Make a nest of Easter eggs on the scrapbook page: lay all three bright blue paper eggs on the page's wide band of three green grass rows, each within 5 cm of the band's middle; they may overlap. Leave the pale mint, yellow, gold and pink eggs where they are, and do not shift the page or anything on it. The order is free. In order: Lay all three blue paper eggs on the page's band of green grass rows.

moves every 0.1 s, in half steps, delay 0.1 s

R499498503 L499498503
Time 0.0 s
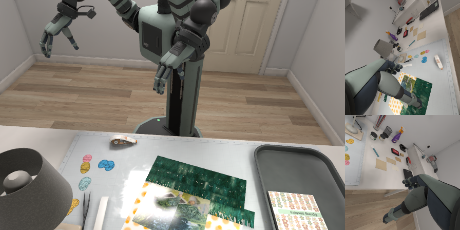C539 R408589444500600500426500432081t513490603i518589604m503590605r489590602e424542526 L500590399500600500574500568081t513510603i518411604m503411605r489410602e500529472

R499494503 L499494503
R500484504e499486498 L499484503e499486498
R500470504e497470499 L502470503e499470498
R500456504e499460498 L502456503e499458498
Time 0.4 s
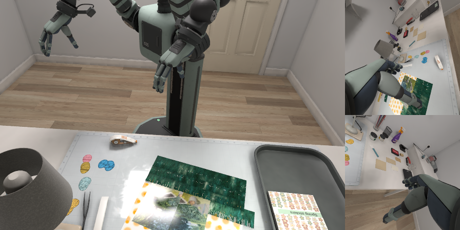C539 R408586444500600500426500432081t513490603i518589604m503590605r489590602e424539526 L500587398500600500574500568081t513510603i518411604m503411605r489410602e500526472

R500448504e505456497 L500446504e502456499
R501448502e505456497 L499446503e500456500
R501450502e502458496 L499450503e500456500
R499456503e501458497 L501454502e499458498
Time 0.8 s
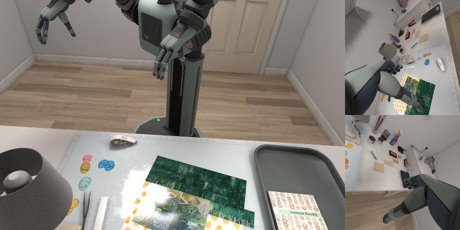C539 R408575444500600500426500432081t513490603i518589604m503590605r489590602e425530526 L500576399500600500574500568081t513510603i518411604m503411605r489410602e500517472

R500458504e499460498 L500456504e499458498
R500456504e501460497 L500456504e499458498
R500456504e499460498 L500456504e499458498
R499458503e499460498 L501458502e498458497
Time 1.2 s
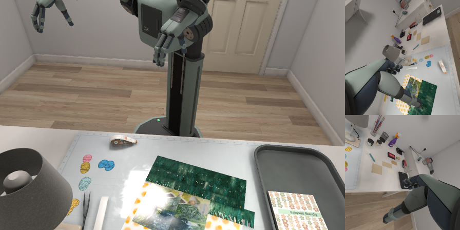C539 R408566444500600500426500432081t513490603i518589604m503590605r489590602e425521526 L500567399500600500574500568081t513510603i518411604m503411605r489410602e501508472

R499456503e501458497 L501456502e498458497
R499456503e501458497 L499456503e498458497
R502464503e496460498 L500464504e495460496
R502478503e492472498 L500478504e494470494
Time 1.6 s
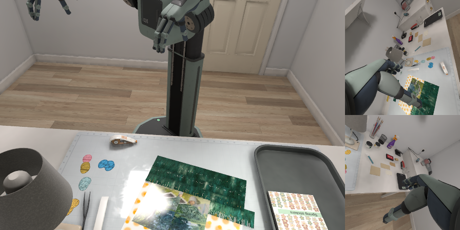C539 R408558444500600500426500432081t513490603i518589604m503590605r489590602e425512526 L500558399500600500574500568081t513510603i518411604m503411605r489410602e500498472

hold
hold
hold
hold
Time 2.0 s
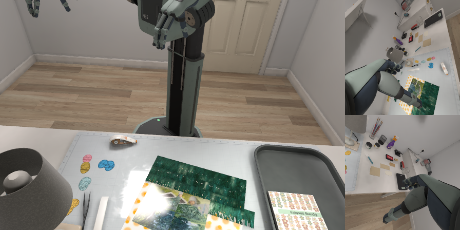C539 R408557443500600500426500432081t513490603i518589604m503590605r489590602e424510526 L500558398500600500574500568081t513510603i518411604m503411605r489410602e500497471

hold
L500496504
Li499500500m500511500r500504501
Li497500500m500533492r500524499
Li496500500m501548473r501551481
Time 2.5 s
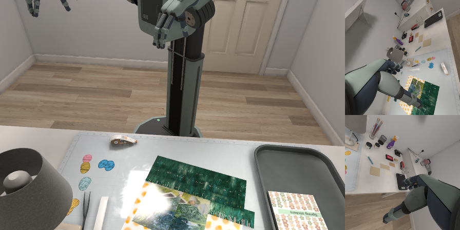C539 R408557444500600500426500432081t513490603i518589604m503590605r489590602e424510526 L500558399500600500574500568081t513510603i517411604m503416605r489412603e500497472

Li496500500m502540461r502551460
Lm502521465r503531456
Lm501506481
hold
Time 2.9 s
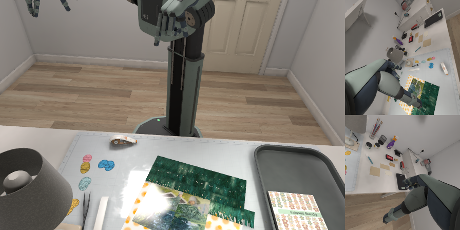C539 R408557443500600500426500432081t513490603i518589604m503590605r489590602e424510526 L500558399500600500574500568060t513510603i513412604m505463566r492467563e500497472

Lr500500496
L496506500500502500500t500498501i500503501m500500499
L484524496500508500500t500494501i500506501
L469546488500516500500t500491501i500509501
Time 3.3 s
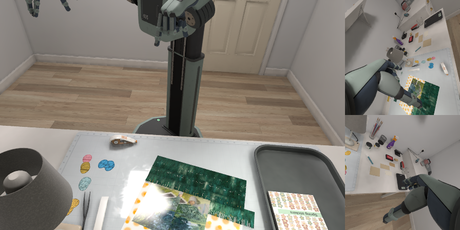C539 R408557444500600500426500432081t513490603i518589604m503590605r489590602e424510526 L499559398500600500574500567059t513510603i513414605m505463563r492467556e499497470

L454568478500522500500t500489501i500510500e499514456
R499500503 L447582474500526500500t500491501i500506499
L442586474499530498500t500494499
L442588474499530498500t500495499i500504499
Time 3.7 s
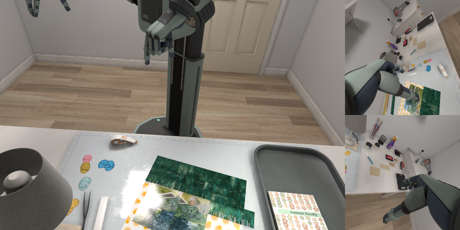C539 R408557443500600500426500432081t513490603i518589604m503590605r489590602e424510526 L489574393500600501585499553040t513498606i513426606m505463562r492467556e498502459

L441588475498528501500t500493499i500507499
L442586474498528501500t500490500i500510500
L444586473500528500500t500490500i500510500
L445588475500528500500t500491500i500505500
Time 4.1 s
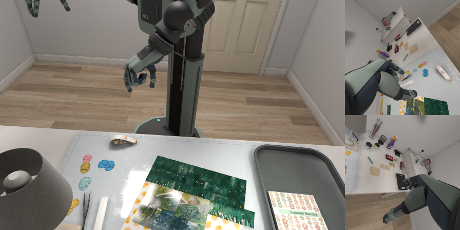C539 R408557444500600500426500432081t513490603i518589604m503590605r489590602e424510526 L477593387501600500594499534028t513490605i513434605m505463562r492467556e494513445

L445588475498528501500t500498500i500504500
L445588475498530501500t500497500
L449592477500530500500i500503500
L453594479500528500500t500489498i501511498m500500498r500499498
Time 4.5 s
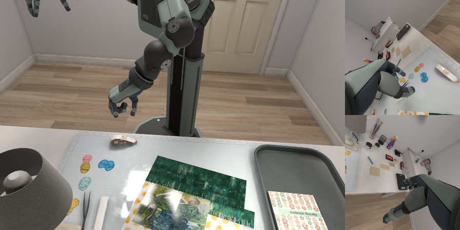C539 R408557444500600500426500432081t513490603i518589604m503590605r489590602e424510526 L465612381501600500599499513020t513484605i513439605m505463562r492467556e492530432

L458596481500528500500t500498500i499500500m500501500r500499500
L463598485497528499500i499498500m500500501
L467596487497528499500m500500501r500500501
L471588490498526501500
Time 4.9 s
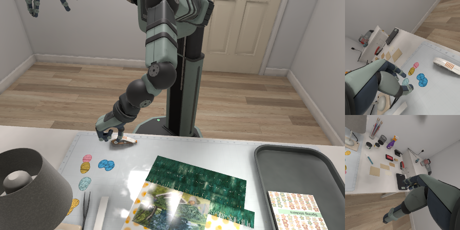C539 R408557443500600500426500432081t513490603i518589604m503590605r489590602e424510526 L456633377502600500600498493015t513480605i513441605m505464562r492466555e494552422

L477572493500520500500i500499500
L482556497498516501500
L486536499498512501500
L493520497498506501500
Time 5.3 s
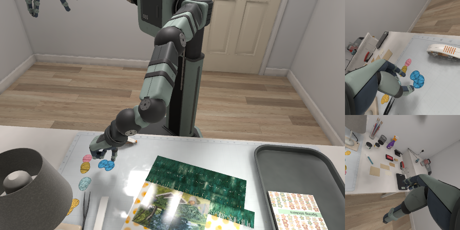C539 R408557443500600500426500432081t513490603i518589604m503590605r489590602e424510526 L452648375502600500598498478017t513481605i513440605m505463562r492466556e503576419

hold
hold
hold
L500496507
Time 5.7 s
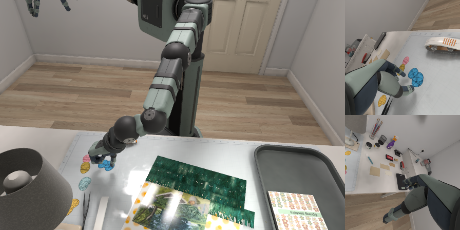C539 R408557444500600500426500432081t513490603i518589604m503590605r489590602e424510526 L451650374501600500597498477017t513482605i513440605m505463562r492466556e504579419

hold
hold
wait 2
L501498509
L502502511
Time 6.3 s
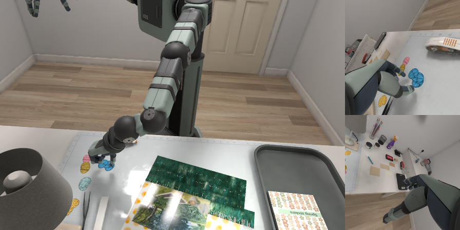C539 R408557444500600500426500432081t513490603i518589604m503590605r489590602e424510526 L451650374501600500597499477017t513482605i513440605m505463562r492466556e504579419

L501504513
L503504517
L501502518
L502502515
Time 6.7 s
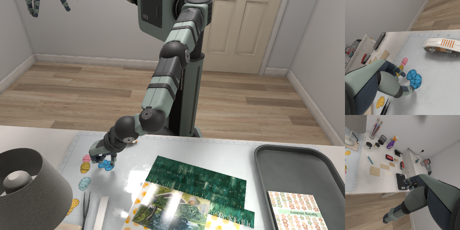C539 R408557443500600500426500432081t513490603i518589604m503590605r489590602e424510526 L451652376501600500597499477017t513482605i513440605m505463562r492466556e503578419

L502504515
L502504515
L502502515
L502502515500498500500
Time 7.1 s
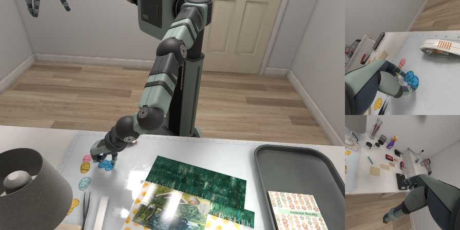C539 R408557443500600500426500432081t513490603i518589604m503590605r489590602e424510526 L451653378501600500597499477017t513482605i513440605m505463562r492466556e500576420

L500504512
L495504508
L494508506
L495506503
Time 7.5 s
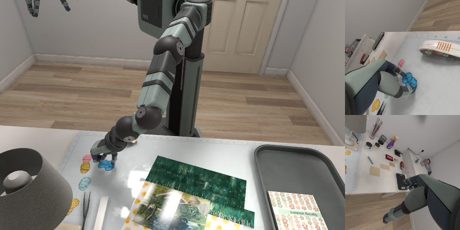C539 R408557444500600500426500432081t513490603i518589604m503590605r489590602e424510526 L450655378501600500597499478017t513482605i513440605m505463562r492466556e499577420

L495506503
L494504501
L492506502
L505496509e496494498
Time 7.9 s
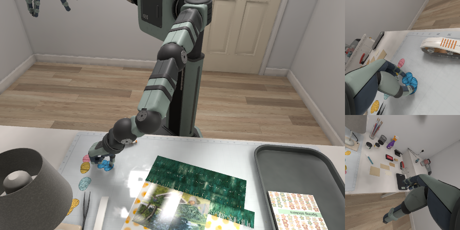C539 R408557444500600500426500432081t513490603i518589604m503590605r489590602e424510526 L449656378501600500597499478017t513482605i513441605m505464562r492466556e502582421

Li500498501
hold
L501498506
hold
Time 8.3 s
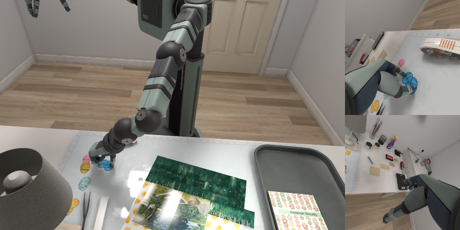C539 R408557443500600500426500432081t513490603i518589604m503590605r489590602e424510526 L449656378501600500597499478017t513482605i513440606m505464562r492466556e501580420

hold
L501502506
L501504506
L503504505i499499500
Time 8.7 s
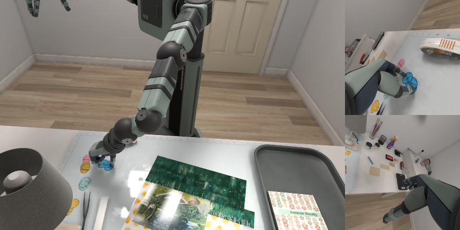C539 R408557444500600500426500432081t513490603i518589604m503590605r489590602e424510526 L449656378501600500597499478017t513482605i513440606m505464562r492466556e501580420

hold
hold
hold
L503504505500500500500i500498500
hold
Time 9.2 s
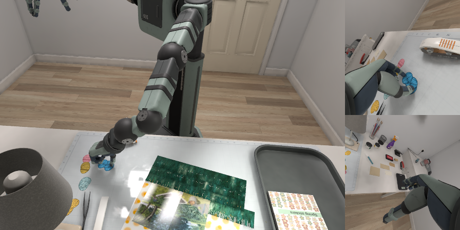C539 R408557444500600500426500432081t513490603i518589604m503590605r489590602e424510526 L449656378500600500597499477017t513482605i512440605m505464562r492466556e502581420

L503504505500500500500
Lt499500500
Li499498500
hold
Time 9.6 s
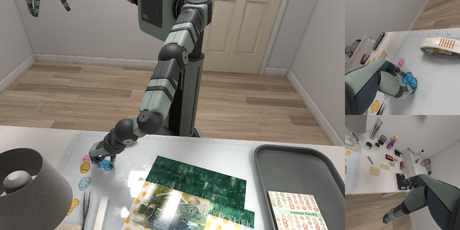C539 R408557444500600500426500432081t513490603i518589604m503590605r489590602e424510526 L449656378500600500597500477017t513481605i512439605m505464562r492466556e502581420

Li499498500
Lt499501499
Lt499498499i500500501
L504504507t499495500i500504500
Lt500496500
L506504506t500497501i500505500
L508504505t501496500i501505500
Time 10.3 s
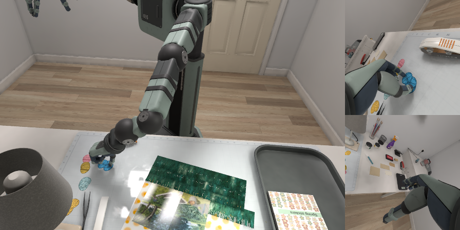C539 R408557444500600500426500432081t513490603i518589604m503590605r489590602e424510526 L449656378500600500597500477013t512478604i512441605m505464562r492466556e502581420

L509504504t500496500i500505500
L510506505t501500500i500502500
L510506505t500496499i501506499m500500499r500500499
L510506505t500496499i501507499m500500497r500500497
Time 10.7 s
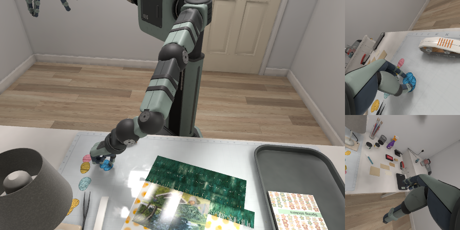C539 R408557444500600500426500432081t513490603i518589604m503590605r489590602e424510526 L450656378499600500597501477009t513475604i512443606m505464562r492466555e502581420

L509504504t500496499
L509504504m500500497
L508504505t500498500m500500498r500500498
L508504505500500500500t500498500i500502499m500500498
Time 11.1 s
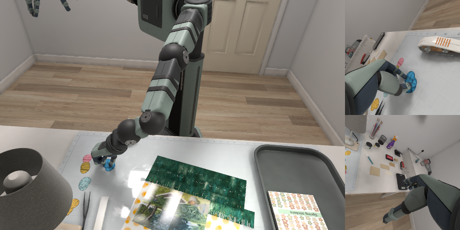C539 R408557444500600500426500432081t513490603i518589604m503590605r489590602e424510526 L451656377499600500597500477003t513472604i513448605m505464558r492466552e503581420

Li500503499r500499498
L506506506
Lt500499500
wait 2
L504492507t500501500i500501500e488478500
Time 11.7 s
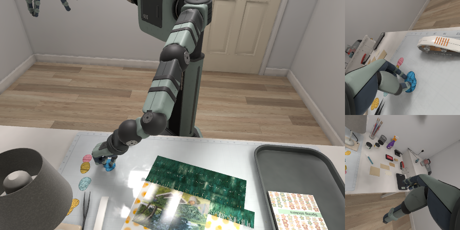C539 R408557444500600500426500432081t513490603i518589604m503590605r489590602e424510526 L451656377499600500597501477002t513471604i513449605m505464557r492465551e503581420

L502482508501496497500t500508501i500493501m500500502r500501502e474452499
L501480509502484499500t500516501i500485501r500501504e459432506
L503484510501468497500t500518501i500483501r500501504
L507490508500450496500m500500502r500501503
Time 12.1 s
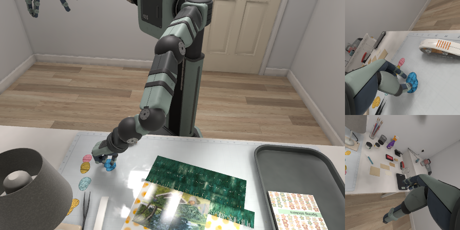C539 R408557443500600500426500432081t513490603i518589604m503590605r489590602e424510526 L452654378500600501599500485016t513480605i513440606m506464559r492466553e495568421

L509494507500440496500m500500503r500500502
L512498509501436495500
L512498509503434493500
L510498508503434493500
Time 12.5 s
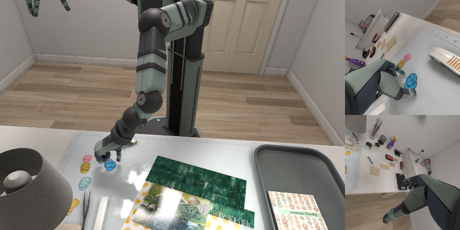C539 R408557444500600500426500432081t513490603i518589604m503590605r489590602e424510526 L454653379503600502596497528029t513490605i513432606m505464562r492466556e485554427

L507498508501436495500
L507500508500436493500
L509498507500438493500
L508496505500450496500
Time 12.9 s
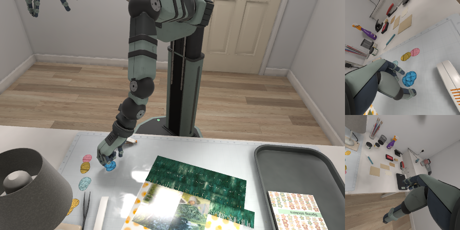C539 R408557444500600500426500432081t513490603i518589604m503590605r489590602e424510526 L455653380505600506573492568030t513490605i513432606m505464562r492466556e478546434

L505498504501464497500
L502498503
L502498503499494498500
hold
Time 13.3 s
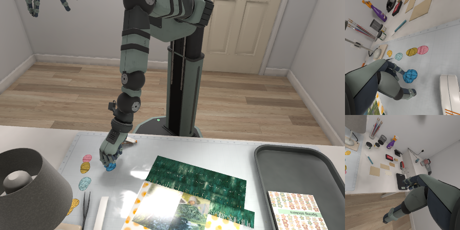C539 R408557444500600500426500432081t513490603i518589604m503590605r489590602e425510526 L456653380505600507556491582030t513490605i513432606m505464562r492466556e476545437

L499498503500500500500
hold
L501498502500498500500t500496500i500501500
L500498504498490501500t500493500i500505500
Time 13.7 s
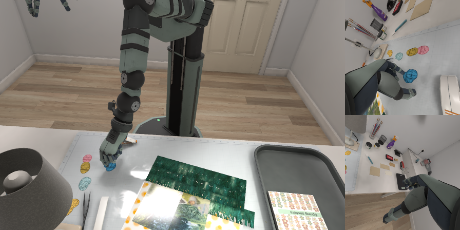C539 R408557444500600500426500432081t513490603i518589604m503590605r489590602e424510526 L456653380506600507556491583030t513490605i513432606m505464562r492466556e476545437

L499496505498478501500
L498496504497464499500i500505500
L498494504495454499500t500497499i500503499
L496494505496450500500t500494499i500505499m500500498r500500498
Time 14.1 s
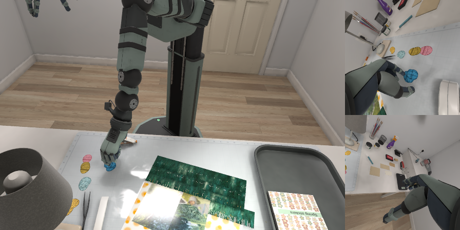C539 R408557444500600500426500432081t513490603i518589604m503590605r489590602e424510526 L456652381504600507539492592021t513484605i513437606m505464562r492466556e473544440

L498492504496448500500t500499500i500501500m500500501r500501500
L498494504496448500500t500501500m500500501
L499494505495448499500r500500501
L499494505495450499500
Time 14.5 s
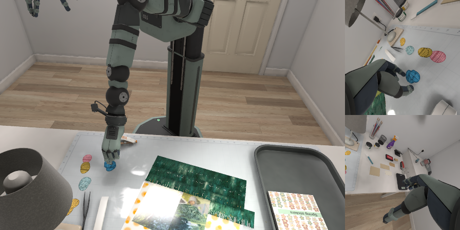C539 R408557444500600500426500432081t513490603i518589604m503590605r489590602e425510526 L455651381501600505502495600018t513482604i513439605m505464562r492467555e470545444

L496494505496450500500
L497496507496452500500
L499496505496456500500
L498496504496468500500
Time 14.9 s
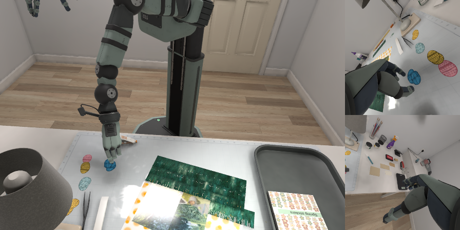C539 R408557444500600500426500432081t513490603i518589604m503590605r489590602e425510526 L454651382500600502467498594019t513482604i513439605m505464563r492466556e467548446

L499496503497478499500
hold
L501498502500496500500
L499498503
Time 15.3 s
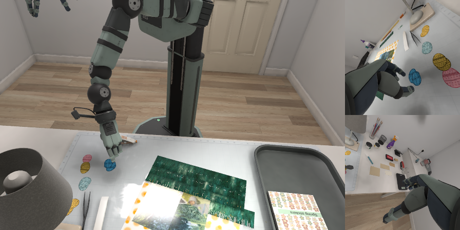C539 R408557444500600500426500432081t513490603i518589604m503590605r489590602e425510526 L454650382500600501454499589019t513482604i513439605m505464563r492466556e467549446

hold
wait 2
L501496502
L502496503
L502496503
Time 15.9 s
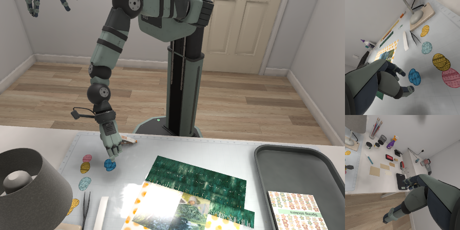C539 R408557444500600500426500432081t513490603i518589604m503590605r489590602e424510526 L454650382500600501454499589019t513482604i513439605m505464563r492466556e467549446

hold
hold
hold
L498500501
L496502498
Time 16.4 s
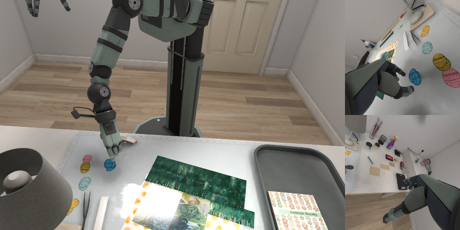C539 R408557444500600500426500432081t513490603i518589604m503590605r489590602e424510526 L454650382500600501454499589019t513482604i513439605m505464563r492466556e467549446

L493502497
L493504497
L493504497
L493504497
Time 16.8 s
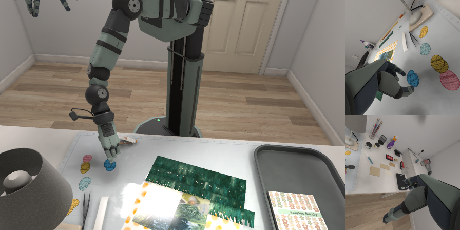C539 R408557444500600500426500432081t513490603i518589604m503590605r489590602e424510526 L453651381500600501454499589019t513482604i513439605m505464563r492466556e466551446

L493504497
L492504498
L492504498
L492504498
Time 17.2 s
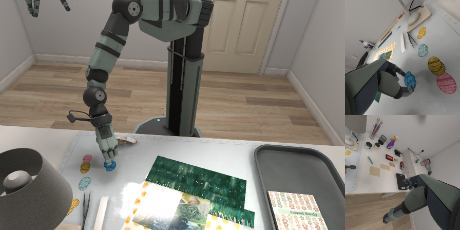C539 R408557444500600500426500432081t513490603i518589604m503590605r489590602e425510526 L451653380500600501454499589019t513482604i513439605m505464563r492466556e466554445

L492502495
L492502495
L498504497
L503506498
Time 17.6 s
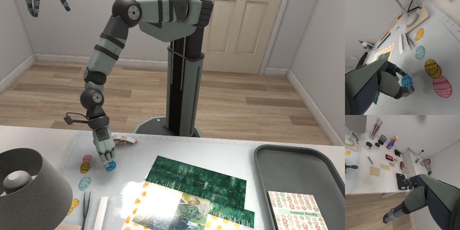C539 R408557444500600500426500432081t513490603i518589604m503590605r489590602e424510526 L449654378500600501454499589019t513482604i513439605m505464563r492466556e466556445

L506506499
L508506498
L508506498
L509506499
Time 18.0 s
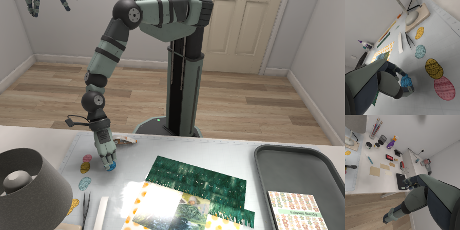C539 R408557444500600500426500432081t513490603i518589604m503590605r489590602e424510526 L451655377500600501454499589019t513482604i513439605m505464563r492466556e466558444

L509506499
L499498503i499500500
hold
L498498504
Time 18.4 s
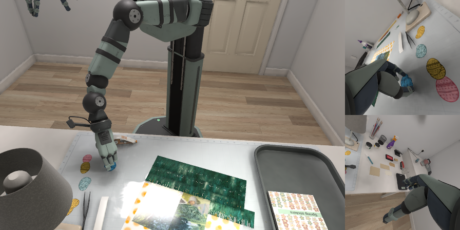C539 R408557444500600500426500432081t513490603i518589604m503590605r489590602e424510526 L451656377500600501454499589018t513482604i513439605m505464563r492466556e467558444

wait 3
L502502503
L502504503
hold
hold
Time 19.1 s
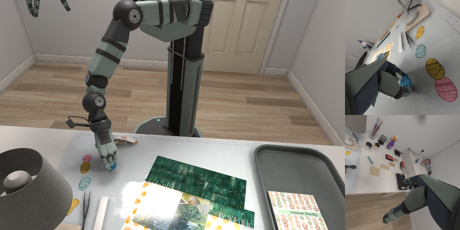C539 R408557444500600500426500432081t513490603i518589604m503590605r489590602e425510526 L451656377500600500454500589018t513482604i512439605m506464563r492466556e467558444

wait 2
L502506503500500500500i500499500
hold
L500506504
hold
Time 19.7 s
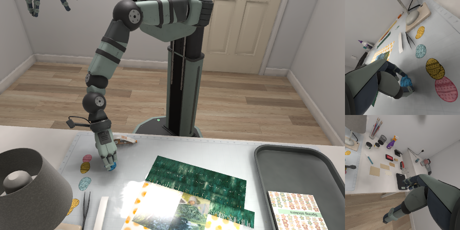C539 R408557444500600500426500432081t513490603i518589604m503590605r489590602e424510526 L451656377500600500454500589018t513482604i512439605m506464563r492466556e466558444

hold
Lt500497500i500502500
L500506504500502500500t500498500
L500506507t501496500i501504500m500500498r500500498
L498506508499500498500t500496500m500500497
L498506508t500496500i501504500r500500497
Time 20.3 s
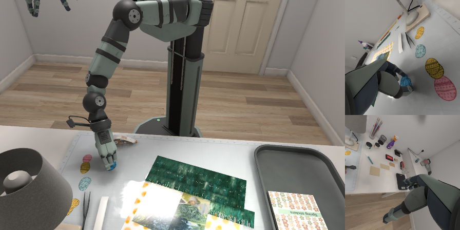C539 R408557444500600500426500432081t513490603i518589604m503590605r489590602e424510526 L450656378500600499454501589014t513480604i513442605m506464561r492466554e466558445

Lt500496499i500504499m500500497
Lr500500498
L502506503t501497500i500503500m500500498r500499498
hold
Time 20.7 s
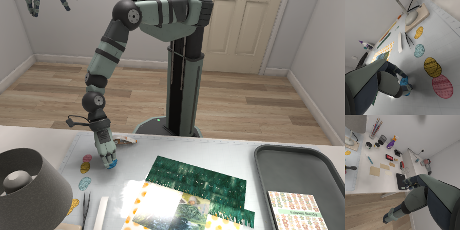C539 R408557444500600500426500432081t513490603i518589604m503590605r489590602e424510526 L450656378500600499454501589010t512477604i513446605m506464558r492466551e466558445

Li500501500
Lt501497500i500502500r500500499
Li500501500
Lt500503501i499496501m500500505r500501504
hold
Lt500504501i499495501r500501504
Lr500500502
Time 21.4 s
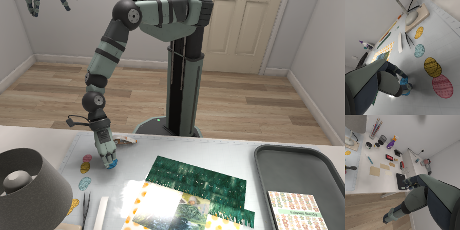C539 R408557444500600500426500432081t513490603i518589604m503590605r489590602e424510526 L450656378500600499454501589010t512476604i513445605m506464562r492466554e466558445

Lt500504500
L502500503t501507500i500495500
L502488503t501511500i500490500
L503480505502508499500t500514500i500486499
L505482509503524501500t500509500
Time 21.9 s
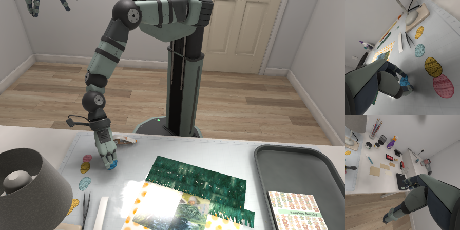C539 R408557443500600500426500432081t513490603i518589604m503590605r489590602e425510526 L450655378501600499455501589021t513484604i513437606m506464562r492466555e466556445

L509490511505542501500t499504500i500496500
L512496512507556500500
L513498513508562502500t500499500
L514498515510564501500i500501500
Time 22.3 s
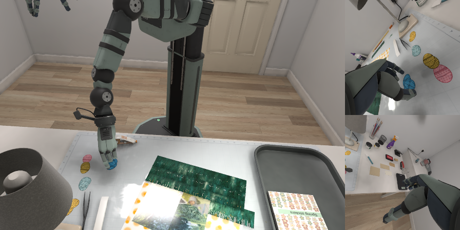C539 R408557444500600500426500432081t513490603i518589604m503590605r489590602e425510526 L452653380501600503486497599031t512491604i513431605m506464562r492466555e469548444

L512496512508556502500
L508496509505544501500
L504498507503526501500
L501498506503512501500
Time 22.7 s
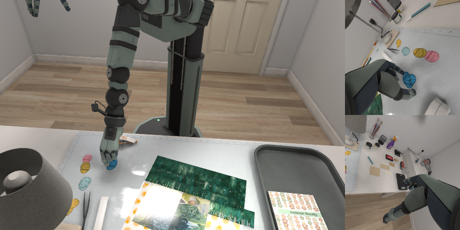C539 R408557444500600500426500432081t513490603i518589604m503590605r489590602e424510526 L454653383502600508523492597030t513490604i513431605m506464562r492466555e472544441

L500498504
L501498502500500500500
hold
L499498503497500499500t500496500i500504500
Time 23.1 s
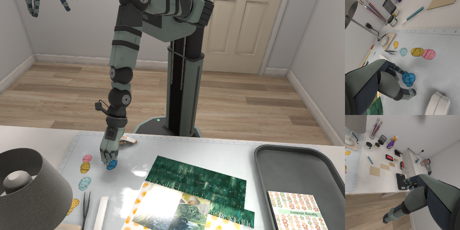C539 R408557444500600500426500432081t513490603i518589604m503590605r489590602e425510526 L454653383502600508525491596030t513490604i513431605m506464562r492466555e473544441

L498498501494500501500t500495500i500505500
L498498501492500502500t500495500i500505500
L498498501492500502500t500496500i500505500
L498498501492502502500i500503500
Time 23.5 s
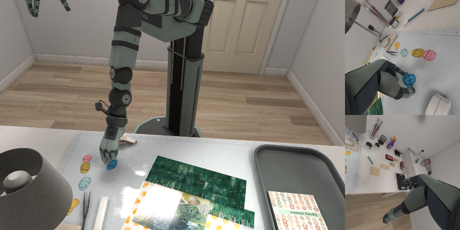C539 R408557444500600500426500432081t513490603i518589604m503590605r489590602e425510526 L454653382501600504525496597022t513485604i513437605m506464562r492466555e472544442

L498498501492502502500t500496500i500504500m500500498r500500498
L500498500494502501500t500499500i500501500m499500500r500500501
L498498501496500500500t500497500i500503500r499500500
L501498502t499500500i500499500m500500501r500500501
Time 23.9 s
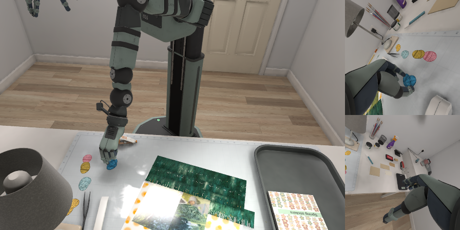C539 R408557444500600500426500432081t513490603i518589604m503590605r489590602e425510526 L453653382500600499527501596018t513482604i513440605m505464562r492466555e471545442

hold
Lt500501500
L501500502
L503502501
L503504498
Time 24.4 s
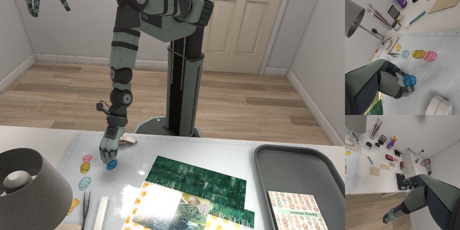C539 R408557444500600500426500432081t513490603i518589604m503590605r489590602e425510526 L453653382500600499526501596019t513483604i513439605m505464562r492466555e471545442

L502504496
L502506496
L504506495
L503506493
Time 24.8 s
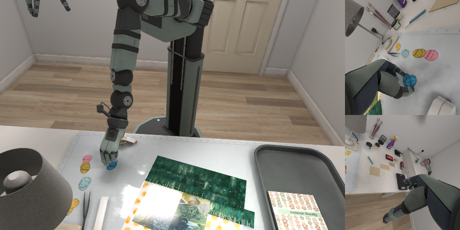C539 R408557444500600500426500432081t513490603i518589604m503590605r489590602e424510526 L454655381500600499526501596019t513483604i513439605m505464562r492466555e471547441

L503506493
L503506493
L504506495
L500498504
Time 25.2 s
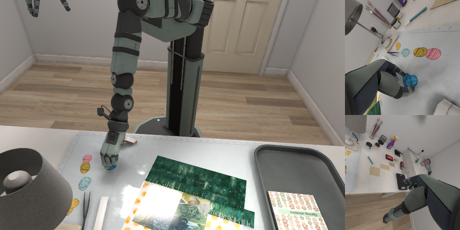C539 R408557444500600500426500432081t513490603i518589604m503590605r489590602e424510526 L454656379500600499526501596020t513484605i513439605m505464562r492466555e472548440

L500498507
Lt499499500
hold
hold
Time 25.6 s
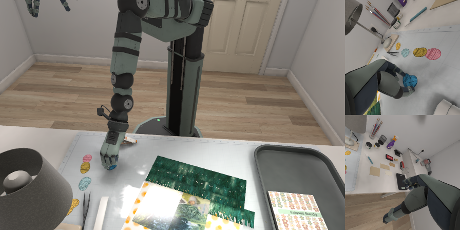C539 R408557444500600500426500432081t513490603i518589604m503590605r489590602e424510526 L454656379500600499526501596019t512483604i513439605m505464562r492466555e472548440

hold
L500502504
L500506504
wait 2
L501506502
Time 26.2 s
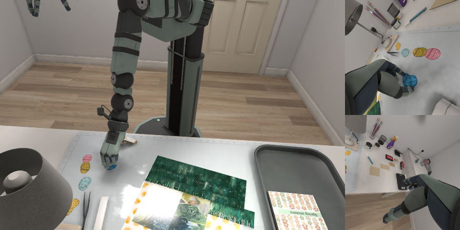C539 R408557444500600500426500432081t513490603i518589604m503590605r489590602e424510526 L454656379500600499526501596019t512483604i513439605m505464562r492466555e472548440

Lt501501500
Lt501499500i500501500
L502504503t501497500i500502500
L501504506503502501500t501495499i501504499m500500498r500500498
Lm500500497
L501502506500500500500i500504500r500500497
L502502508t500498500m500500497
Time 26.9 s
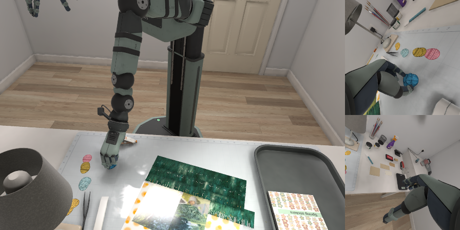C539 R408557444500600500426500432081t513490603i518589604m503590605r489590602e424510526 L454656379500600500527500596014t513479604i513442604m506464560r492466554e472548440

L502502508i500502500r500500498
Lt500503501i500498500m500500502r500500503
L501498502500500500500m500500504
hold
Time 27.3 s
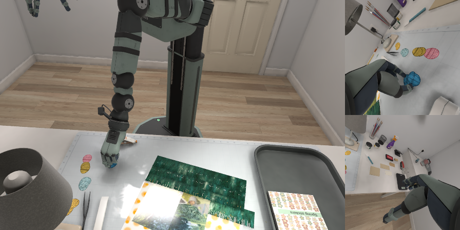C539 R408557444500600500426500432081t513490603i518589604m503590605r489590602e425510526 L454656380500600499527501596012t513478604i513442605m506464559r492466554e472548440

Li499498501
Li500500501
hold
hold
L499492503t500504500i500496500
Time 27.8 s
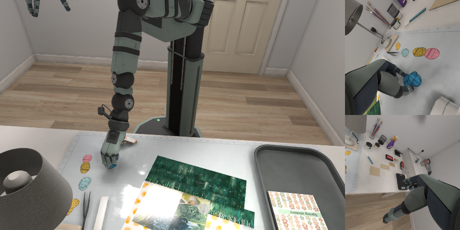C539 R408557444500600500426500432081t513490603i518589604m503590605r489590602e425510526 L454656380500600499527501596016t513481604i513440606m506464562r492466556e472548440

L499482503t500507500i500492499
L498478504500490500500t500507500
L496484505500474500500i500496500
L492492507500458500500
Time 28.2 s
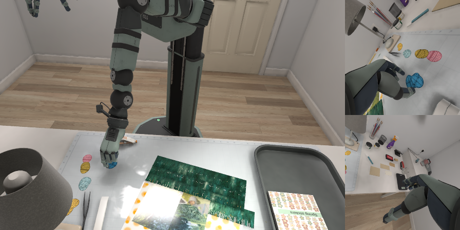C539 R408557444500600500426500432081t513490603i518589604m503590605r489590602e425510526 L454653380500600500519500598026t513487604i513433605m506464562r492466556e471545442

L489496509499444498500
L487498510499436498500
L487498510498436501500
L486496508498436501500
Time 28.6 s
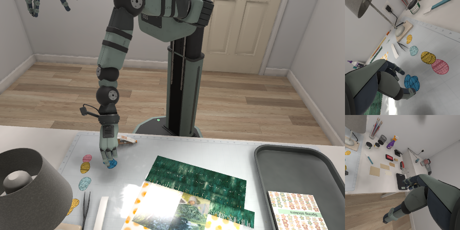C539 R408557444500600500426500432081t513490603i518589604m503590605r489590602e425510526 L451652381500600499476501597027t513488604i513433606m506464562r492466556e467549445

L487498510499436498500
L489500509499444498500
L492502507500460500500
L496502505500476500500
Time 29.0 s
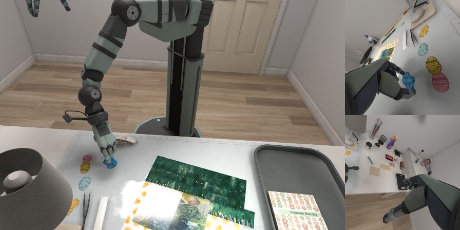C539 R408557444500600500426500432081t513490603i518589604m503590605r489590602e425510526 L449653383500600499440501580027t513488604i513433606m506464562r492466556e465557446

hold
hold
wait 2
L503500501
L504502500
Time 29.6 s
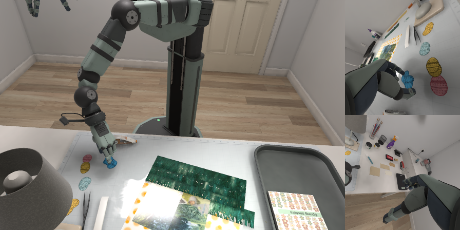C539 R408557444500600500426500432081t513490603i518589604m503590605r489590602e425510526 L449653383501600499437501577027t513488604i513433606m506464562r492466556e465559446

L508504498
L509506499
L510506501
L510506501
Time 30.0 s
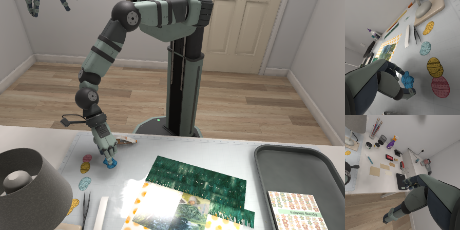C539 R408557444500600500426500432081t513490603i518589604m503590605r489590602e424510526 L450654382501600499437501577027t513488604i513433606m506464562r492466556e465559446

L509506499
L509508499
L509506499
L501498502
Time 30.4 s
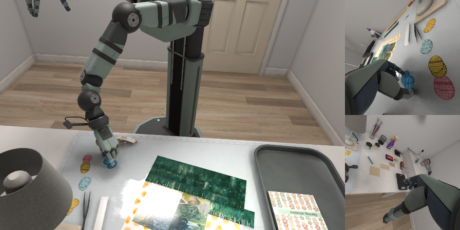C539 R408557444500600500426500432081t513490603i518589604m503590605r489590602e424510526 L452656381501600499437501577028t513489604i513433606m506464562r492466556e466560445

hold
hold
hold
hold
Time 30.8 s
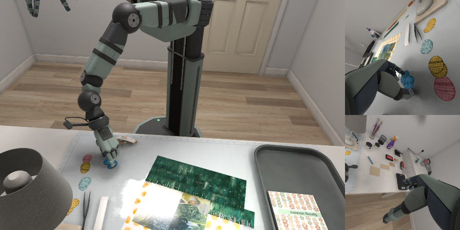C539 R408557444500600500426500432081t513490603i518589604m503590605r489590602e424510526 L451656381501600499437501577028t513489604i513433606m506464562r492466556e466560445

hold
L502500503
L502504503t499499500
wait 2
Lt499499500
hold
Lt500498500i500502499
L500504504503500501500t500495500i500505500
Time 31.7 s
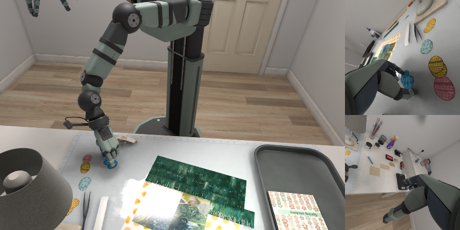C539 R408557444500600500426500432081t513490603i518589604m503590605r489590602e424510526 L451656382500600499437501577028t513489604i513433606m506464562r492466556e466560445

hold
L500504507t500495500i500504500
L498504508t500498500i500503500
L497504511t500496499i501506499m500500498r500500498
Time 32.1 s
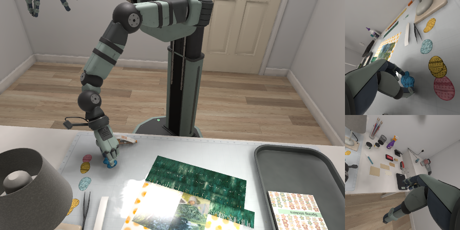C539 R408557444500600500426500432081t513490603i518589604m503590605r489590602e424510526 L451656382500600499437501577021t513484604i513436605m506464562r492466556e466560445

L496504509m500500497
Lt500497500r500500497
Li500504500m500500497
L500504504t500498500r500500498
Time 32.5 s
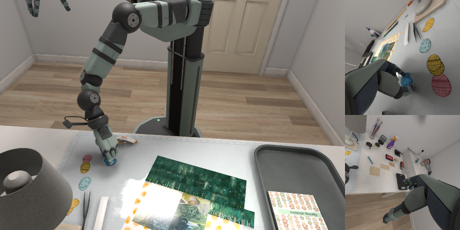C539 R408557444500600500426500432081t513490603i518589604m503590605r489590602e424510526 L451656383500600500437501577016t513480604i513440605m506464559r492466553e465560445

Lt500498500i500503500r500499498
hold
Lt500499500i500501500
L502502503t500500501r500500501
L502492503t500503500i500498500m500500502
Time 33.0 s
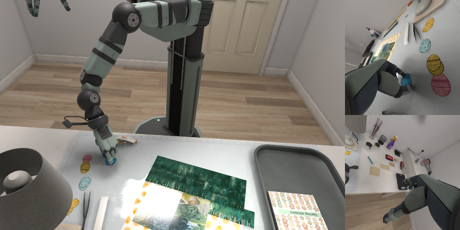C539 R408557444500600500426500432081t513490603i518589604m503590605r489590602e424510526 L450656383500600500437500577013t513479604i513442605m506464558r492465551e465560445

L502480503500504500500t500508501i500493501m500500503r500501503
L504478502500518500500t500511500i500490500m500500504r500501504
L505486504502534499500i500491500m500500503
L508494505502550499500
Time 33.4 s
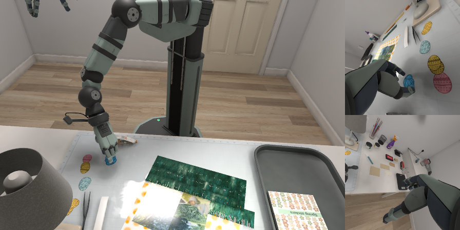C539 R408557444500600500426500432081t513490603i518589604m503590605r489590602e425510526 L451653383501600500447500585027t513488605i513433605m506464561r492466555e466554446

L508496502503560501500
L508498502504566500500
L508500502504566500500
L509498504504566500500
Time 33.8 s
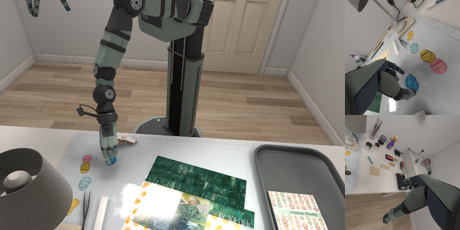C539 R408557444500600500426500432081t513490603i518589604m503590605r489590602e425510526 L452653383502600503490498600030t513490604i513431605m506464562r492466556e469547444

L508498505504566500500
L508498505503568501500
L507498503503568501500
L507498503504566500500
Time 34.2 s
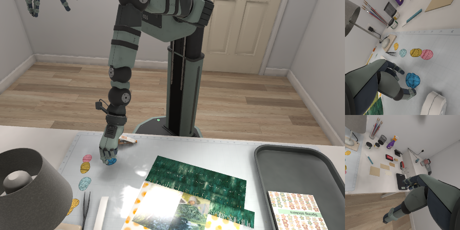C539 R408557444500600500426500432081t513490603i518589604m503590605r489590602e424510526 L454653384504600503538495592030t513490604i513431605m506464562r492466556e474543440

L508498505503566498500e522508475
L508498505503568498500
L506498506504568500500
L505498504504568500500
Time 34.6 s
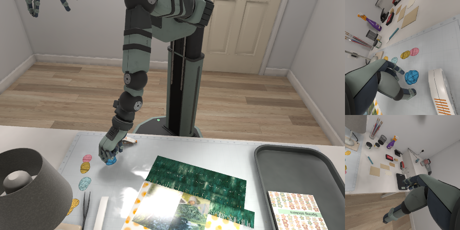C539 R408557444500600500426500432081t513490603i518589604m503590605r489590602e425510526 L455653384507600503577492564030t513490604i513431605m506464562r492466556e479545434

L506498506504566500500
L506496506503554501500
L503496505503536501500
L502496503500518500500
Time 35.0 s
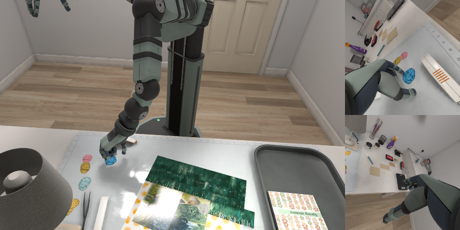C539 R408557443500600500426500432081t513490603i518589604m503590605r489590602e424510526 L457653384508600503595491530030t513490604i513431605m506464562r492466556e484549429

L500496504500506500500
hold
hold
L501500502
L502502503
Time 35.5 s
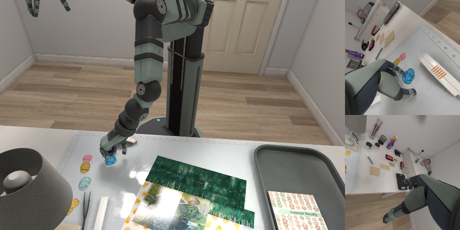C539 R408557444500600500426500432081t513490603i518589604m503590605r489590602e424510526 L457653384509600503596491528030t513490604i513431605m506464562r492466556e485550428

L505502504
L506502506
L505504504500498500500
L501506502
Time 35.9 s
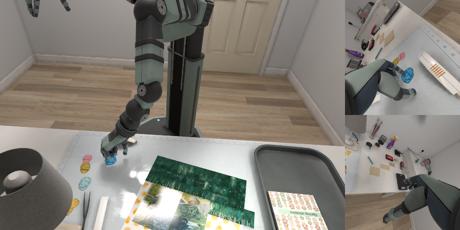C539 R408557444500600500426500432081t513490603i518589604m503590605r489590602e424510526 L458653385509600503596491528030t513490604i513431605m506464562r492466556e485550428

L496506498
L493506497
L493506497
L495506496
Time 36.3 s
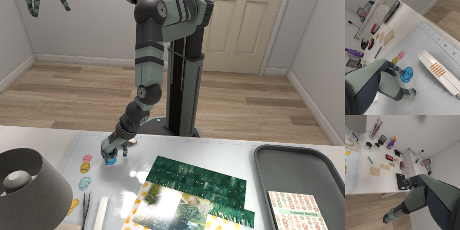C539 R408557443500600500426500432081t513490603i518589604m503590605r489590602e424510526 L457655384508600503595491528030t513490604i513431605m506464562r492466556e485552428

L501498502
L503498505500500500500i499499501
hold
hold
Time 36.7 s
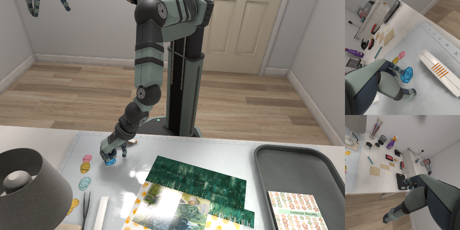C539 R408557444500600500426500432081t513490603i518589604m503590605r489590602e424510526 L456655384508600503596492528029t513490604i513432605m506464562r492466556e485552428

Li500499500
hold
hold
L502502503
L502504503
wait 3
L508504502i501499500
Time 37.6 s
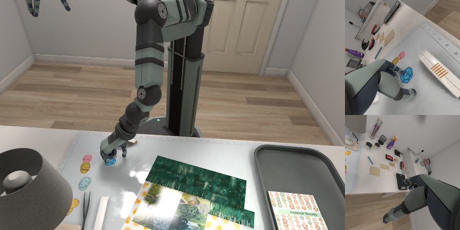C539 R408557444500600500426500432081t513490603i518589604m503590605r489590602e424510526 L456655384507600502596492528029t513490604i512432605m506464562r492466556e485552427

L516506504
L529506506499492498500
L540504509501480497500i500501500
L548504511501470497500i500502500
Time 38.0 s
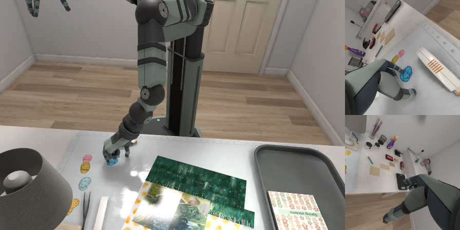C539 R408557444500600500426500432081t513490603i518589604m503590605r489590602e425510526 L461655384507600502594493534031t513490604i513429605m506464562r492466556e486550427

L551504511501466497500i500503500
L553504515501464497500
L553502519501464497500i500503500
L552502525501464497500i500503500
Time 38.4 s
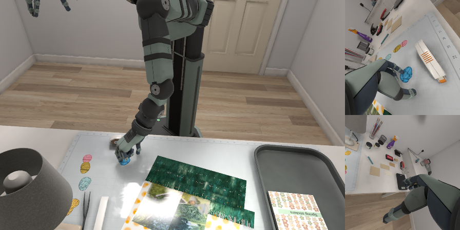C539 R408557444500600500426500432081t513490603i518589604m503590605r489590602e425510526 L471655387506600504582492556030t513490604i513430605m506464562r492466556e487545428

L549502531502466499500i500503500
L545502536502466499500
L544502539501464497500
L539502542501464497500i500502501
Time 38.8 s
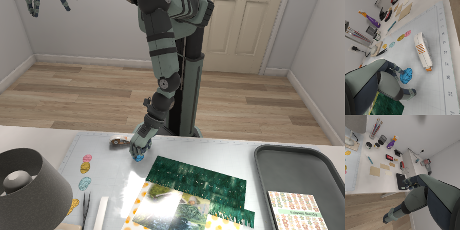C539 R408557444500600500426500432081t513490603i518589604m503590605r489590602e425510526 L480655393505600506566492575030t513490604i513432605m506464562r492466556e487541429

L537502546502464499500
L537502546502464499500i500501501
L537502543501464497500
L537504543497466499500i500501500
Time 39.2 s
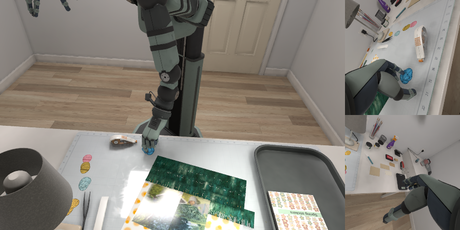C539 R408557444500600500426500432081t513490603i518589604m503590605r489590602e425510526 L488655401504600507545492589030t513490604i512432606m506464562r492466556e485538432

L539504542492468502500
L541506541489476504500
L542506540484488505500
L540508536483496506500
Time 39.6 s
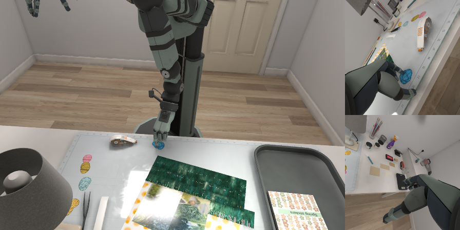C539 R408557444500600500426500432081t513490603i518589604m503590605r489590602e425510526 L496656409500600499530501595030t513490604i512432606m506464562r492466556e483542432

L536508530480500505500
L532510525480500505500
L527510521481500507500
L519508516484500505500i500501499
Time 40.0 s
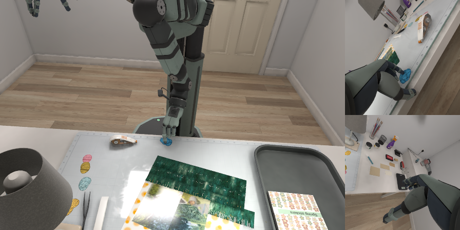C539 R408557444500600500426500432081t513490603i518589604m503590605r489590602e425510526 L502657413495599484530517594030t513490604i512430606m506464562r492466556e484551428

L514506512490500503500
Li501503499
L503504505498500501500
hold
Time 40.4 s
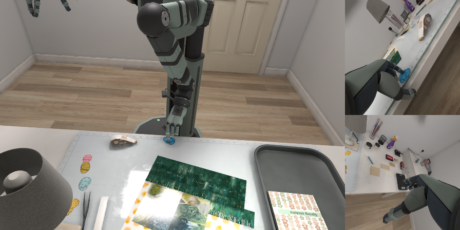C539 R408557444500600500426500432081t513490603i518589604m503590605r489590602e425510526 L503658414493597479529522593030t513490604i513430604m506464562r492466556e488555425

L502502503i500503501
L502502503502500499500i500504501
hold
L501502502
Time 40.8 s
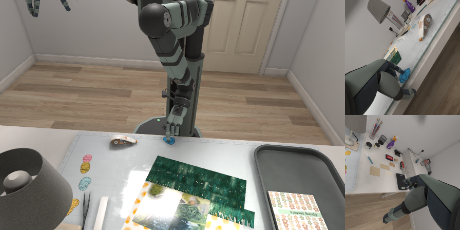C539 R408557444500600500426500432081t513490603i518589604m503590605r489590602e425510526 L503658414493597478529523593031t513490604i512430605m506464562r492466556e488555425

hold
L501498502i501505500
L502492503
L510490501501502497500
L511490498499508498500i500500501
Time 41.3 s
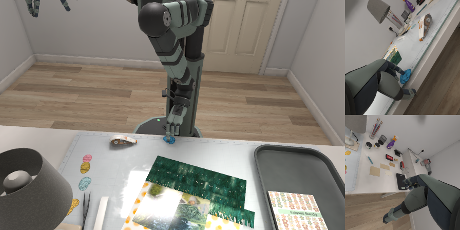C539 R408557443500600500426500432081t513490603i518589604m503590605r489590602e425510526 L504657414494598479529522593028t513490604i513434605m506464562r492466556e484555428

L510494497500512500500i500497500
L502496496502512499500
L499496498501508502500
hold
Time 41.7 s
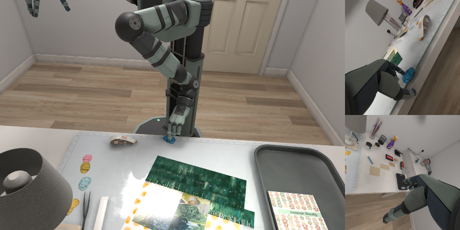C539 R408557444500600500426500432081t513490603i518589604m503590605r489590602e425510526 L505656414493598481537521591029t513490604i513432605m506464562r492466556e464571448

L502500499500500500500
L502500499
hold
hold
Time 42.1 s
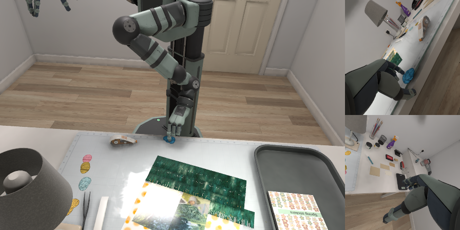C539 R408557443500600500426500432081t513490603i518589604m503590605r489590602e425510526 L505656413492598481537521590030t513490604i513432605m506464562r492466556e464571448

L502498503498498501500
L502498508498494501500
L502498511500490500500
L499498510500490500500
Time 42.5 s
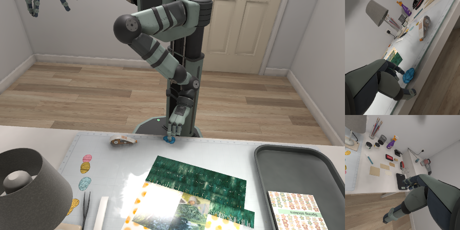C539 R408557444500600500426500432081t513490603i518589604m503590605r489590602e425510526 L505656414493598480535522591030t513490604i513432605m506464562r492466556e470564439

L499498510500492500500
L500498512500492500500
L496498509
L496498505499498503500
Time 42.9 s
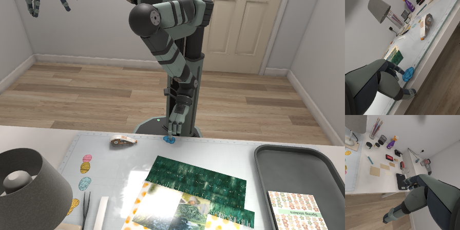C539 R408557444500600500426500432081t513490603i518589604m503590605r489590602e424510526 L505656415494598479528522593030t513490604i513432605m506464562r492466556e487554426

hold
L499498503500500500500
hold
hold
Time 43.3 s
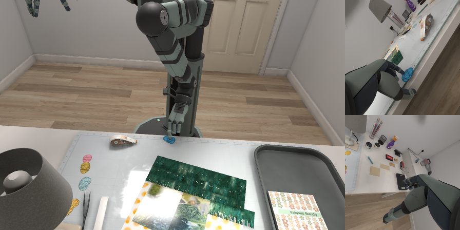C539 R408557444500600500426500432081t513490603i518589604m503590605r489590602e424510526 L505656415494598479528522593030t513490604i513432605m506464562r492466556e486554426

hold
hold
L499500503
L498502504
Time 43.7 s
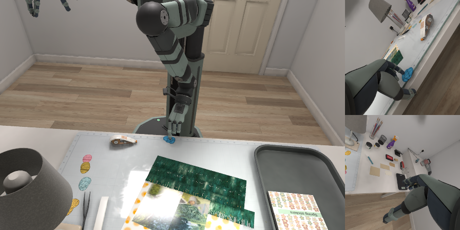C539 R408557444500600500426500432081t513490603i518589604m503590605r489590602e425510526 L505656416494598479528522593030t513490604i513432605m506464562r492466556e487554426

L497504502
L501504497
L501504495
L500504493
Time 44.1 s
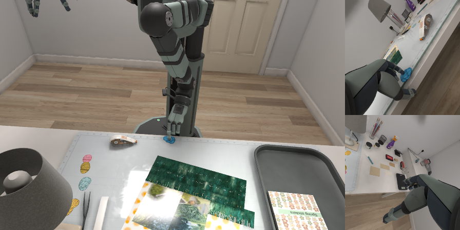C539 R408557443500600500426500432081t513490603i518589604m503590605r489590602e424510526 L505657415494598479528522593030t513490604i513432605m506464562r492466556e488555425

L502504492
L501498502i499500500
L501498506
hold
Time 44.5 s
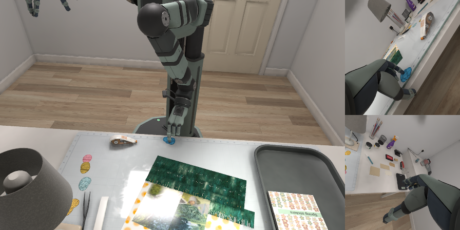C539 R408557444500600500426500432081t513490603i518589604m503590605r489590602e425510526 L504657414494598479528522593030t513490604i513431605m506464562r492466556e488555425

hold
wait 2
Li501500500
L502502503
L502504503
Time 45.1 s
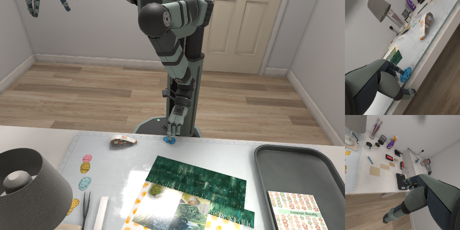C539 R408557444500600500426500432081t513490603i518589604m503590605r489590602e424510526 L504657414494598479528522593030t513490604i512431605m506464562r492466556e488555425

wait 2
Li500502501
hold
Lt500498500i500503500
L501504502498500501500t500494500i500506500
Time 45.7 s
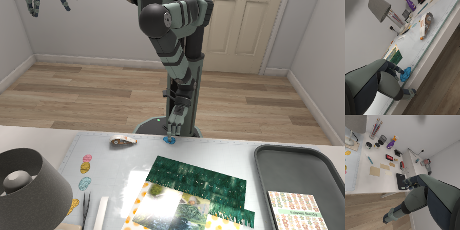C539 R408557444500600500426500432081t513490603i518589604m503590605r489590602e425510526 L505657414494597478528523593030t513490604i512430606m506464562r492466556e488555425

L502504503494500501500t499491500i500509500
L503502505494500501500t499489500i500512500
Lt500493500i501507500
L501504506498500501500i501506499r500500499
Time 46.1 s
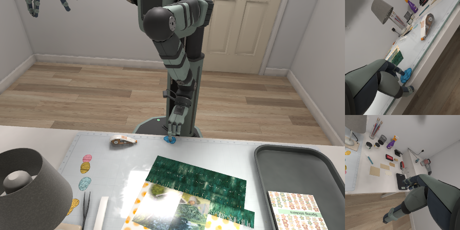C539 R408557444500600500426500432081t513490603i518589604m503590605r489590602e425510526 L505657414492596474527527592017t512480604i512436606m506464562r492466556e491557423

L501504506496500500500t500501500i501502499r500499500
L501504506t500499500r500500501
L503502505497500502500i500503500r500500501
L503502505497500502500t501495499i501507500m500500499r500500499
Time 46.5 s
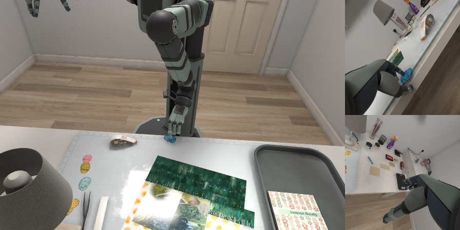C539 R408557444500600500426500432081t513490603i518589604m503590605r489590602e425510526 L505658415491595471527530591017t513479604i512436605m506464562r492466556e493559422

L501502506494500501500t501491498i501512499m500500497r500500497
L501502506494500501500t501490498i502513498
L501502506494500501500t499501501i500499500m500500502r500500501
L501504506494502501500t499502501i500502500m500500502
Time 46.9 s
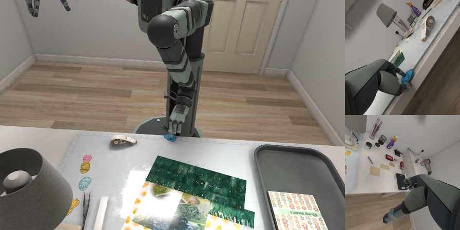C539 R408557444500600500426500432081t513490603i518589604m503590605r489590602e425510526 L505657416490594467527535590006t513471603i513442605m506464560r492466554e495562421

L502504503494500501500t500498500i500506499m500500501r500499500
L500502504492500502500t501495498i501509498m500500497r500500497
L501502506492500502500t501493498i501510498r500500497
Lt500497499i501506499m500500497r500500498
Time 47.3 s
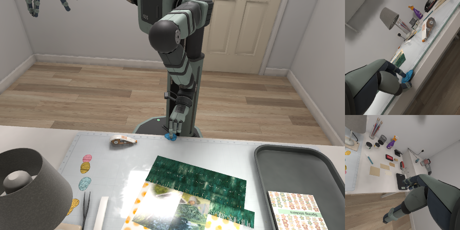C539 R408557444500600500426500432081t513490603i518589604m503590605r489590602e425510526 L505658416488591461526540588003t513470603i513444604m506464559r492466553e496566421

L502502503498500501500t500498500m500500497r500500498
Li501505499r500500498
Lt500497499i501507499m500500498r500500498
L500502500502500499500t500495498i501508498m500500498r500500498
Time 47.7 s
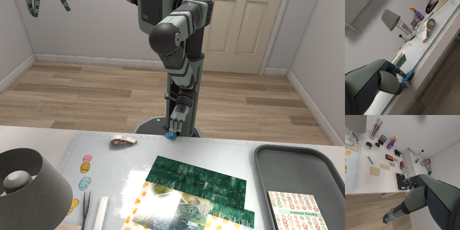C539 R408557444500600500426500432081t513490603i518589604m503590605r489590602e425510526 L505658416488591460526542587002t514469603i513445604m506464556r492466550e495566421

L497494499510500497500i501509498r500500498
L495488496513500495500t499498500i500504499m500499498r500499498
L497490495502500499500t500499500m500499500r500499499
L499496498488500503500t500499500i500501500m500499500
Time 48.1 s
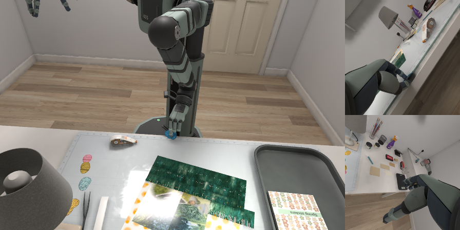C539 R408557443500600500426500432081t513490603i518589604m503590605r489590602e425510526 L505656415489593464527537589000t513467602i514450603m506463554r492465548e495561421

L501498502480500505500t500499500i500501500
L501496502478500506500t500498500i500502500
L501496502483500506500t499504502i499497502m499501508r500501507
Lt499501502i499499502
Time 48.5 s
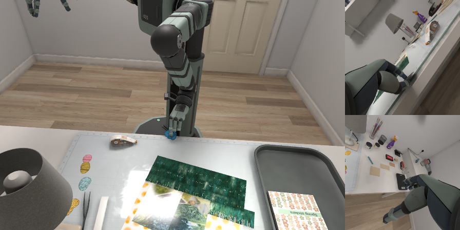C539 R408557444500600500426500432081t513490603i518589604m503590605r489590602e424510526 L505656415486587452525550583000t513467603i513450604m506463556r492465549e497569420

Li500501501r500501506
Lt500497501i501505500
Lt500496500i501505500
L499496503497500502500t500495500i500505500
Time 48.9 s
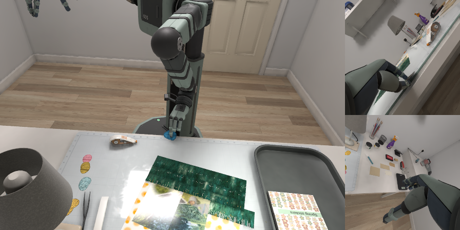C539 R408557444500600500426500432081t513490603i518589604m503590605r489590602e424510526 L505655414486586451525551582000t513467605i514452606m505464562r492466555e497569420

L500494504492500502500t500495500i500505500
L500492504492500502500t500494500i501507499
L499492503t500494499i501508498
hold
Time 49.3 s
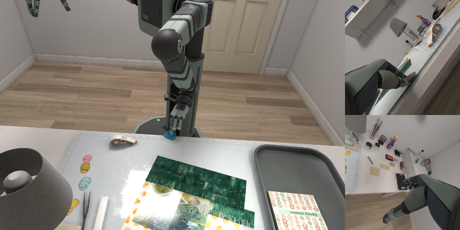C539 R408557444500600500426500432081t513490603i518589604m503590605r489590602e424510526 L504654415484584448524555580000t512465606i513453607m505464562r492466555e497571420

Lt501490497i502511497m500500499
L501498502t502486496i503515495m500500498r500500498
Lt502483494i503518493m501500497
Lr500500497
Lm500500497
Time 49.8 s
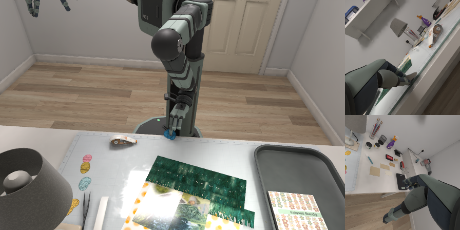C539 R408557444500600500426500432081t513490603i518589604m503590605r489590602e424510526 L504654415484584448524555580000t514464606i516453607m505464560r492466554e497570420

Lr500500498
L499496503m500500497r500500498
L499490503r500500498
L501484502m500500497r500500498
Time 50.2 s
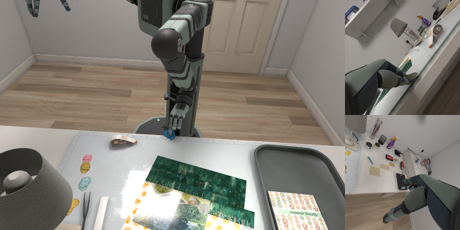C539 R408557444500600500426500432081t513490603i518589604m503590605r489590602e424510526 L504653415484584448524555580000t514464606i517453607m505464557r492466551e497570420

L502476499r500500498
L503464493500498500500m500500498r500500498
L506450487500496500500m500499498r500499498
L516448465502492499500
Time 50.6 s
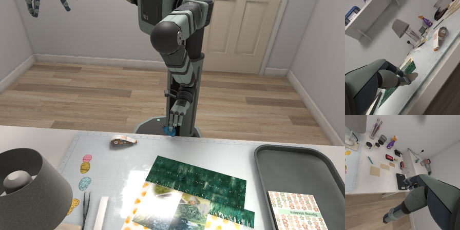C539 R408557444500600500426500432081t513490603i518589604m503590605r489590602e424510526 L505646413485584448523554581000t514464606i517453607m505463554r492466548e497562420

L527458437502490499500
L536474416502488499500m500499499r500499499
L538488405502488499500
L541498401502488499500
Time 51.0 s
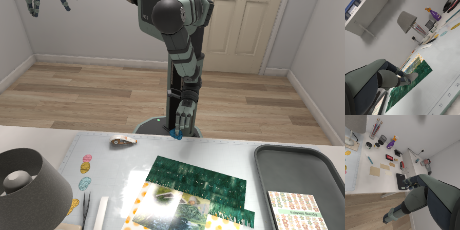C539 R408557444500600500426500432081t513490603i518589604m503590605r489590602e424510526 L512641396489585448517553583000t514464606i517453607m505462553r492464547e498549422

L541500401502488499500
L540500404502488499500
L540502406503488501500
L537508417503488501500
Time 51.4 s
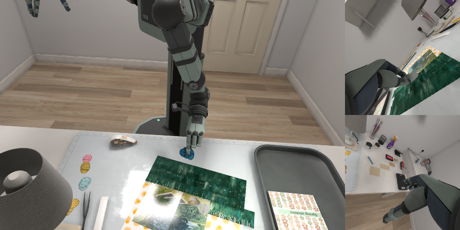C539 R408557444500600500426500432081t513490603i518589604m503590605r489590602e424510526 L520642375494586449510551585000t514464606i517453607m505462553r492464547e499548421

L532516432502490499500
L522526454502492499500
L510536478502494499500
L503536493500496500500
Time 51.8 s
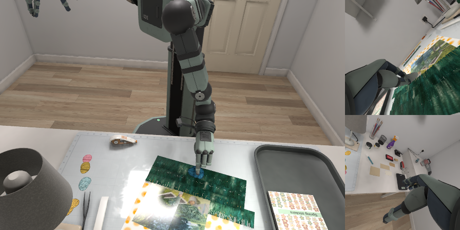C539 R408557443500600500426500432081t513490603i518589604m503590605r489590602e424510526 L525647364497587451505549587000t514464606i517453607m505462553r492464547e506551418

L501526502
L500512504
L499502503
hold
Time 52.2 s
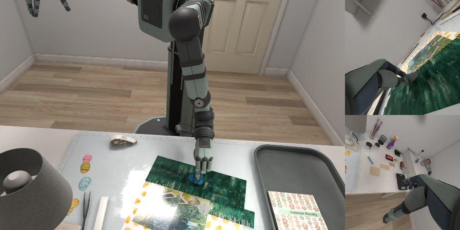C539 R408557444500600500426500432081t513490603i518589604m503590605r489590602e424510526 L525651364498587450504550587000t514464606i517453607m505462553r492464547e509554417

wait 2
Lt499487496i499516494m500501501r500500501
Lt499498498i498507497m500501504r500501504
Lt499509499i497496499m500503507r500501506
Lt501512499i499492499r500500506
Lt501512499i499490499m500501504r500501505
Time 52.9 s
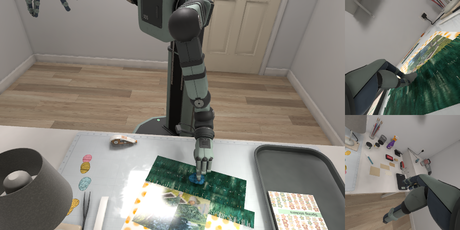C539 R408557444500600500426500432081t513490603i518589604m503590605r489590602e424510526 L525651364498587450504550587000t512467605i514453606m505464558r492465551e509554417

Lt500507499i499493499m500500502
Lt500503500i500498500m500500502
Lm500499502
hold
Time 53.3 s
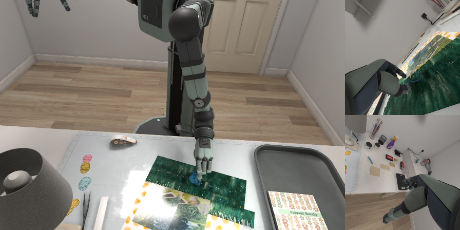C539 R408557444500600500426500432081t513490603i518589604m503590605r489590602e424510526 L525651364497587450504550587009t513477605i513445605m505464562r492466555e509554417

L500498504t500499500
L500498507
L501498509
L502494515
L502490522
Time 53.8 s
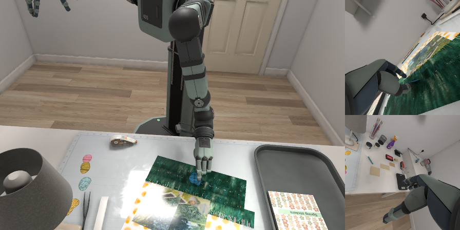C539 R408557444500600500426500432081t513490603i518589604m503590605r489590602e424510526 L525651365497587450504550587009t513476605i513445605m505464562r492466555e509554417

L500484531
L501480537
L502470543
L502458550
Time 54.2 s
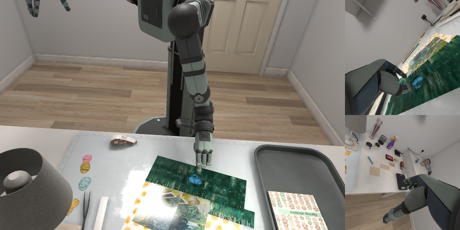C539 R408557444500600500426500432081t513490603i518589604m503590605r489590602e424510526 L525648371498587450504550587009t513476604i513445605m505464562r492466555e507550418

L503446559
L501434564
L501432560
L503434552499498498500
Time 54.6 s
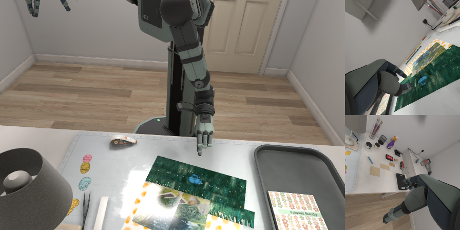C539 R408557444500600500426500432081t513490603i518589604m503590605r489590602e424510526 L525636383497587450504550587009t513476604i513445605m505464562r492466555e498542423

L504448537
L503462524
L503480512
L501490506
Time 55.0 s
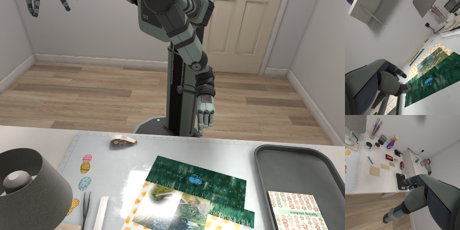C539 R408557444500600500426500432081t513490603i518589604m503590605r489590602e424510526 L526627390498587450504550587009t513476604i513445605m505464562r492466555e489539429

hold
L501498502
hold
hold
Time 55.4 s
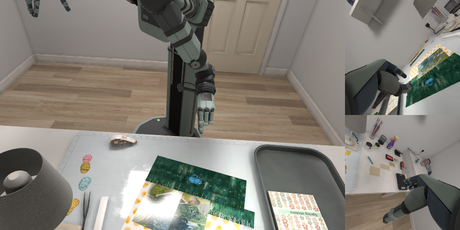C539 R408557443500600500426500432081t513490603i518589604m503590605r489590602e424510526 L526626390498587450504550587009t513476604i513445605m505464562r492466555e489539429

hold
hold
hold
hold
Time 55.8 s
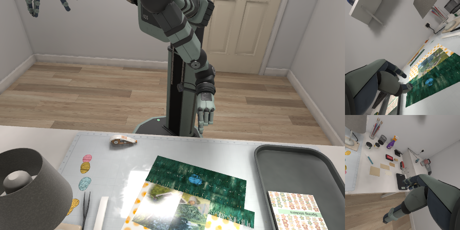C539 R408557444500600500426500432081t513490603i518589604m503590605r489590602e424510526 L526626390498587450504550587009t513476604i513445605m505464562r492466555e489539429

hold
hold
hold
hold
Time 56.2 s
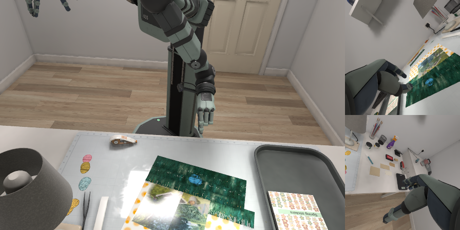C539 R408557444500600500426500432081t513490603i518589604m503590605r489590602e424510526 L526626390498587450504550587009t513476604i513445605m505464562r492466555e489539429

done
